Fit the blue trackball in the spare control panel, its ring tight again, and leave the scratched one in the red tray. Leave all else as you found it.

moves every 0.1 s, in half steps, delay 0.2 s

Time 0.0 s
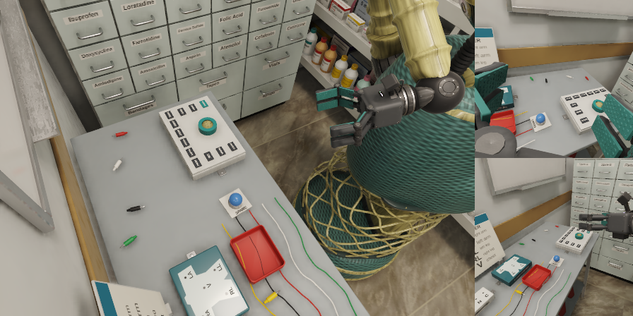C555 R554620355405529491496518598112e578550464

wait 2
R494502497500498500500
R489502495500496500500e502500507
R480504492500492500500e506496511
R474504490501490499500e506496517
R466506487501486499500e505498521
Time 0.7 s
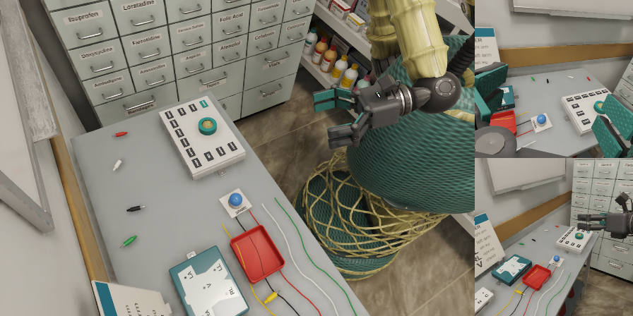C555 R551621354405529488493518598112e578550466

R459508486501482499500e505498527
R456506486501480499500e505498530
R453506489503478500500e507498534
R450508489504474501500e508500538
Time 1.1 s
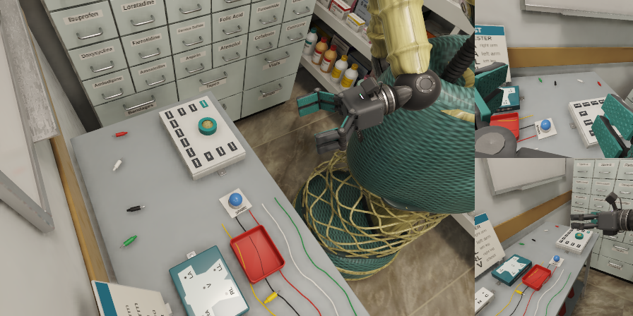C555 R542622351408531477481517597112e580550470

R449510493506472500500e510500539
R448512497507472498500e511500544
R452514502508470500500e511502544
R455516507510468501500e511502546
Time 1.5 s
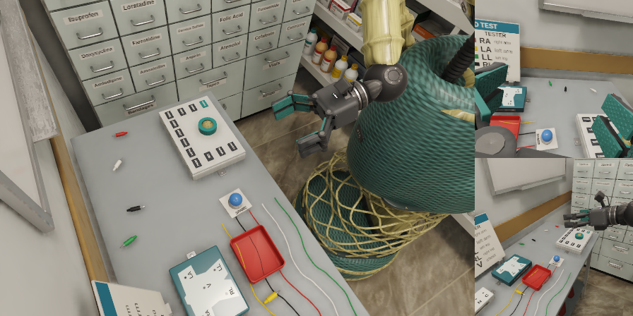C555 R531625349414532461463513592112e582549478

R457516514511468500500e511502546
R461520521511468500500e513502548
R467524527513468501500e513504545
R474524531514470500500e514504543
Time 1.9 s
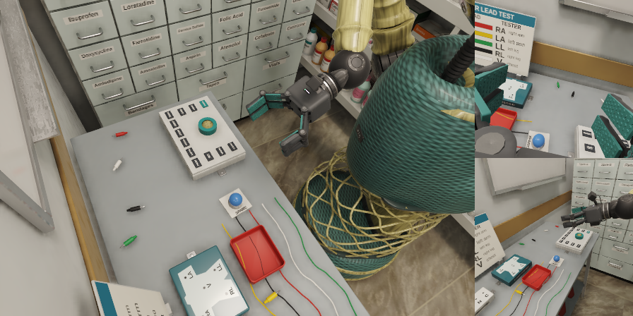C555 R521629352425536444442505581112e584550488

R478526535516472498500e514504541
R481528537514472497500e514504538
R487528537513474498500e514504532
R491526538513478498500e514502529
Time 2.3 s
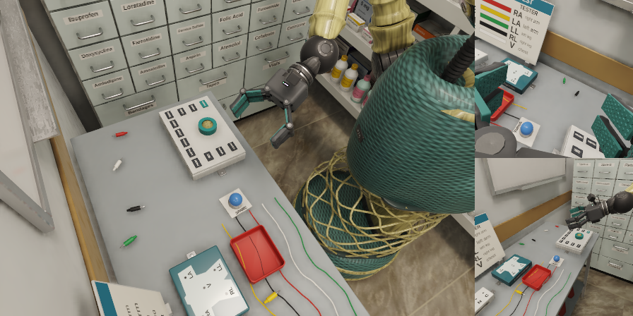C555 R516635359439543433425498566112e587551497

R496526537511480497500e513502524
R498522534508484497500e513500521
R500520530508486497500
R501516523507490498500
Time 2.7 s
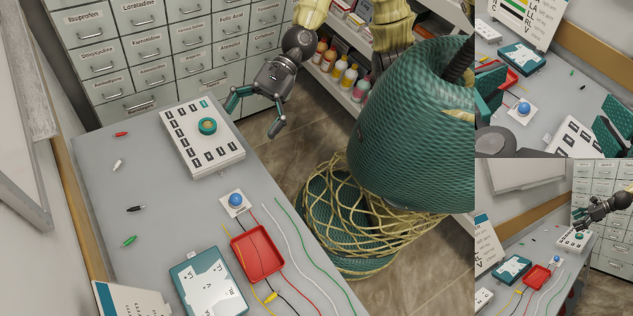C555 R515640367451549428416494554112e589552503

R500510514504494498500
R500504506503496497500
R500502503
R500500500501500501500
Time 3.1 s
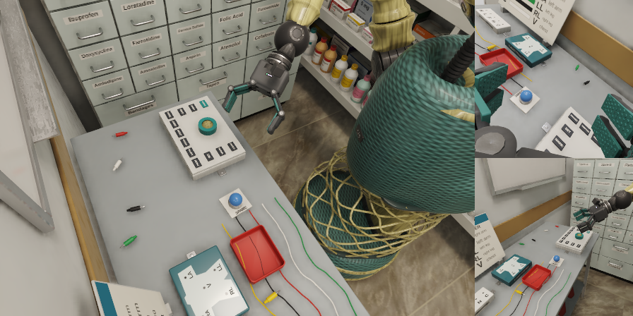C555 R515643371456552427413494548112e590552505

hold
hold
hold
R500500497500498500500
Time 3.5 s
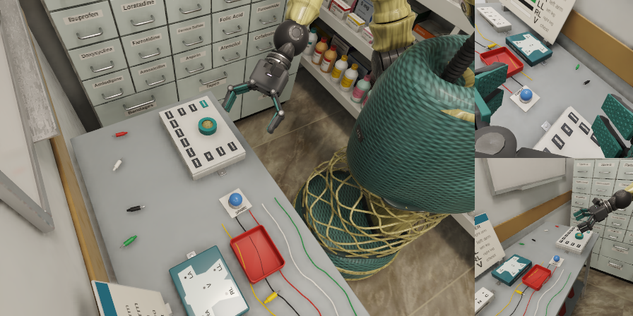C555 R515643371456552427413493548112e591552505

R500502494501494499500
R500504489503488500500
R499504483507482501500
R499508483510476501500
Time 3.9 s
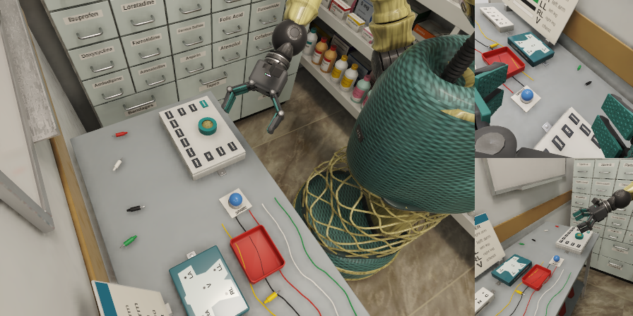C555 R515643370459553426410493544112e589553504

R499512483511472500500e474510490
R497520489514470500500e466514490
R494528497521466501500e467512483
R493534504527466501500e468512478
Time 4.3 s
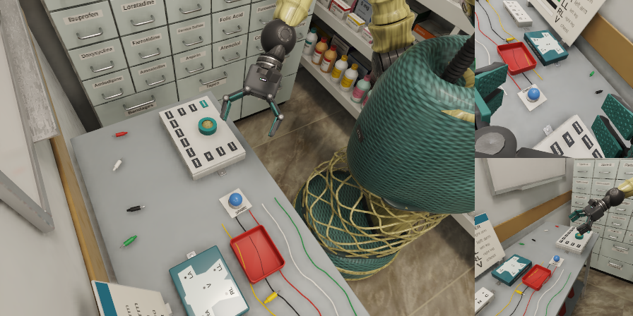C555 R515646367475560424403489524112e584554501

R486540517531466499500e467512477
R478546532537468499500e465512476
R472546542541470500500e465514473
R465546552542474501500e468514473
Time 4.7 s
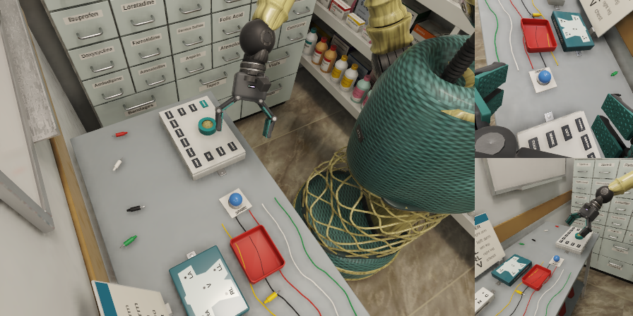C555 R512655371493576436401487495112e577557497

R458542562545480501500e471512473
R454538569545484501500e471512473
R453530571544486503500e474512473
R453524568541490503500e475510474
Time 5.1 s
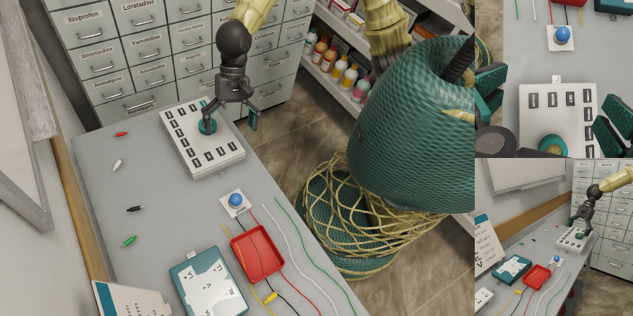C555 R503664384502593463404492475112e570560492

R455516562538494503500e479508475
R462510552534496505500e482508478
R470504541527498503500e488506483
R480502530519500504500e493502488
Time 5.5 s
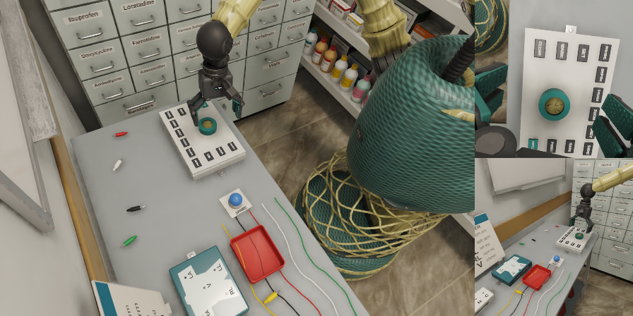C555 R493668398501600491406498467112e564563488

R488500516511500502500e497500492
R496500504e498500493
hold
hold
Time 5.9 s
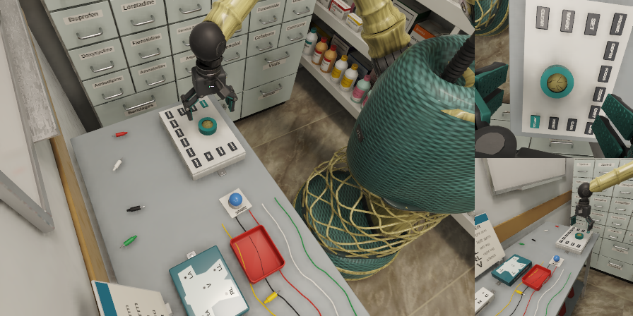C555 R490668403500600500406500467112e563564487

hold
hold
R497518500500500500479
R493536502500500500463
R492544500
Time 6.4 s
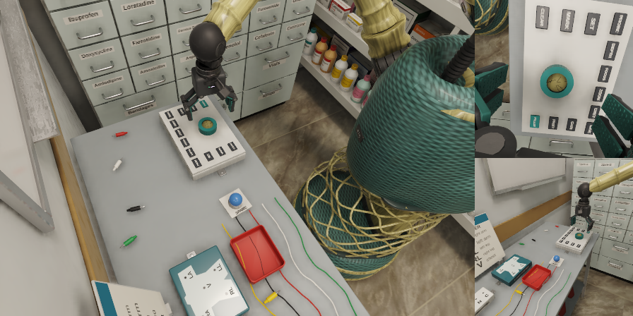C555 R490670403500600500406500467107e563564486

R494540500500500500486e481514496
R496534502e484514499
R496532502e489512498
R500530500e490508496
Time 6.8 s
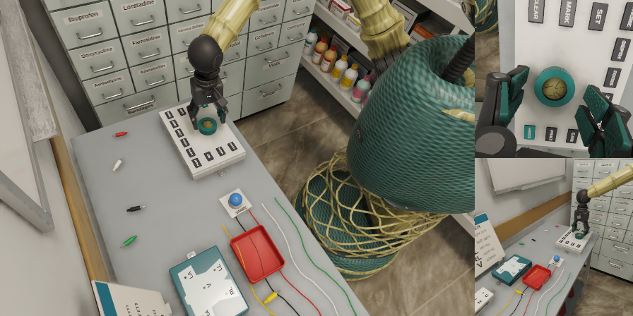C555 R488679403500600500406500467073e559567485

R501526499e490506496
R500514500
R500504500
hold
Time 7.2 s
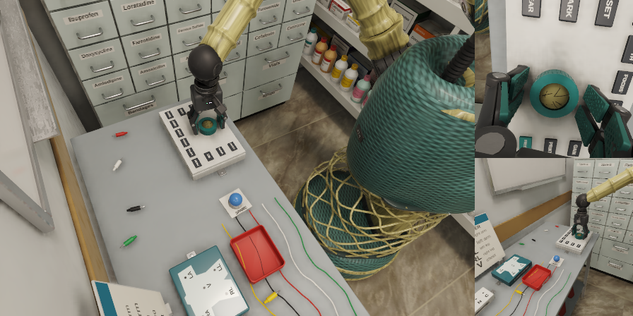C555 R488684403500600500406500467073e557569484

R501500499500500500460
R500500500500500500460
R500500500500500500460
R500500500500500500490
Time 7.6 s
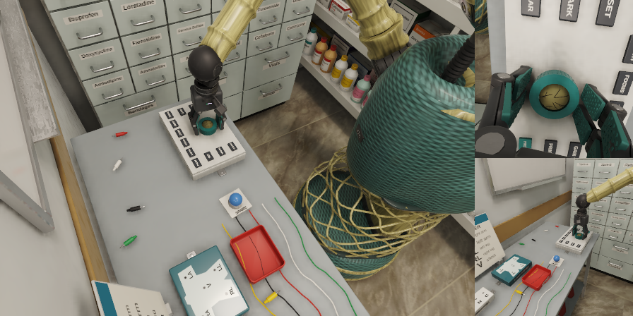C555 R488684403500600500406500467056e557569484

R500500500500476500490
R500500500500432500490e479530537
R500500500500402500500e469546553
R500500500500394500500e469552553
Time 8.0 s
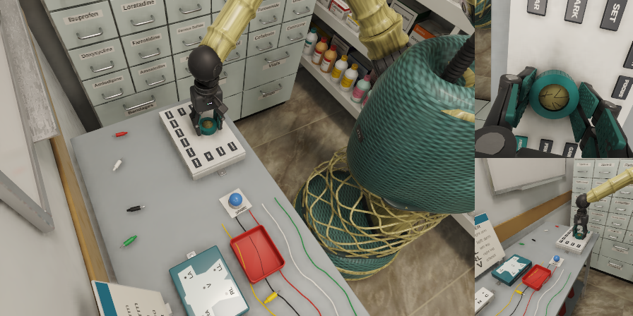C555 R488684403500600500416500446056e555571487

R501500501500394500500e470552549
R501500501500394500500
R501500501500394500500e473548540
R501500501501394501500e473552538
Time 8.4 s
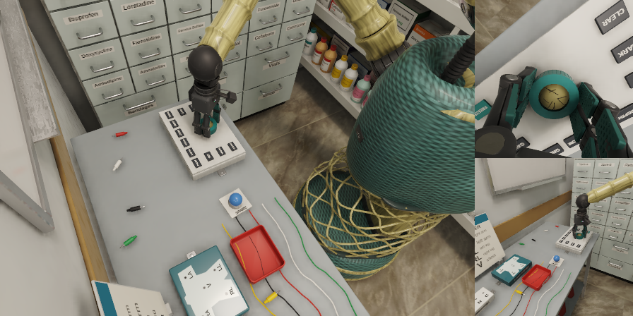C555 R488684403500600500482500402056e548582498

R501500501501392501500
R500500503500394500500e478546529
R500500503501394501500e480546528
R500500503501394501500
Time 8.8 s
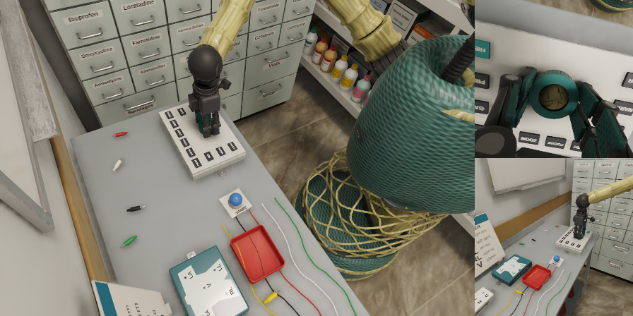C555 R488684402500600500559499420056e543593505

R500500503501394501500e484540520
R500500503501394501500
R499500504501394501500e485540516
R499500504501394501500
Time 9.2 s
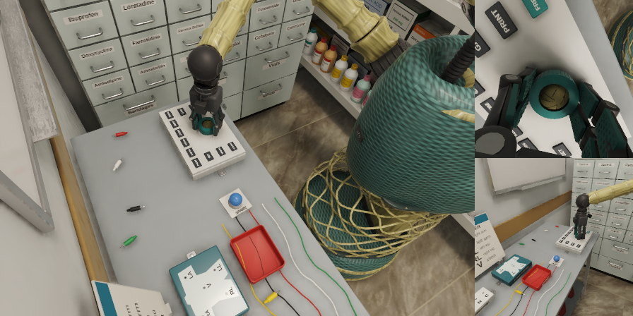C555 R488684402501600500599499488056e539602509

R499500504501394501500e488536516
R499500504500396503500
R499500504500398503500e489534512
R499500504500400503500
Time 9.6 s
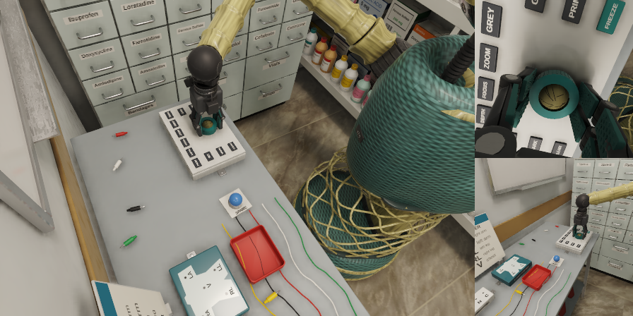C555 R489684402501600500577499564056e536610512

R499500504500400503500e492532512
R499500504500400503500
R499500504499398501500e492532512
R497500503499400501500
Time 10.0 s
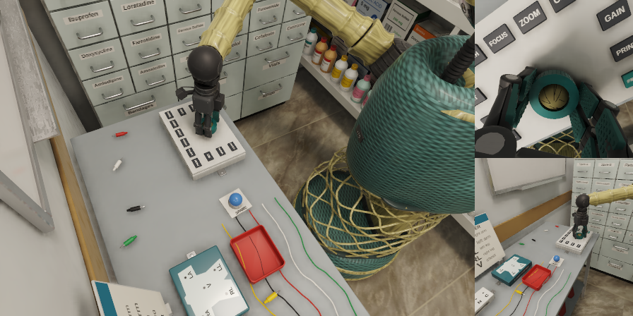C555 R489684402500600500510500599056e534616514

R497500503500410500500e493526507
R497500503500446500500
R497500503500482500500
hold
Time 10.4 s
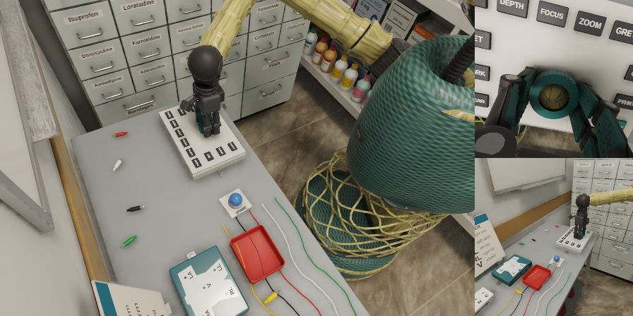C555 R489684403500600500451500587056e532622515

hold
R500500500500500500500
hold
hold
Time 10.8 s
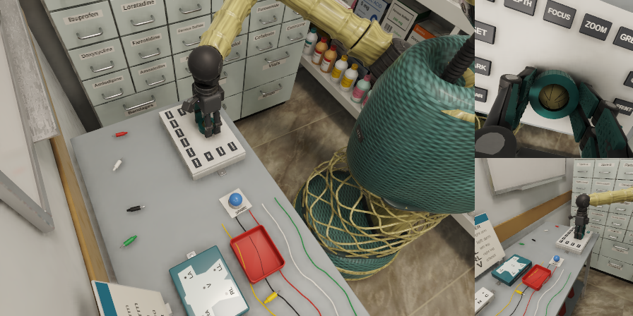C555 R489684403500600500449500586056e532622515

hold
R500500500500500500500
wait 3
R500500500500500500513
hold
hold
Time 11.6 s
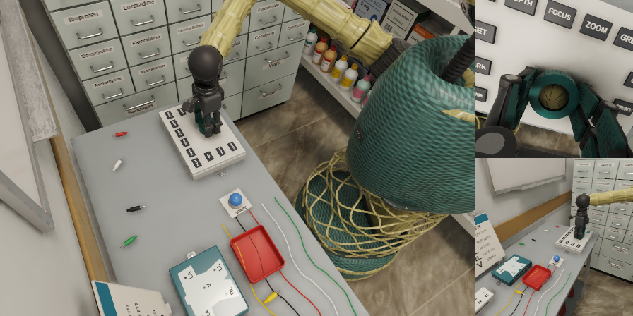C555 R489684403500600500449500586059e532622515

hold
R501500499500502500500
R500500500500530500500
R499500501500566500500e506484500
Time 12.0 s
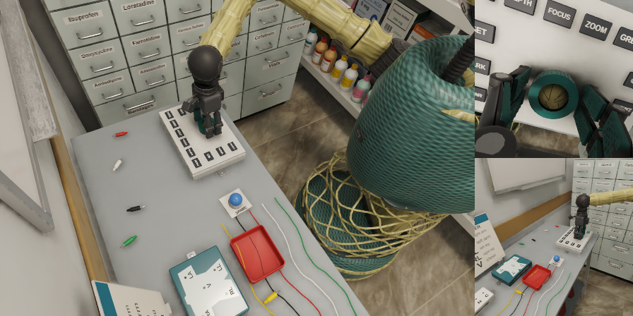C555 R489684403500600500449500586069e532622515

R500498500499586501500
R500500500500594500500e508476497
R500498500500600500500
R500500500500602500500e510472495
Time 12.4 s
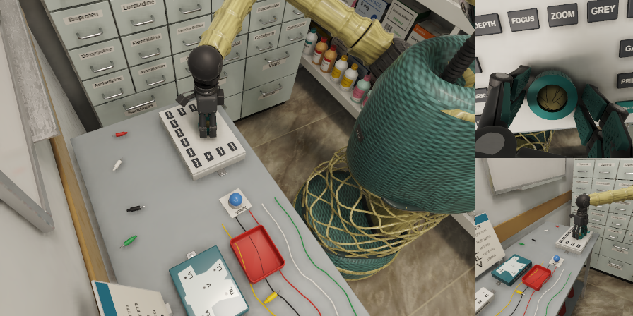C555 R488684403500600500507500600069e534617514

R501498499500600500500
R501500499500600500500e510472493
R500498500500602500500
R500500500500604500500e512468490
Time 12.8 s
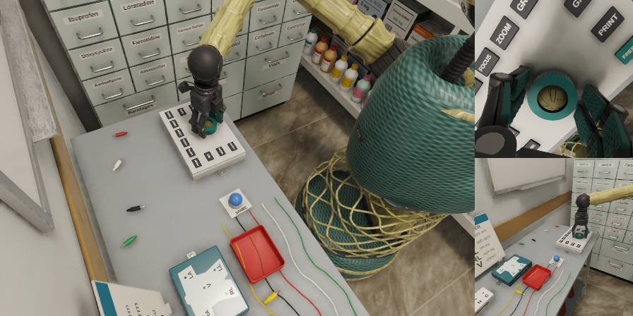C555 R488684403500600500575500566069e536610512

R500498500500604500500
R500500500500604500500e514464488
R501498499499606501500
R501498499500606500500e516460482
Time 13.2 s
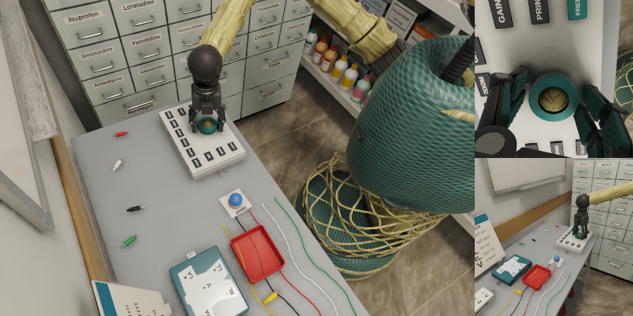C555 R488684403500600500600500492069e539602510

R501498499500606500500
R499500499500606500500e516462480
R500498500500606500500
R500498500499606499500e520456475
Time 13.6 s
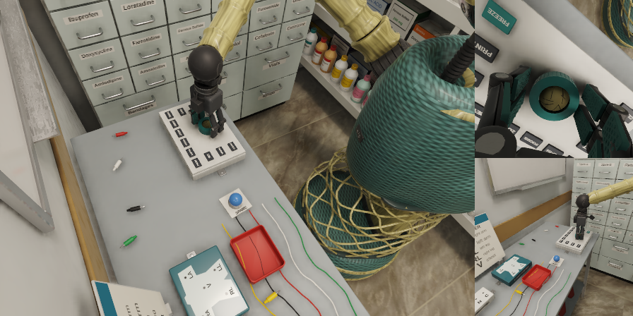C555 R488684403500600500562500422069e543593505

R501498499500606500500e523456472
R501498499500606500500
R501498499500604500500e526452464
R500498500500604500500
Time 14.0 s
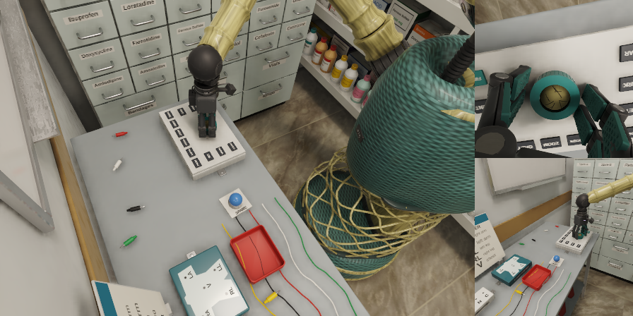C555 R488684403500600500485500401069e548583498

R500500500500606500500e528454455
R500498497500606500500
R501498499500598500500e531456452
R500498500500560500500
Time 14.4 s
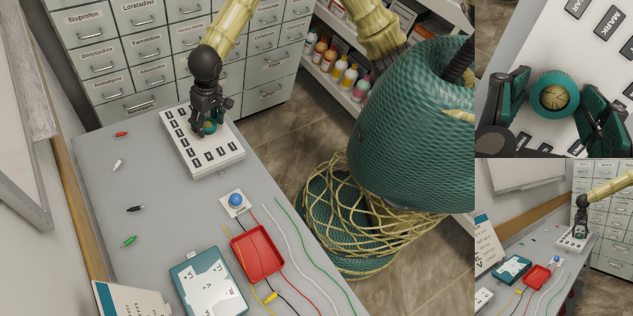C555 R488684403501600500418500443069e554572488

R500500500500520500500
hold
R500500500500500500460
R500500500500500500460
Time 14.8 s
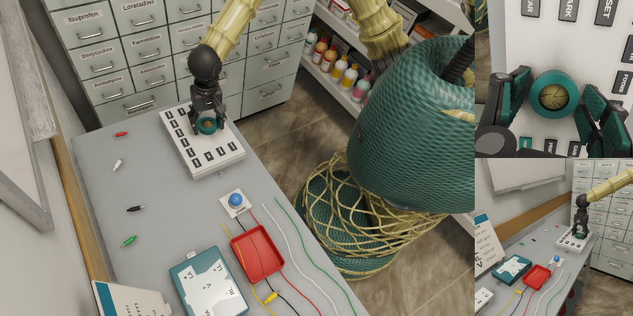C555 R488684403500600500406500467069e557569484

R500500500500500500460
R500500500499500501460
R500500500500492503490
R501500499501454501490e485520527
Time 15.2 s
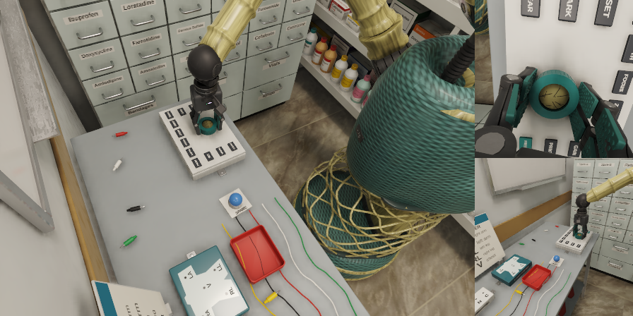C555 R488684403500600500405500467055e557569484

R501500499500414500490
R501500499499396501500e469548553
R501498499500392500500
R503498500500392500500e470552549
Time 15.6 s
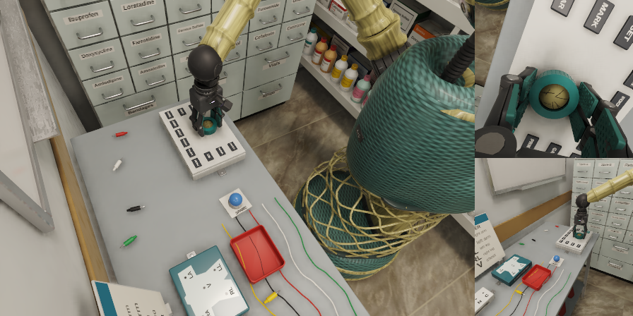C555 R488684403500600501436500423055e552576492

R503498500500394500500
R503498500500394500500e473550538
R503498500500394500500
R501498501501394499500e477548530
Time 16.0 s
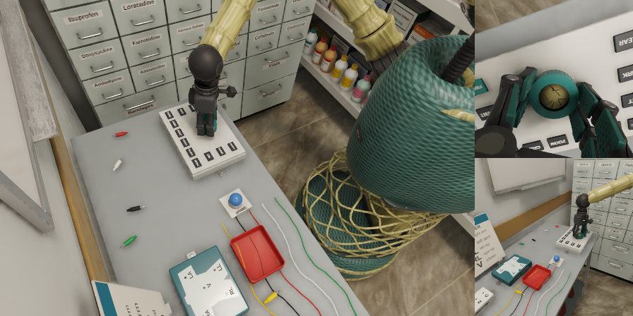C555 R488684403499600500513500401055e546586501

R503498500501394499500
R501498501501394499500e481546523
R501498501501394499500
R501498501501394501500e482542519
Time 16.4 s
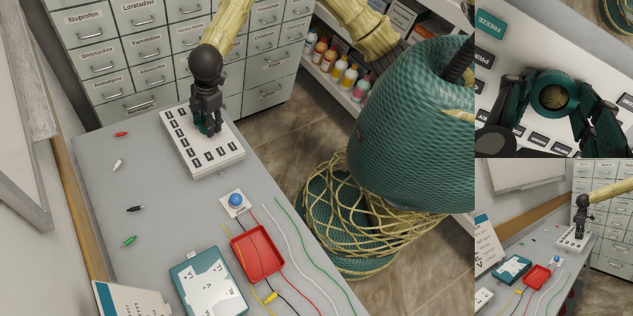C555 R488684402500600500581500441055e541597507

R501498501501394501500
R501496501501392501500e486536515
R501496501501394501500e486538515
R501496501501396501500
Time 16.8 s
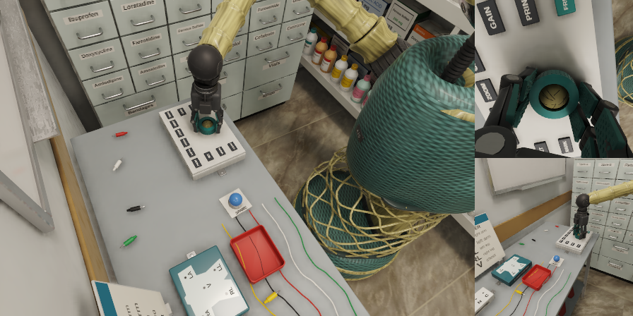C555 R488684402500600500598500519055e538605511

R501496501501398501500e489532509
R501496501501400501500
R501496501501398501500e490530510
R501496501501398501500
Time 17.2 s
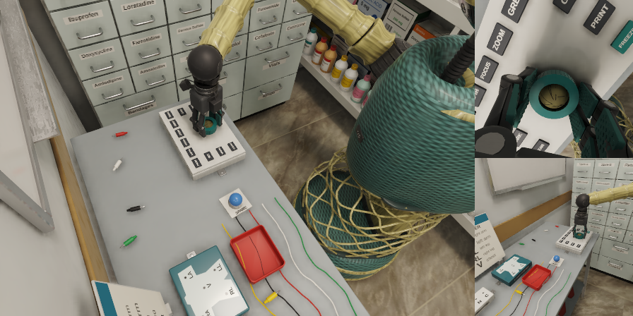C555 R489683402500600500556500583055e535613513

R501496501500400500500e492528509
R501496501500400500500e492528506
R501496501500400500500e492528506
R503496500500426500500
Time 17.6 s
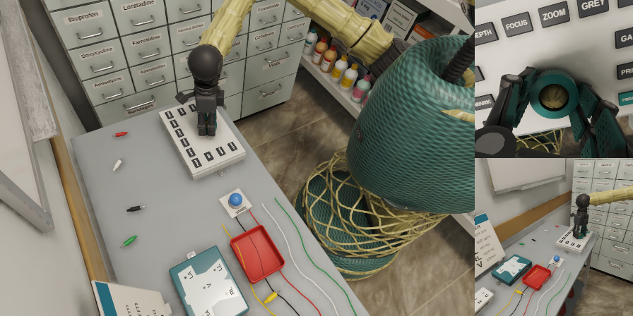C555 R489683403500600500481500598055e533619514

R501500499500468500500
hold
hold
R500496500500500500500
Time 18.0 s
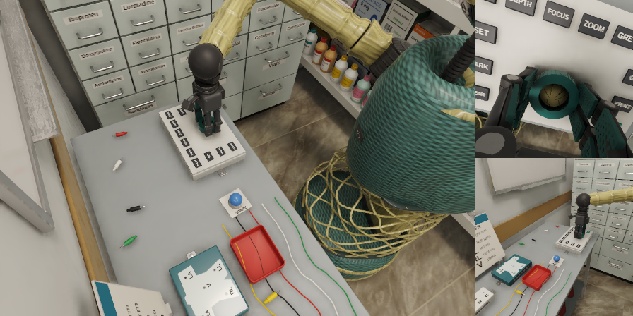C555 R489683403500600500450500587055e532622515

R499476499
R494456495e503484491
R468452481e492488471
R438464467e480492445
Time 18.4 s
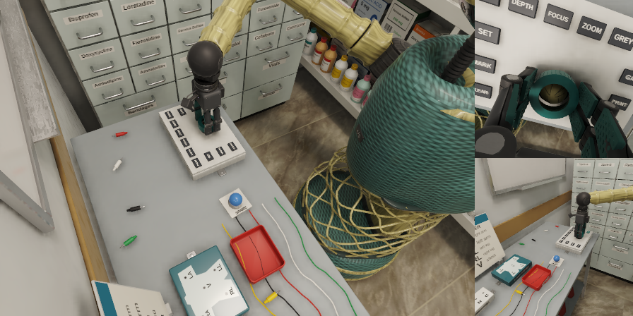C555 R488678402500600500450500587056e533620514

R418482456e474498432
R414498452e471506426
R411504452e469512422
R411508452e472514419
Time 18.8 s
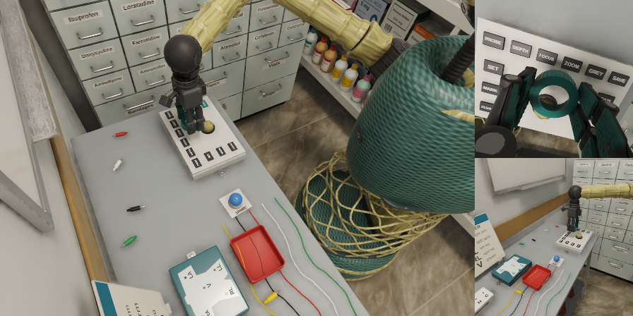C555 R472673394501600500450501587055e527619500

R415520453e475520422
R425538460e477528431
R452562475e482534461
R481578491e487538491
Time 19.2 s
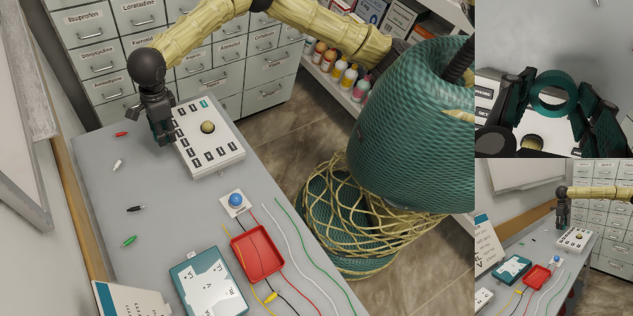C555 R453677384501600500450501587055e521624483

R496568499e492532503
R499546501e496522507
R500530500e496514502
R501522499500500500517e499508501
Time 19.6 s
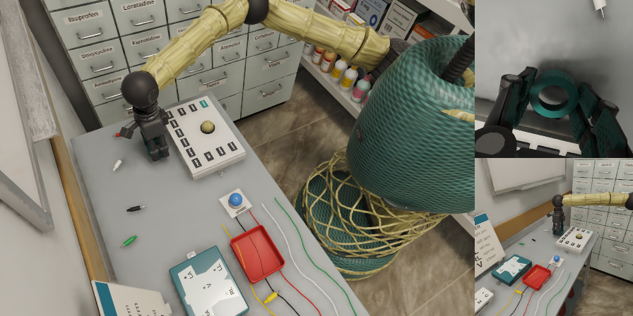C555 R451691383500600500450500587055e519631482

R501512499e499506501
hold
hold
hold
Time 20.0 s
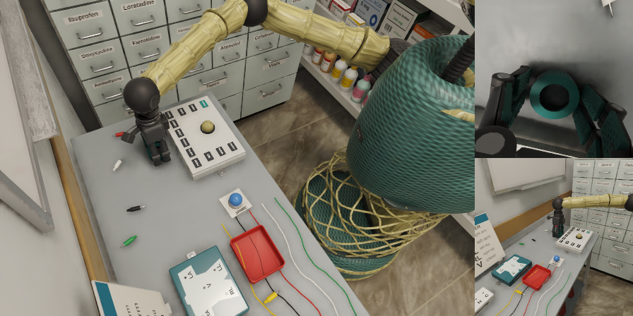C555 R451694382500600500450500587072e519632482

R500500500
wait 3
R501478499
R503454500
R506428503e508468500
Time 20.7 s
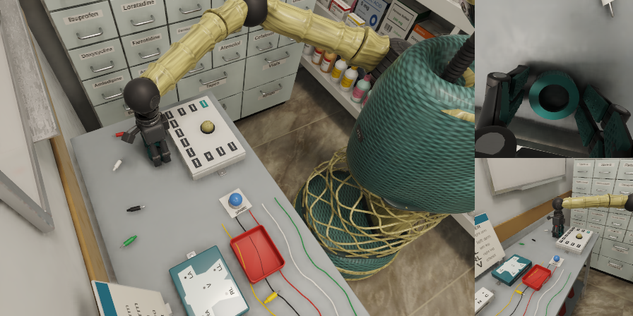C555 R451693382500600500450500587072e519631482

R513416507500500500493e511464505
R536428520e516462529
R562448531500500500488e522466556
R576470541e524476571
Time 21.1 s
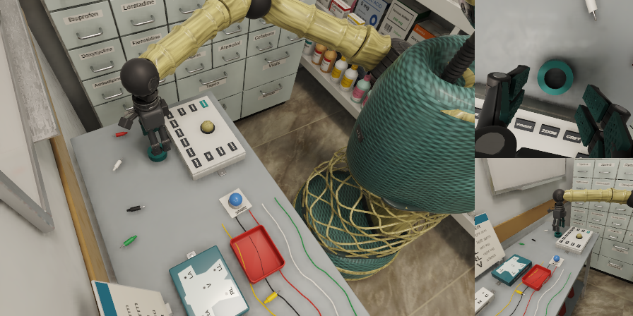C555 R455677385500600500450500587065e522623485

R584488545501500499495e525484576
R586498545e528490578
R586496545501500499496e529490574
R583498543e529492568
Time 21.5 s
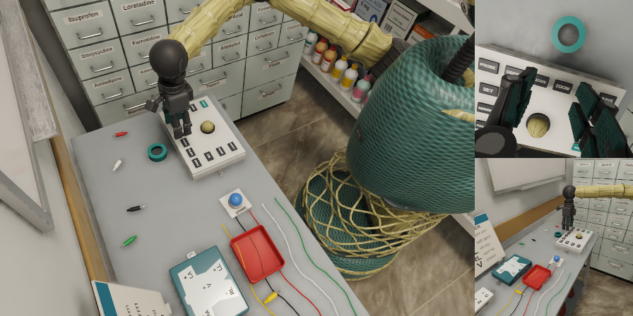C555 R472673394499600500450500587055e528619501

R572502537500500497497e526496557
R548516525e514504535
R524526512e503510517
R509520503
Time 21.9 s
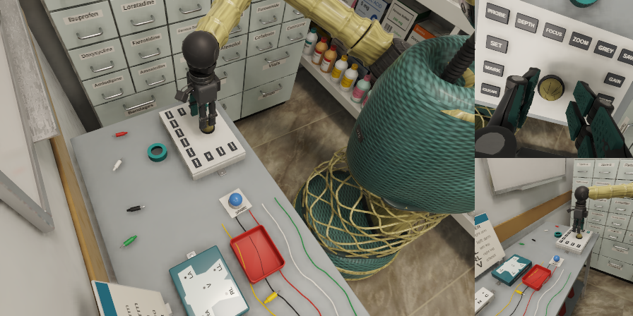C555 R487674402499600500450500587047e533618514

R503506500
hold
hold
R500514500500500500495
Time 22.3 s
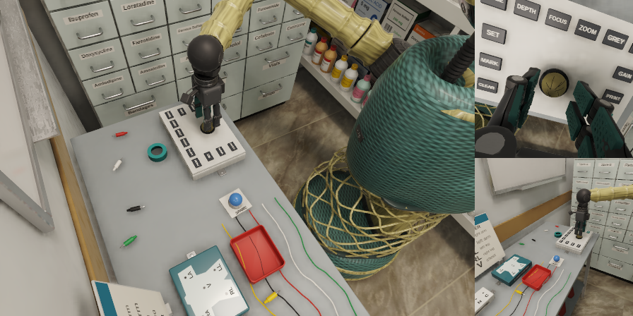C555 R489676403500600500450500587047e533619514

R500526500500500500494
R500526500
R500520500
R501518501
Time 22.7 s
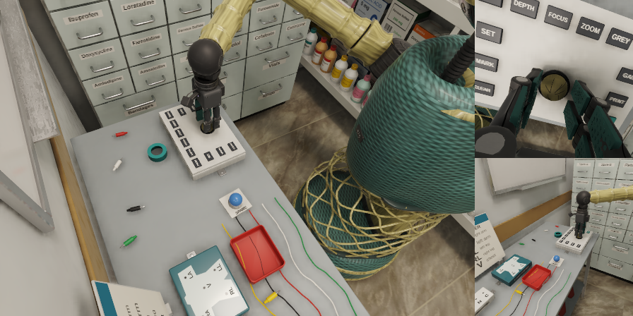C555 R489680403500600500450500587041e533620515

R500516500
R501510499e496512502
R501502499
hold
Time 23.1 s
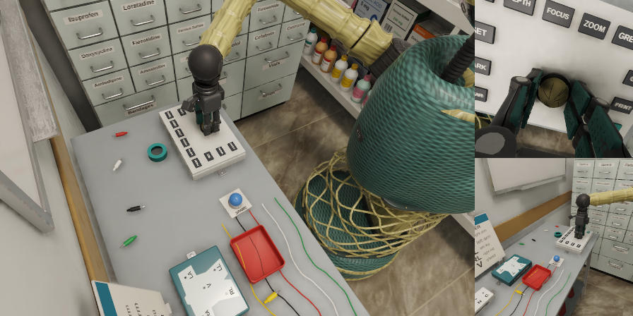C555 R489684403500600500450500587041e532622515

R500502500500500500491
hold
hold
hold
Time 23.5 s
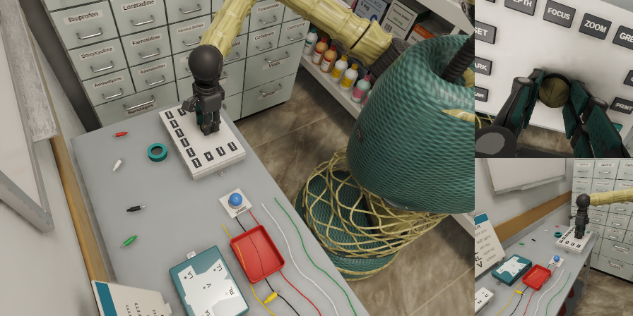C555 R489683403500600500450500587036e532622515

hold
R500502500500500500495
hold
hold
R500478500
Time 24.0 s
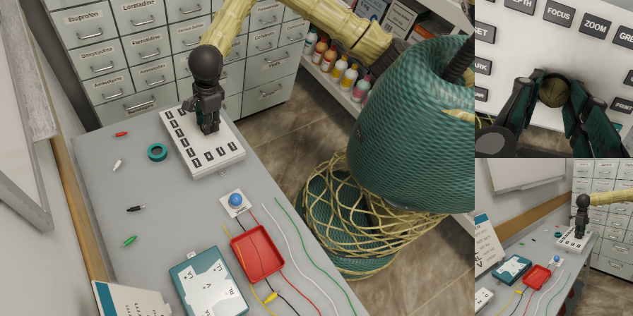C555 R489683403500600500450500587036e532622515

R501452496499498501500
R511432477496496504500e507470490
R517430456495494509500e502472480
R523454429489490514500e496478472
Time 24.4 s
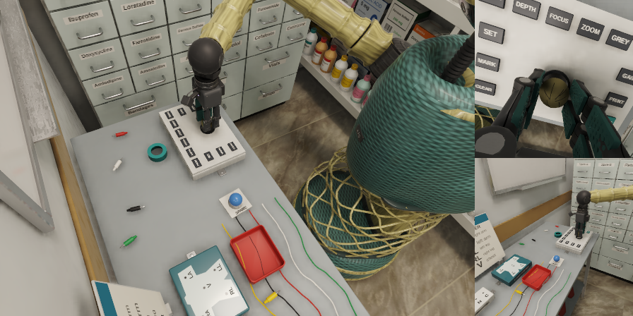C555 R490675401499600498449501586036e533618514

R531480408484486518500e490490466
R535494401482484519500e488496464
R536496400481484520500e486498462
R538496398481484520500e486498459
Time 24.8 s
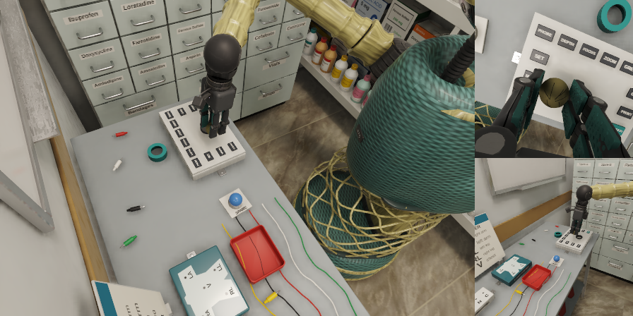C555 R496668383487598488441502580036e532615507

R536498400482482519500e486498457
R536498400481482518500e486500454
R536496400479484519500e486500454
R538496401481484520500e486500448
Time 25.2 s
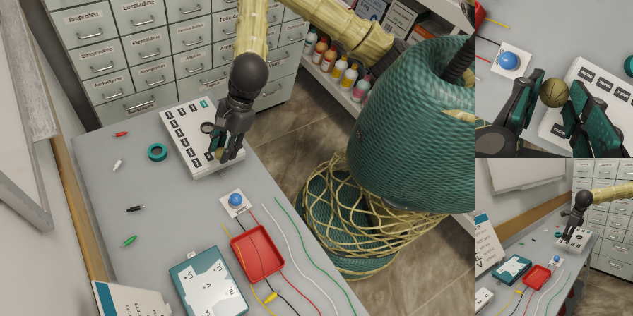C555 R503667361476593473431503572036e528614496

R538498401482484519500e487500444
R536502400485488516500e487502435
R536506400488490513500e488502425
R538512401490492510500e489500418
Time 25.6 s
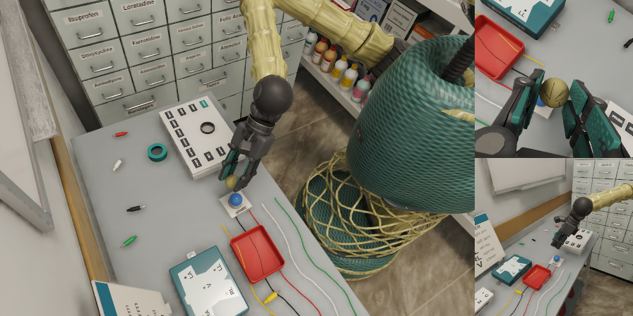C555 R511667339467585459423501564036e525613483

R538516401493494507500e492500413
R537520403e494502407
R535526407e497506407
R530536424e497512421
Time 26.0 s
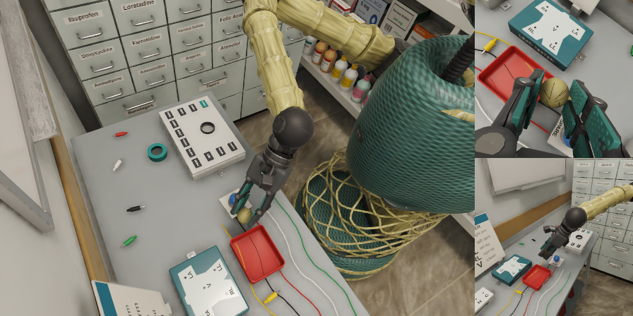C555 R519670317465582454420500561036e524613463

R522546444e497518442
R510548469497500500500e495522468
R504544487e494522486
R501526499e496514496
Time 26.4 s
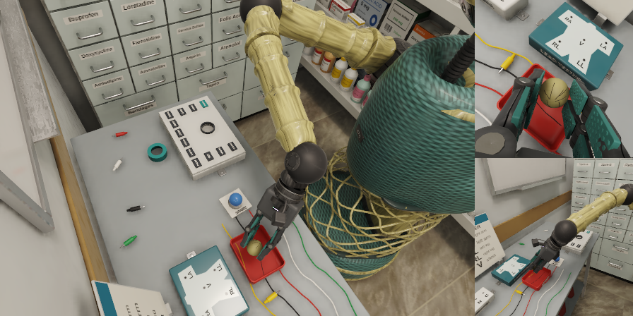C555 R524679304465581454420500561036e523616449

R501508501
hold
hold
R500516503
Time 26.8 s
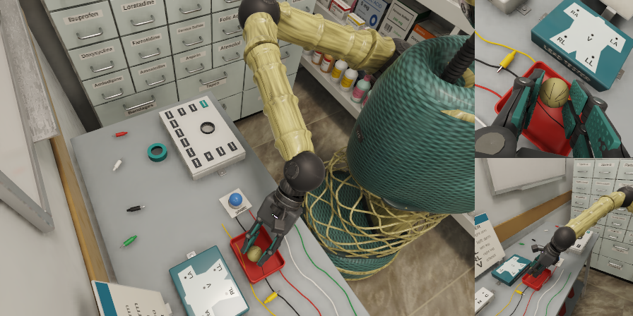C555 R525683304465581453420500560036e522618448

R503530506
R503530506e494516500
R502524504e493518502
R500522503e496514499
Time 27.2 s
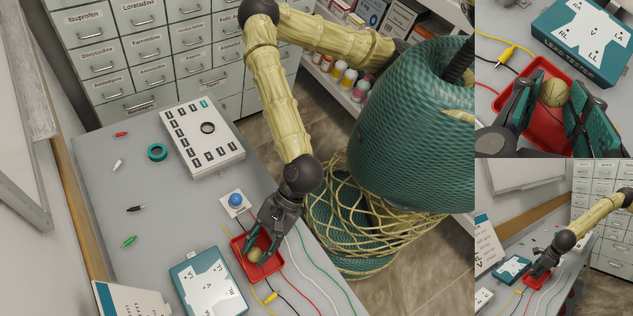C555 R525687305465581453420500561036e522620448

R501520501e497510497
hold
hold
hold
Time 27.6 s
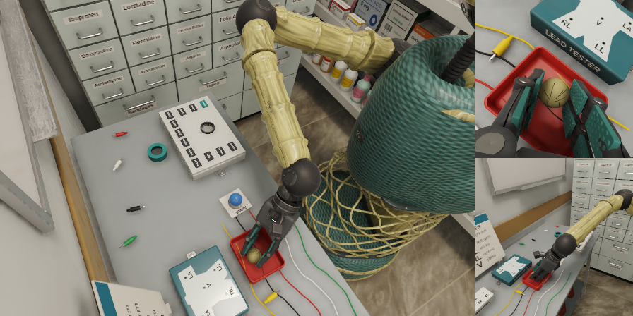C555 R525691305465581453420500560036e521622448

R500500500500500500512
hold
hold
hold
R500496500
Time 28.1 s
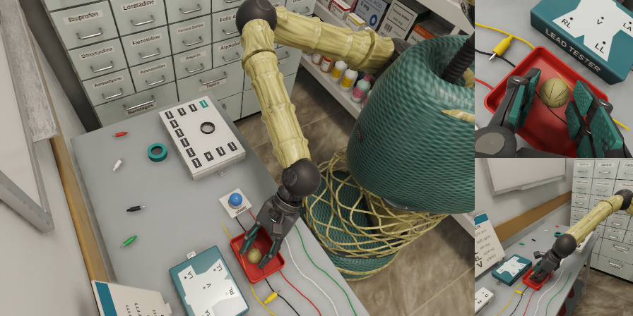C555 R525691305465581453420500560048e521622448

R500480500
R499458501500500500503e507478507
R496436516500504500500e509468520
R490428534499508501508e511462535
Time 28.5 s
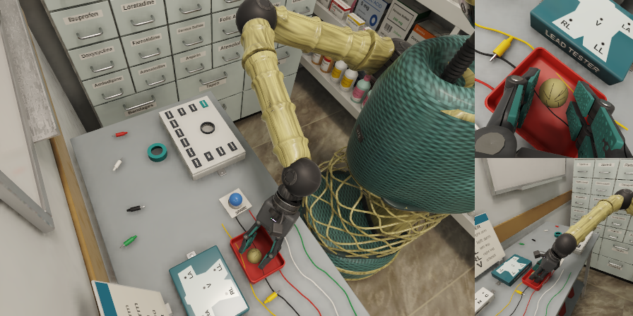C555 R525688305465581453420500561048e522620449

R481444559499512501500e510466553
R471468577499518501504e506478569
R467488587499518501500e504488578
R468500590499516501500e505494582
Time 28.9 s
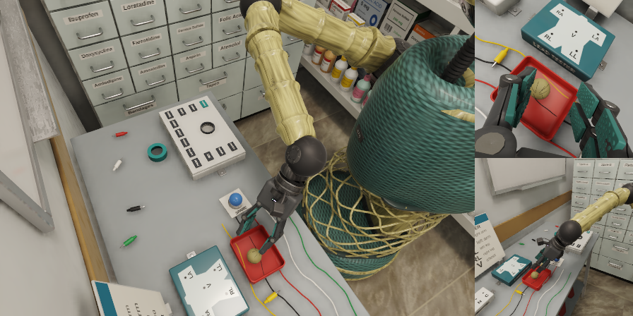C555 R522675315460580455425500566059e524613461

R470506587499512501500e505500582
R473510582e505506579
R478510564501502501500e505508562
R484508543e504508542
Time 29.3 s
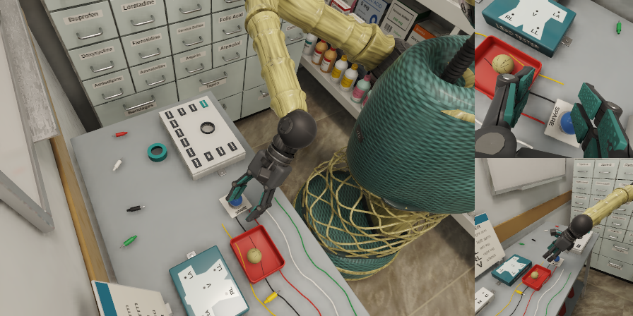C555 R515675335455579458432500574061e525613479

R492504520
hold
hold
hold
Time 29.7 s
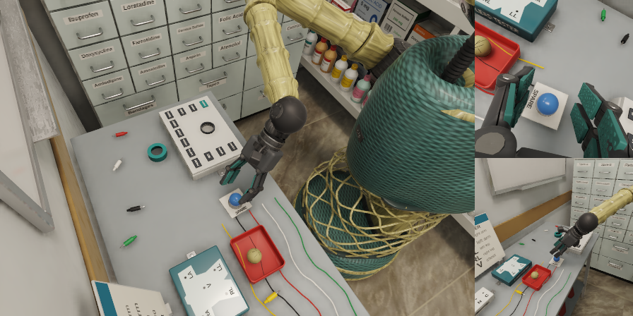C555 R512677343454579459433500574061e526614485

R500516500500502500497
R501532501500502500495
R500534500e491520497
R499526499e491522497
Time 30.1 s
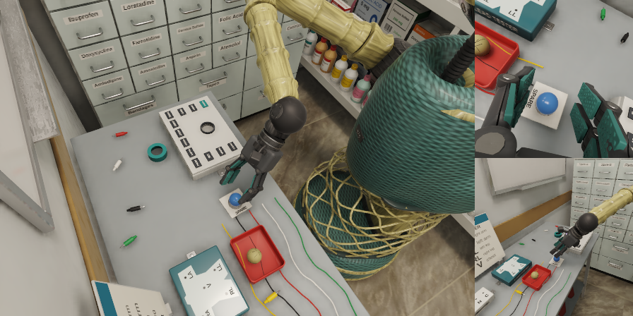C555 R512679343454579459433500575056e525615484

R497524497
R496522496500500500497
R496520496
R496518496
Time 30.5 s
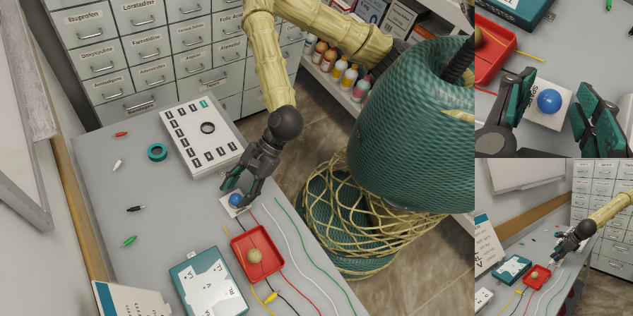C555 R512685342454579459433500575053e524618484

R497510497
hold
hold
R501500501500498500481
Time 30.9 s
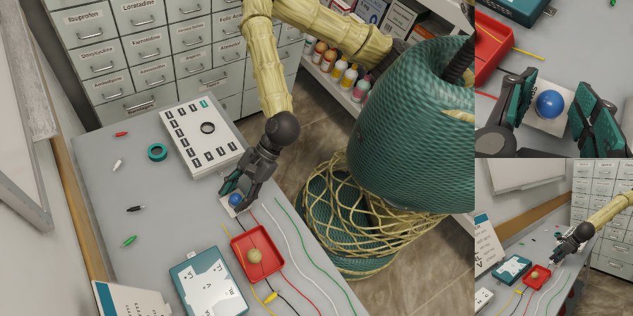C555 R511688342454579459433500575053e523619483

hold
R501500499500500500500
hold
hold
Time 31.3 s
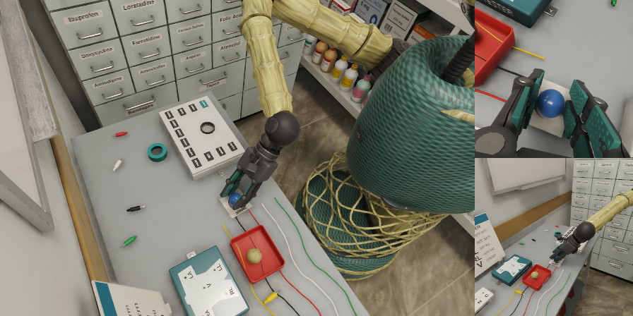C555 R511688342454579459433500574037e523619483

R500500500500500500495
hold
hold
R497476503e503494506
R496450507e509480514
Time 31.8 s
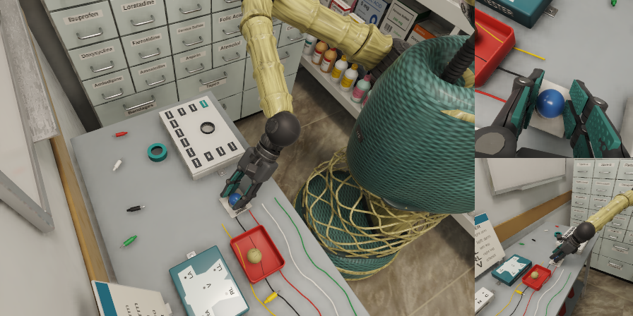C555 R511688342454579459433500574037e523619483

R494426519500502500500e518464525
R485416533500504500500e524462536
R475428556501510499500e526468554
R464452579504514496500e526480566
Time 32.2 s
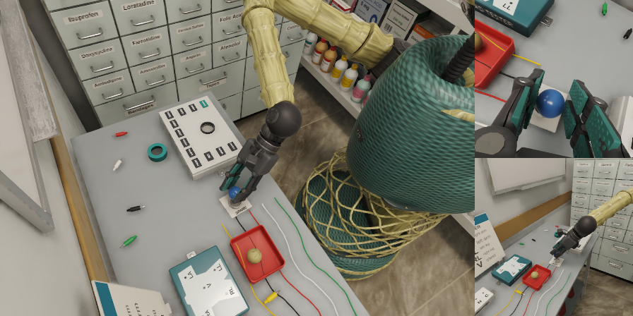C555 R510676345454579459434500575037e527613489

R459474590508514488500e523492566
R458490592514512480500e519502559
R460502586518510473500e513506545
R464508582520508470500e509508531
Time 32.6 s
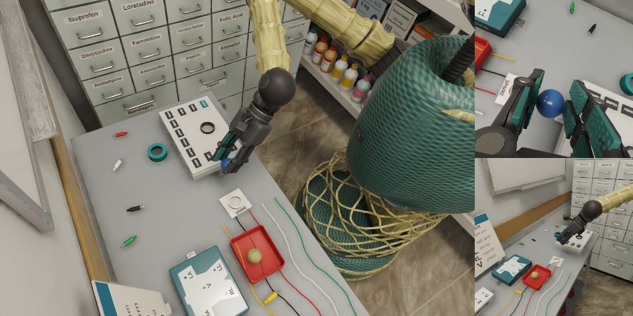C555 R502667362456583467441500581037e532611503

R464508579522506471500e505510524
R466510578522506471500e502510518
R464510579522506468500e500510511
R467512579522506468500e499512507
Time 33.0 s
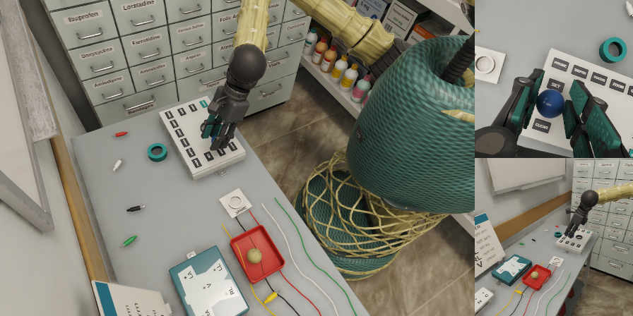C555 R494668380474595482445501584037e533613510

R471520572519506471500e496514504
R474528560518504475500e493516502
R483538539512502484500e493518499
R492542517e493518499
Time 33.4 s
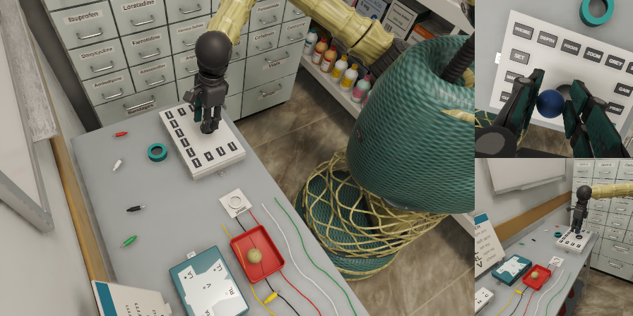C555 R487671397495600496449501586037e533617512

R499528504
R500508500
hold
R500500500501500499500
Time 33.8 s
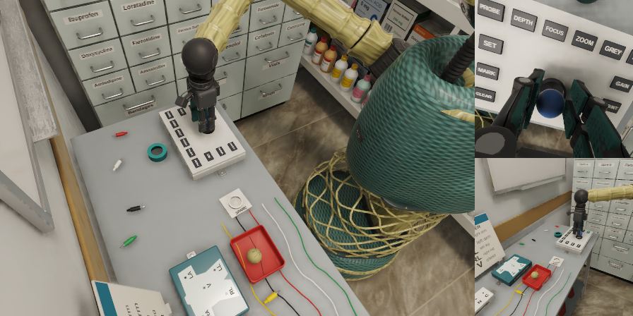C555 R485678401500600500450500586037e532619512

R500500500
hold
hold
R500510500
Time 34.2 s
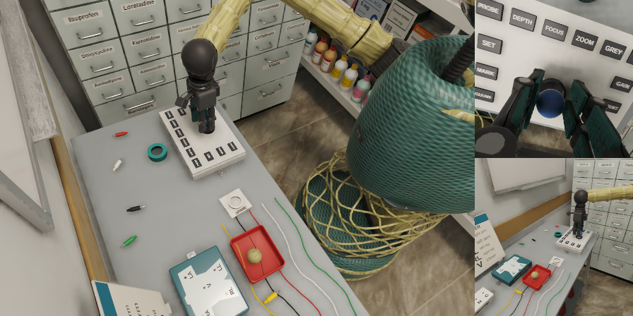C555 R485678401500600500450500586037e532619512

R500518500
R500518500
R501514499
R501514499
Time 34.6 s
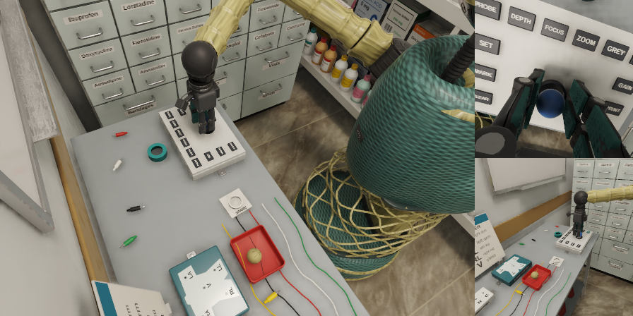C555 R485681401501600500450500586037e532620512

R500514500499500501513
hold
hold
hold
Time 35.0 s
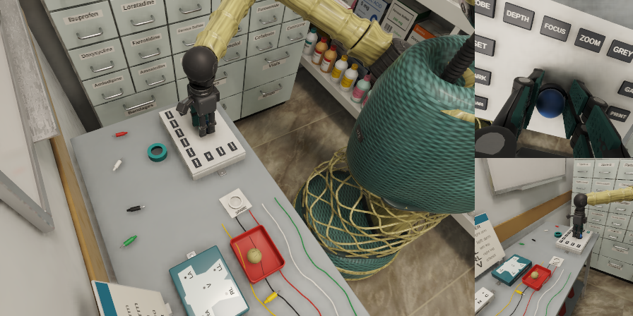C555 R485684401500600500450500586049e532621512

hold
hold
R499476499501500501504e501494499
R496452496501502501512e503484491
R470446483e495480470
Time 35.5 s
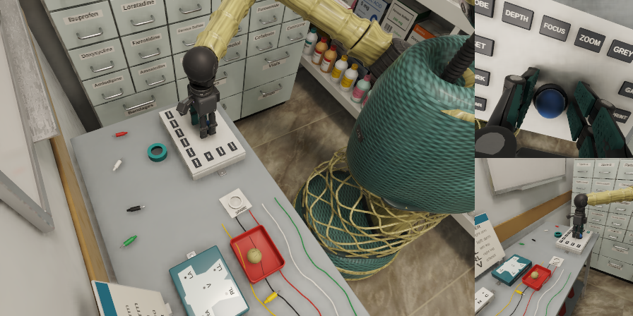C555 R485683401500600500450500586050e532621512

R440460468501500499507e483488445
R419482454e474500429
R412496450500500500507e472506422
R406504451e470514417
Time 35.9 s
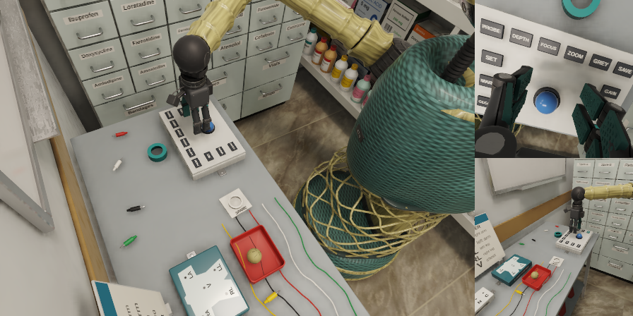C555 R476673396500600500450500587069e528618502

R409510453500500503504e472518416
R425526460e478522430
R448540471e483526451
R470546485e487526476
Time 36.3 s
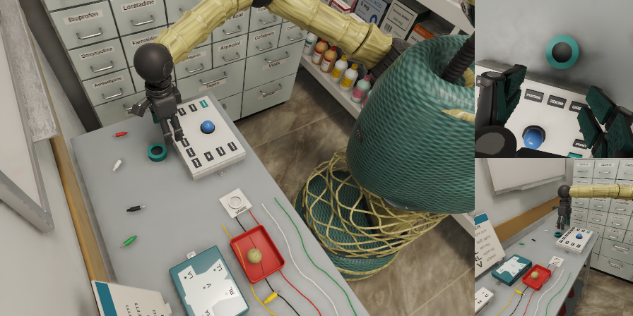C555 R456674386501600500450500587081e522622484

R489544495e493520496
R499528499e496516504
Re500506506
hold
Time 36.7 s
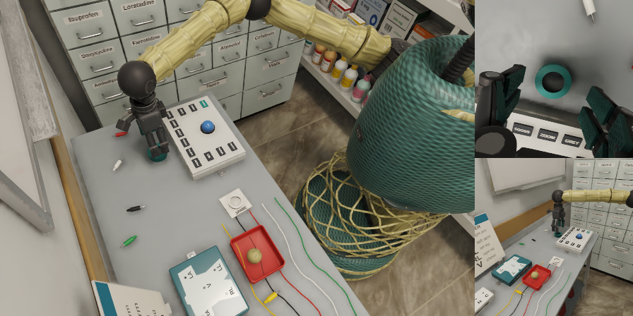C555 R451684383500600501450500587081e520627481

hold
R500516500500500500495
R500530500500500500492
R500534500
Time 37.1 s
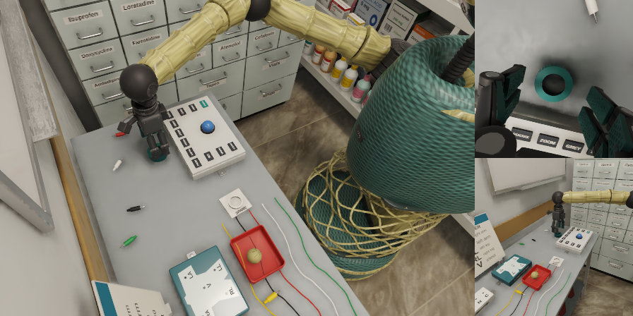C555 R451684383500600500450500587081e520627481

R500530500
R501528499
R501524499
R501514499
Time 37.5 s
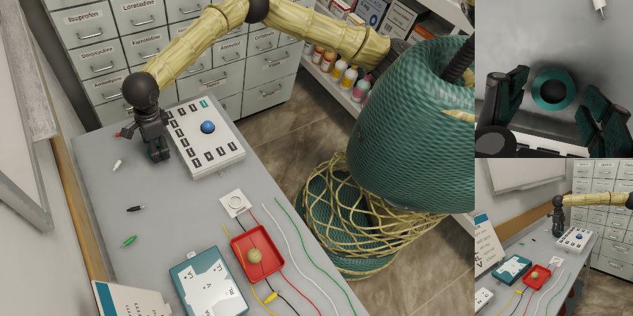C555 R451692383500600500450499587072e520630481

R500502500500500500497
hold
R501498499500500500460
R501500499500500500460
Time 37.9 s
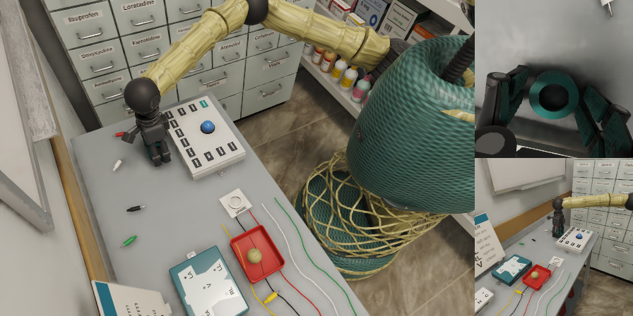C555 R451694383500600500450500587069e519630481

R500500500500500500460
R500500500500500500490
R500500500500500500490
R501500501500500500490
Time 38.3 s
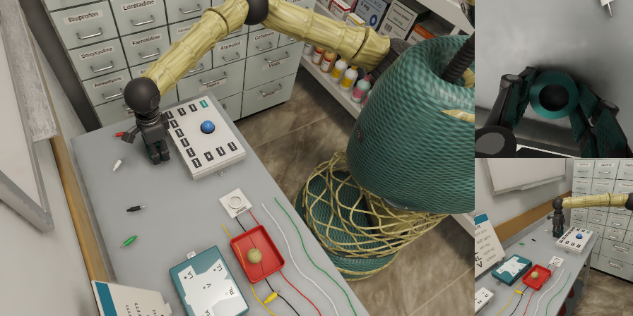C555 R451694383500600500450500587055e519630481

hold
R500500500
Re497508500
hold
hold
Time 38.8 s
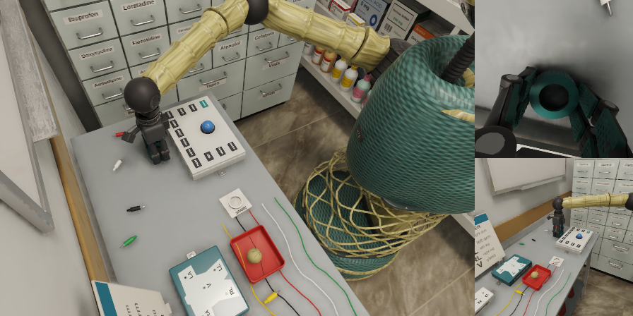C555 R451694383500600500450499587055e519631482

hold
R501478499
R501456499
R506430503e508470500
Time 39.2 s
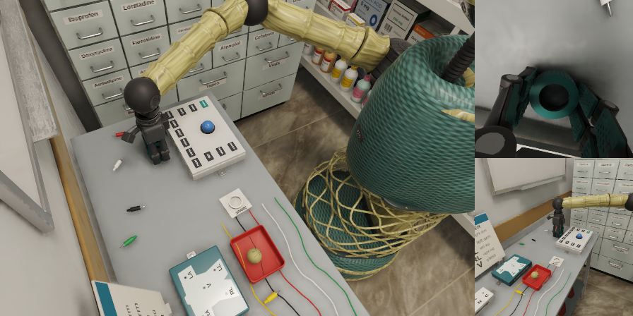C555 R451693383500600500450500587055e519630482

R513420507500498500500e511464505
R535428519e516464529
R560446529e522466553
R575470540e523476569
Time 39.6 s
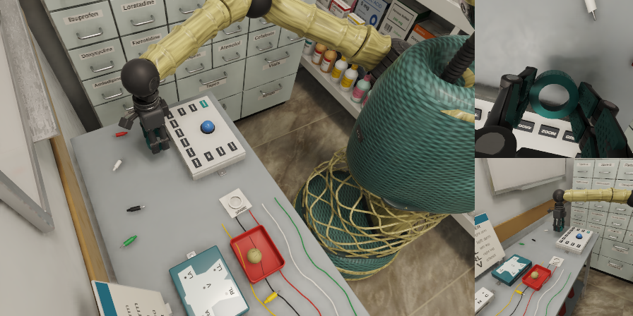C555 R455677385499600500450500586055e522623485

R582488544500500497500e525484576
R584496545e526488574
R585494544e528490573
R585498544e529492568
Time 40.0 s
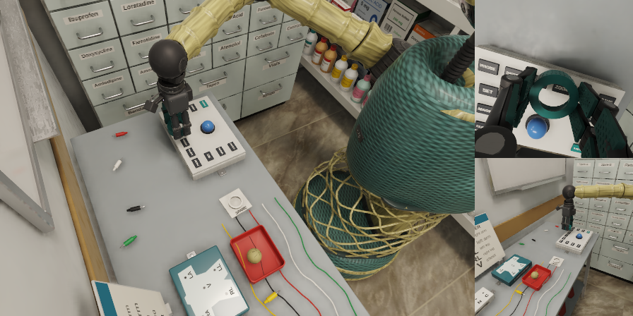C555 R472673394499600500450499586055e528618501

R579504541e527494561
R553522528e515506542
R524540512e501518517
R506544503
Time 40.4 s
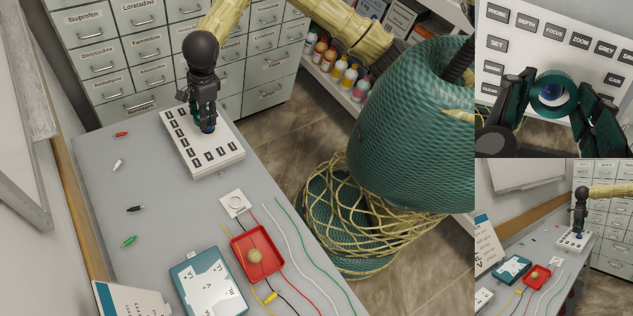C555 R488674402499600500450500586055e534617514

R501530499
R501512499
R500504500
hold
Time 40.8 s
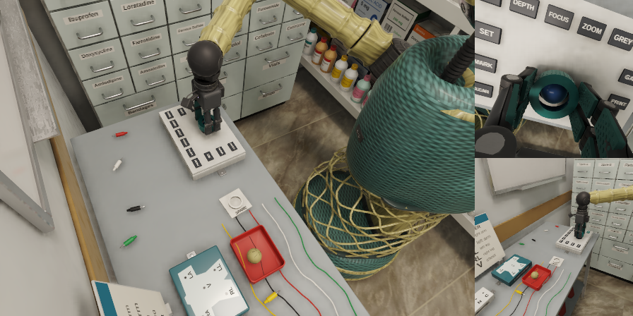C555 R489681402500600500450500586055e533620514

hold
R500504500
R500508500
R500510500
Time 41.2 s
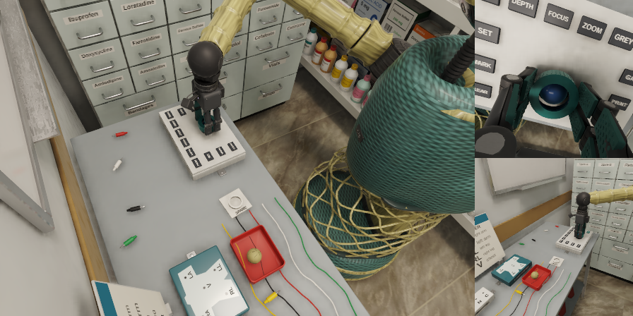C555 R489681403500600500450500586055e533620515

R500508500
R501506499
R500506500
hold
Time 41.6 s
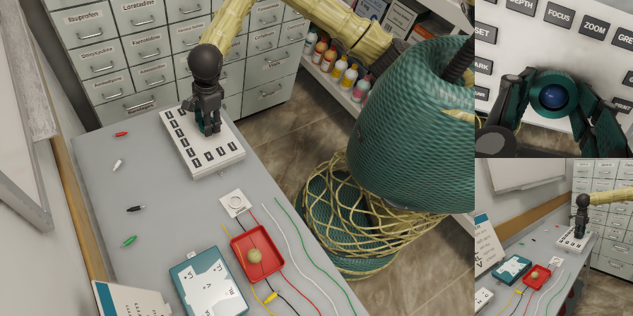C555 R489683402500600500450500586055e533621515

hold
R500502500500544500500e501494499
R500502500500588500500
R500502500500600500500e508474497
R500502500500600500500
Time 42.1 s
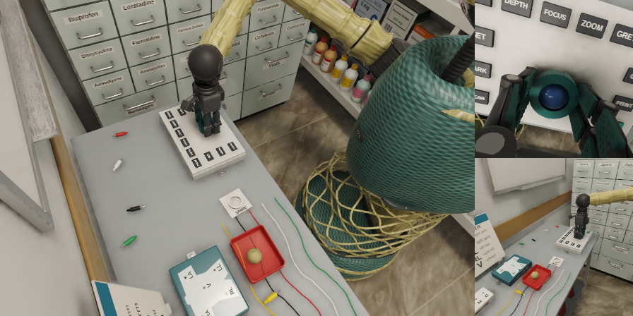C555 R489683402500600500471500596055e533618514

R500502500500602500500e510474495
R500502500500602500500
R500502500499600501500e511470494
R500502500499602501500
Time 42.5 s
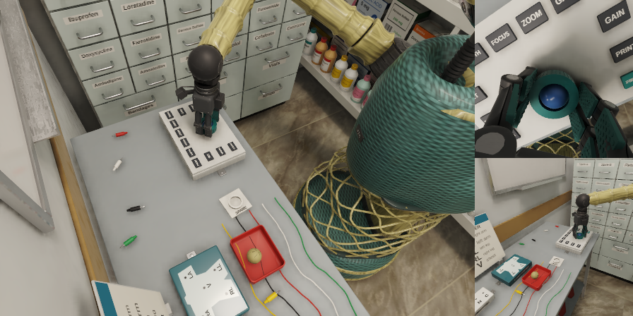C555 R489683402500600500546500589055e535612512

R499502501499604501500e512468493
R500502500499604501500
R500502500499604501500e515466490
R500502500500606500500
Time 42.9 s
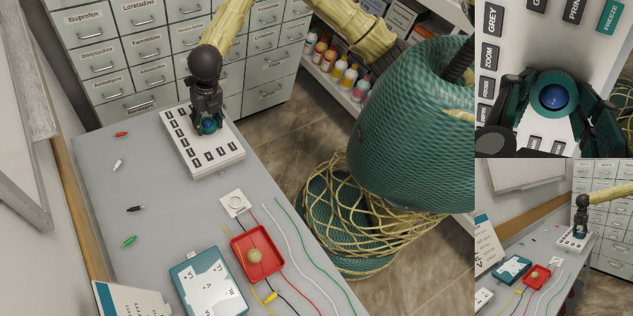C555 R488683402500600500595500530055e538604510

R500502500500606500500e517460485
R500502500500606500500e517462485
R500502500500606500500e518460481
R500502500500606500500
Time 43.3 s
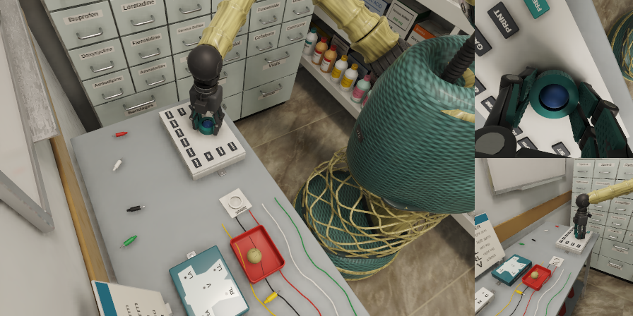C555 R488684402500600500588500452055e541596507

R500502500500606500500e522454474
R500502500500606500500e522458474
R500502500500606500500
R500502500500606500500e526452464
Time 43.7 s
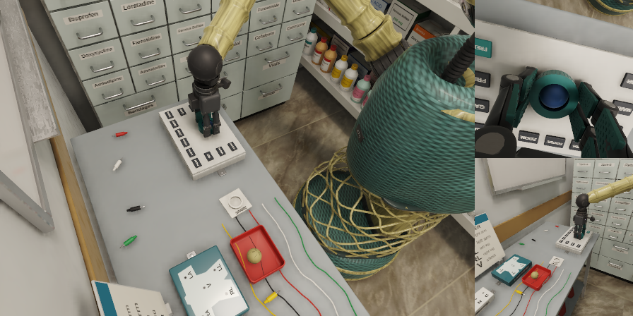C555 R488684403500600500525500403055e546586501

R500502500500606500500e526456464
R500500500500606500500
R500500500500606500500e531452452
R500500500500606500514
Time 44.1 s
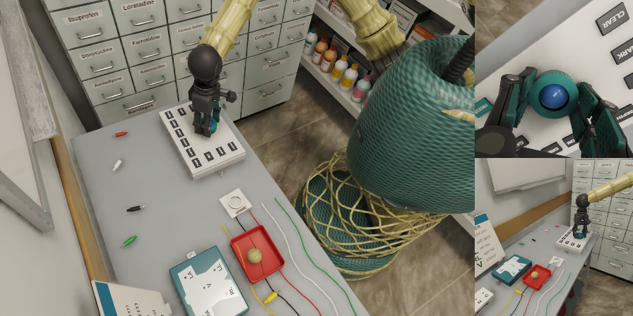C555 R488684403500600500446500416055e552575491

R500500500500578500500e524466460
R500500500501534501500
hold
hold
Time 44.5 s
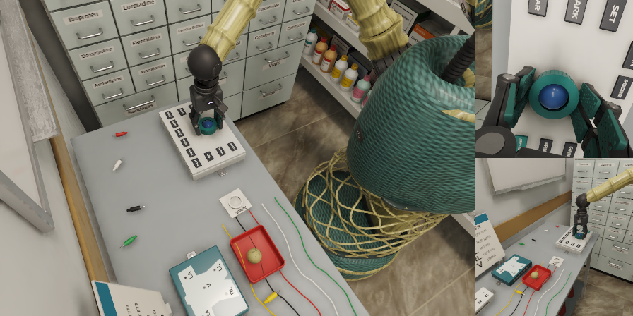C555 R488684403500600500406500466069e557569484

R500500497500470500500
R501500499500428500500e474534542
R499500501500402500500
R499500501500394500500e468550552
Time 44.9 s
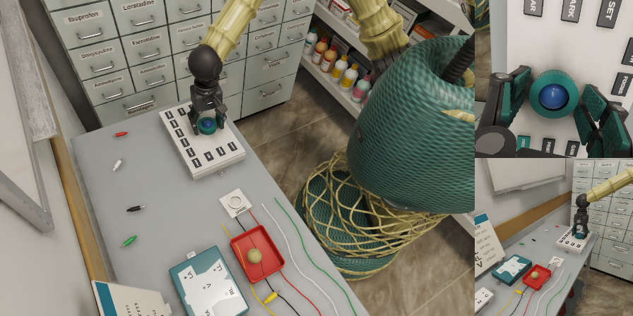C555 R488684403500600500412500452069e555572488

R501500499500394500500
R501500499500394500500e472550542
R500500500500394500500e472552539
R500502500500394500500e473550535
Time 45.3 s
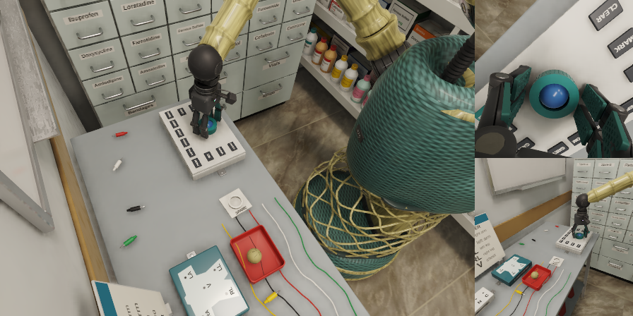C555 R488684403500600500474500403069e548582498

R500502500500394500500e477548530
R501500499501394501500e478546526
R501500499501396501500
R500500500500394500500e481542520
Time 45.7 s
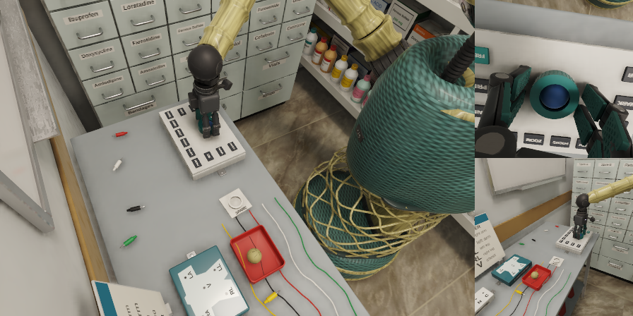C555 R488684403500600500553500415069e543593505

R500500500500394500500e481546520
R500502500500396500500
R501500499501394501500e483540515
R501500499501394501500
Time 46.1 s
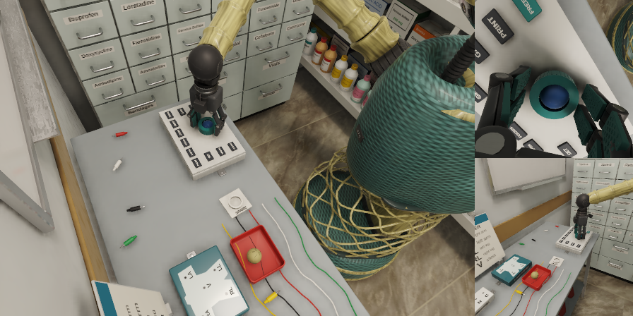C555 R488684403500600500598500481069e539602510

R500502500501396499500e486536512
R501500499501398499500
R501500499500398500500e488536510
R500498500500398500500
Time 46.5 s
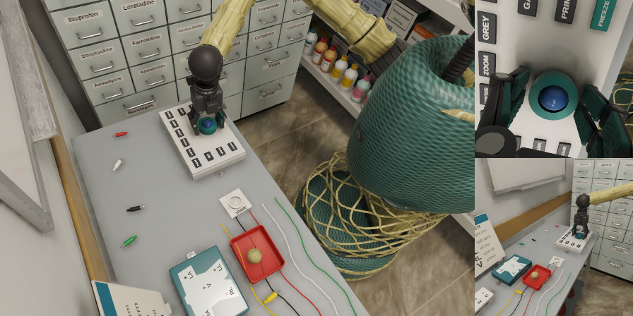C555 R488684403500600500582500557069e536610512

R500500500500400500500e489532509
R501500499500400500500
R500502500500400500500e489532503
R500500500500398500500
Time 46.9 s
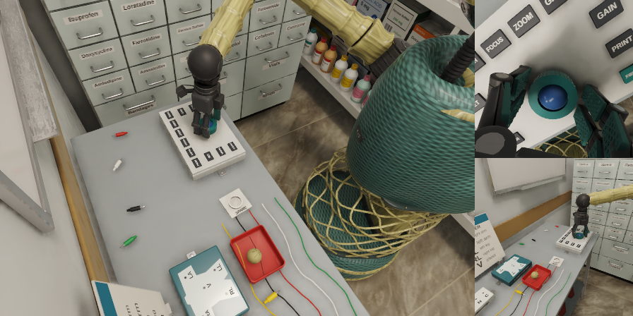C555 R489684403500600500518500598069e534617514

R501502499500412500500e492526503
R501498499501450501500
hold
hold
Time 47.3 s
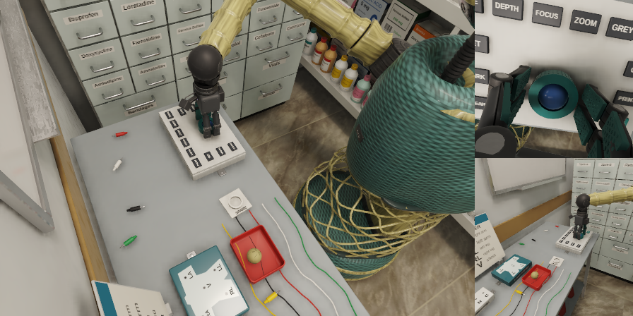C555 R489684403500600500452500587069e532622515

R500500500500502500460
R500500500500500500460
R501500499500500500460
R500500500500500500490
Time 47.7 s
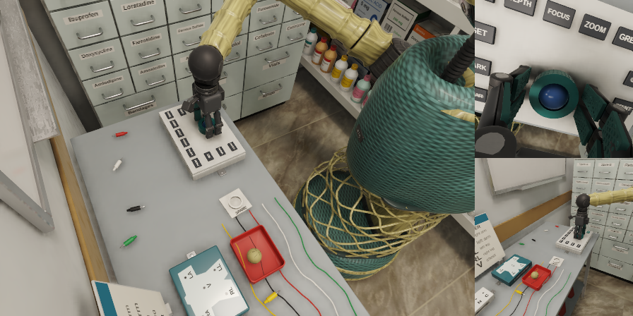C555 R488684403500600500450500586059e532622515

R500500500500500500490
R500500500500500500490
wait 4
R500500500500542500500e503492500
R500500500500584500500
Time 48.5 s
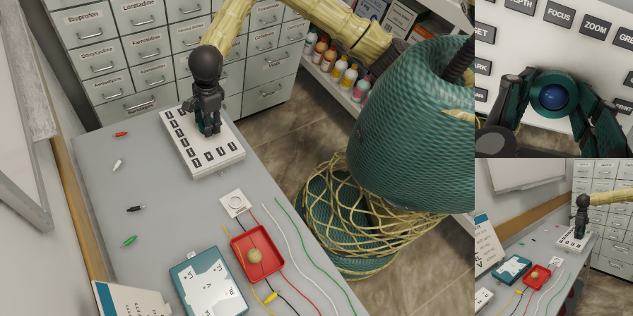C555 R489684402500600500449500586055e532622515

R500500500500598500500e508474497
R500500500500598500500
R500500500500598500500e510474495
R500500500500598500500
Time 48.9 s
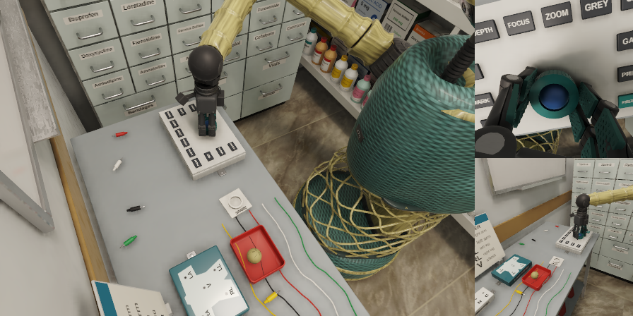C555 R489684402500600500516500599055e534616513

R499500501499598501500e511472497
R499500501499598501500
R499500501499598501500e513470495
R499500501499598501500
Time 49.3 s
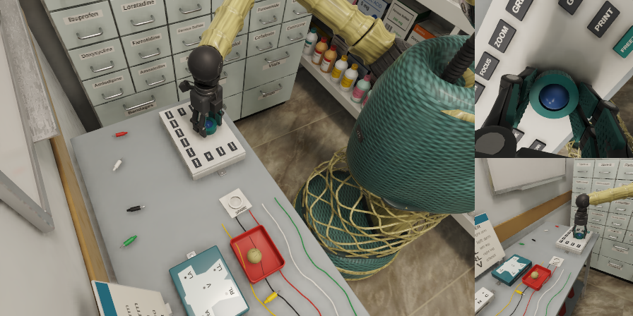C555 R488684402500600500579499561055e536609512

R499500501499598501500e512470493
R500500503499596501500
R500500503500598500500e515464487
R500500503501598501500
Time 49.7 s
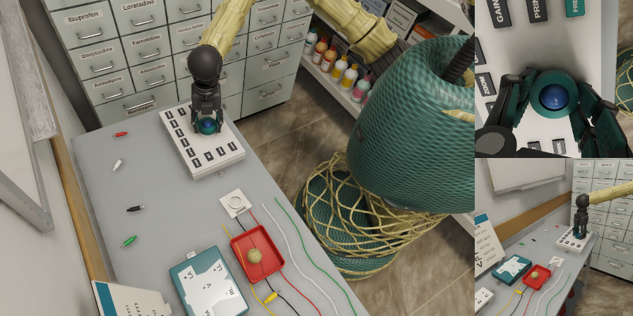C555 R488684402500600500600500491055e539603510

R500500503501598501500e516462482
R500500503500598500500
R500500503500596500500e518458478
R499500501501596499500e518460475
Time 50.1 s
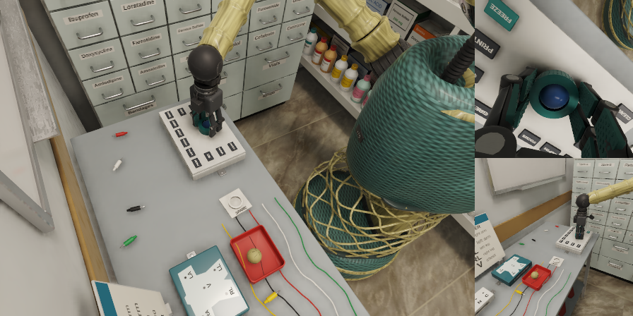C555 R488684403500600499566500425055e542594506

R500500500500598500500e519460474
R500500500500598500500
R500500500500598500500e523456467
R500500500500596500500
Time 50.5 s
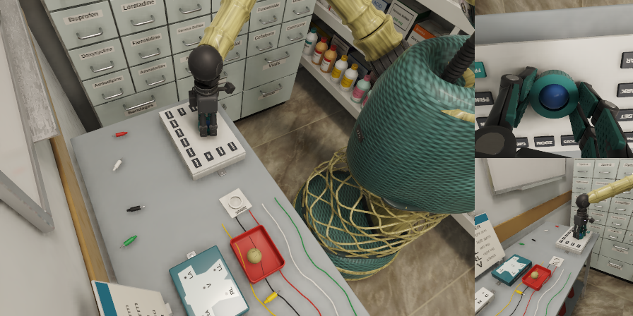C555 R488684403500600500497500400055e547585500

R499500501500582500500e522462468
R500500500500566500500
R500500500500552500500
R500500500500540500500e512482484
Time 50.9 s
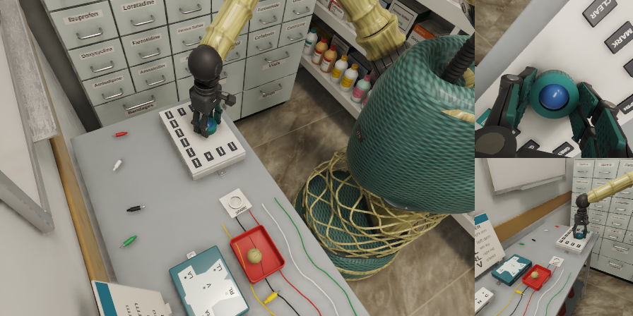C555 R488684403500600500439500421055e551577493

R500500500500534500500
R500500500500528500500
R500500500500524500500
R500500500500524500500e505492491
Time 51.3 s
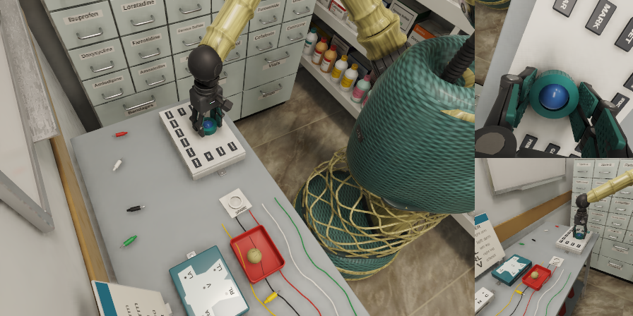C555 R488684403500600500420500440055e554573489

R500500500500522500500
R500500500500520500500
R500500500500498500500
hold
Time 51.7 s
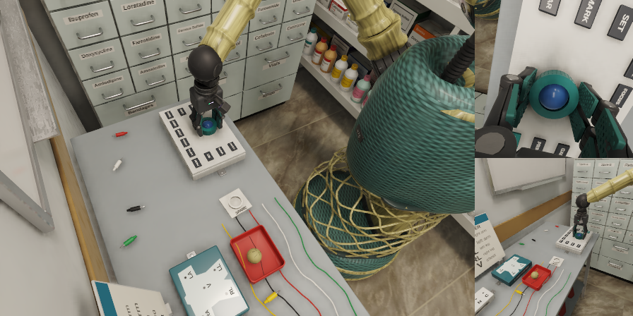C555 R488684403500600500413500451055e555572487

hold
hold
hold
R500500500500512500500
R500500500500524500500e507492490
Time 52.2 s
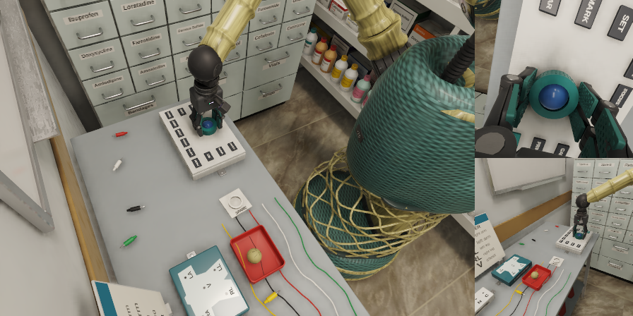C555 R488684403500600500414500448055e555572487

R500500500500520500500
hold
hold
R500500500501508501515
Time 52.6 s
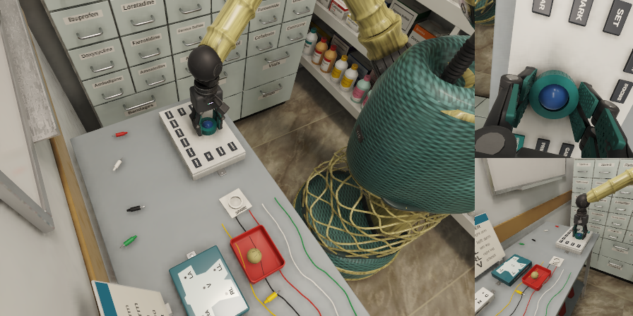C555 R488684403500600500410500456055e555571486

hold
hold
hold
R500494500500502500507
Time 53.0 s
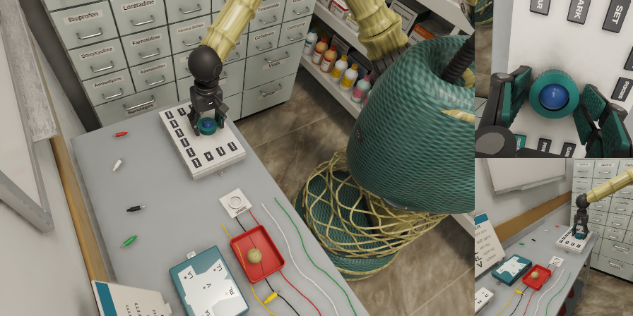C555 R488684403500600501409500458070e556570486

R501476499
R503452500499500501512e517486514
R504430504495500511500e538472527
R506422508492500520508e559458533
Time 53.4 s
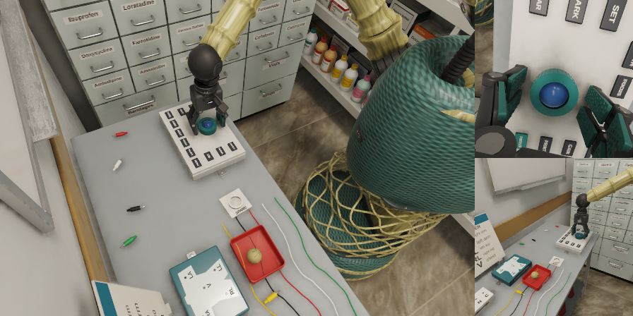C555 R488681403500600500409500459080e558569487

R509428511491500527500e569454535
R507442512491500533506e575456534
R509452514490500534500e576458530
R510452512487500534506
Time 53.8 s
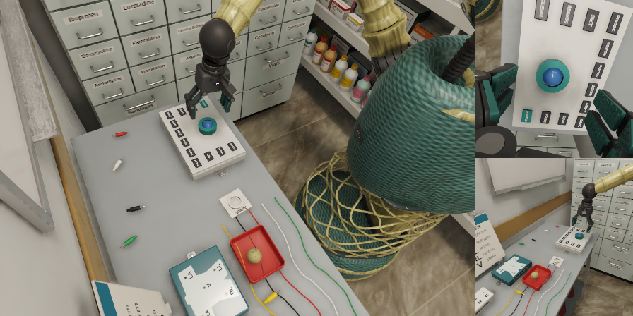C555 R490665405483598494410482460098e572559494

R510452512487500534500
R509454514488500533505
R509458511491500530500
R509466508492500526500e563470494
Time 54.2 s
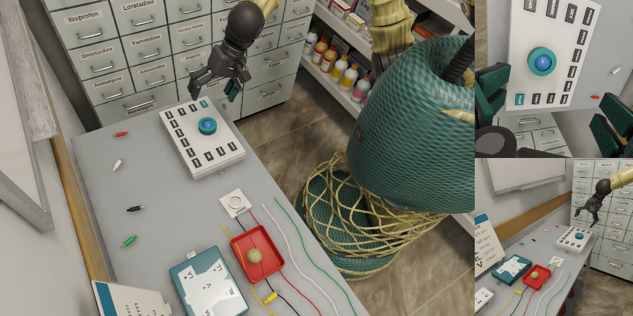C555 R491655408458589486419456462110e590550498

R504480504e537484499
R500494503499500504500
hold
hold
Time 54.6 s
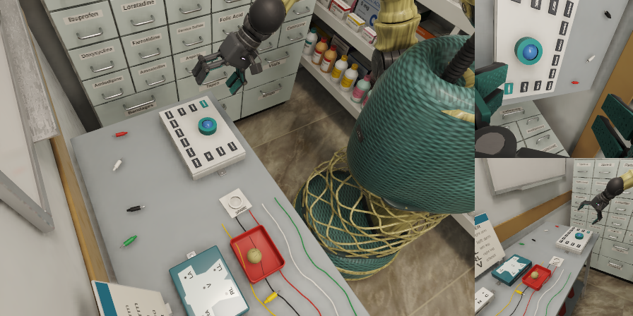C555 R493649410445581481426442465112e600545496

hold
hold
hold
hold
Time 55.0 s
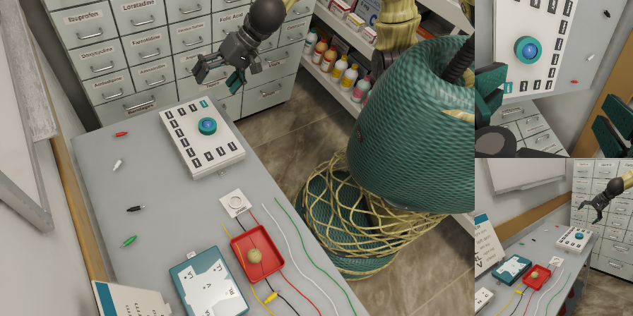C555 R493649410445581482427442465112e600545496

hold
hold
hold
hold
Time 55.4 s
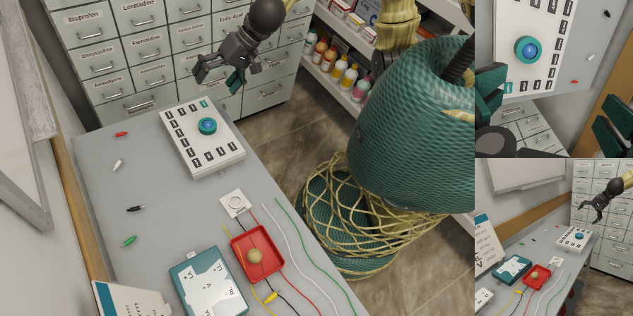C555 R493649410445581482427442465112e600545496

hold
hold
hold
hold
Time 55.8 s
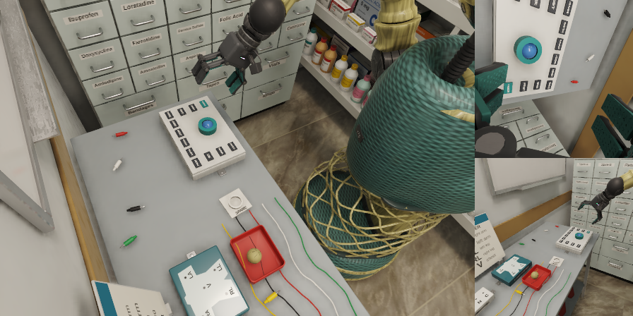C555 R493649410445581482427442465112e600545496

done
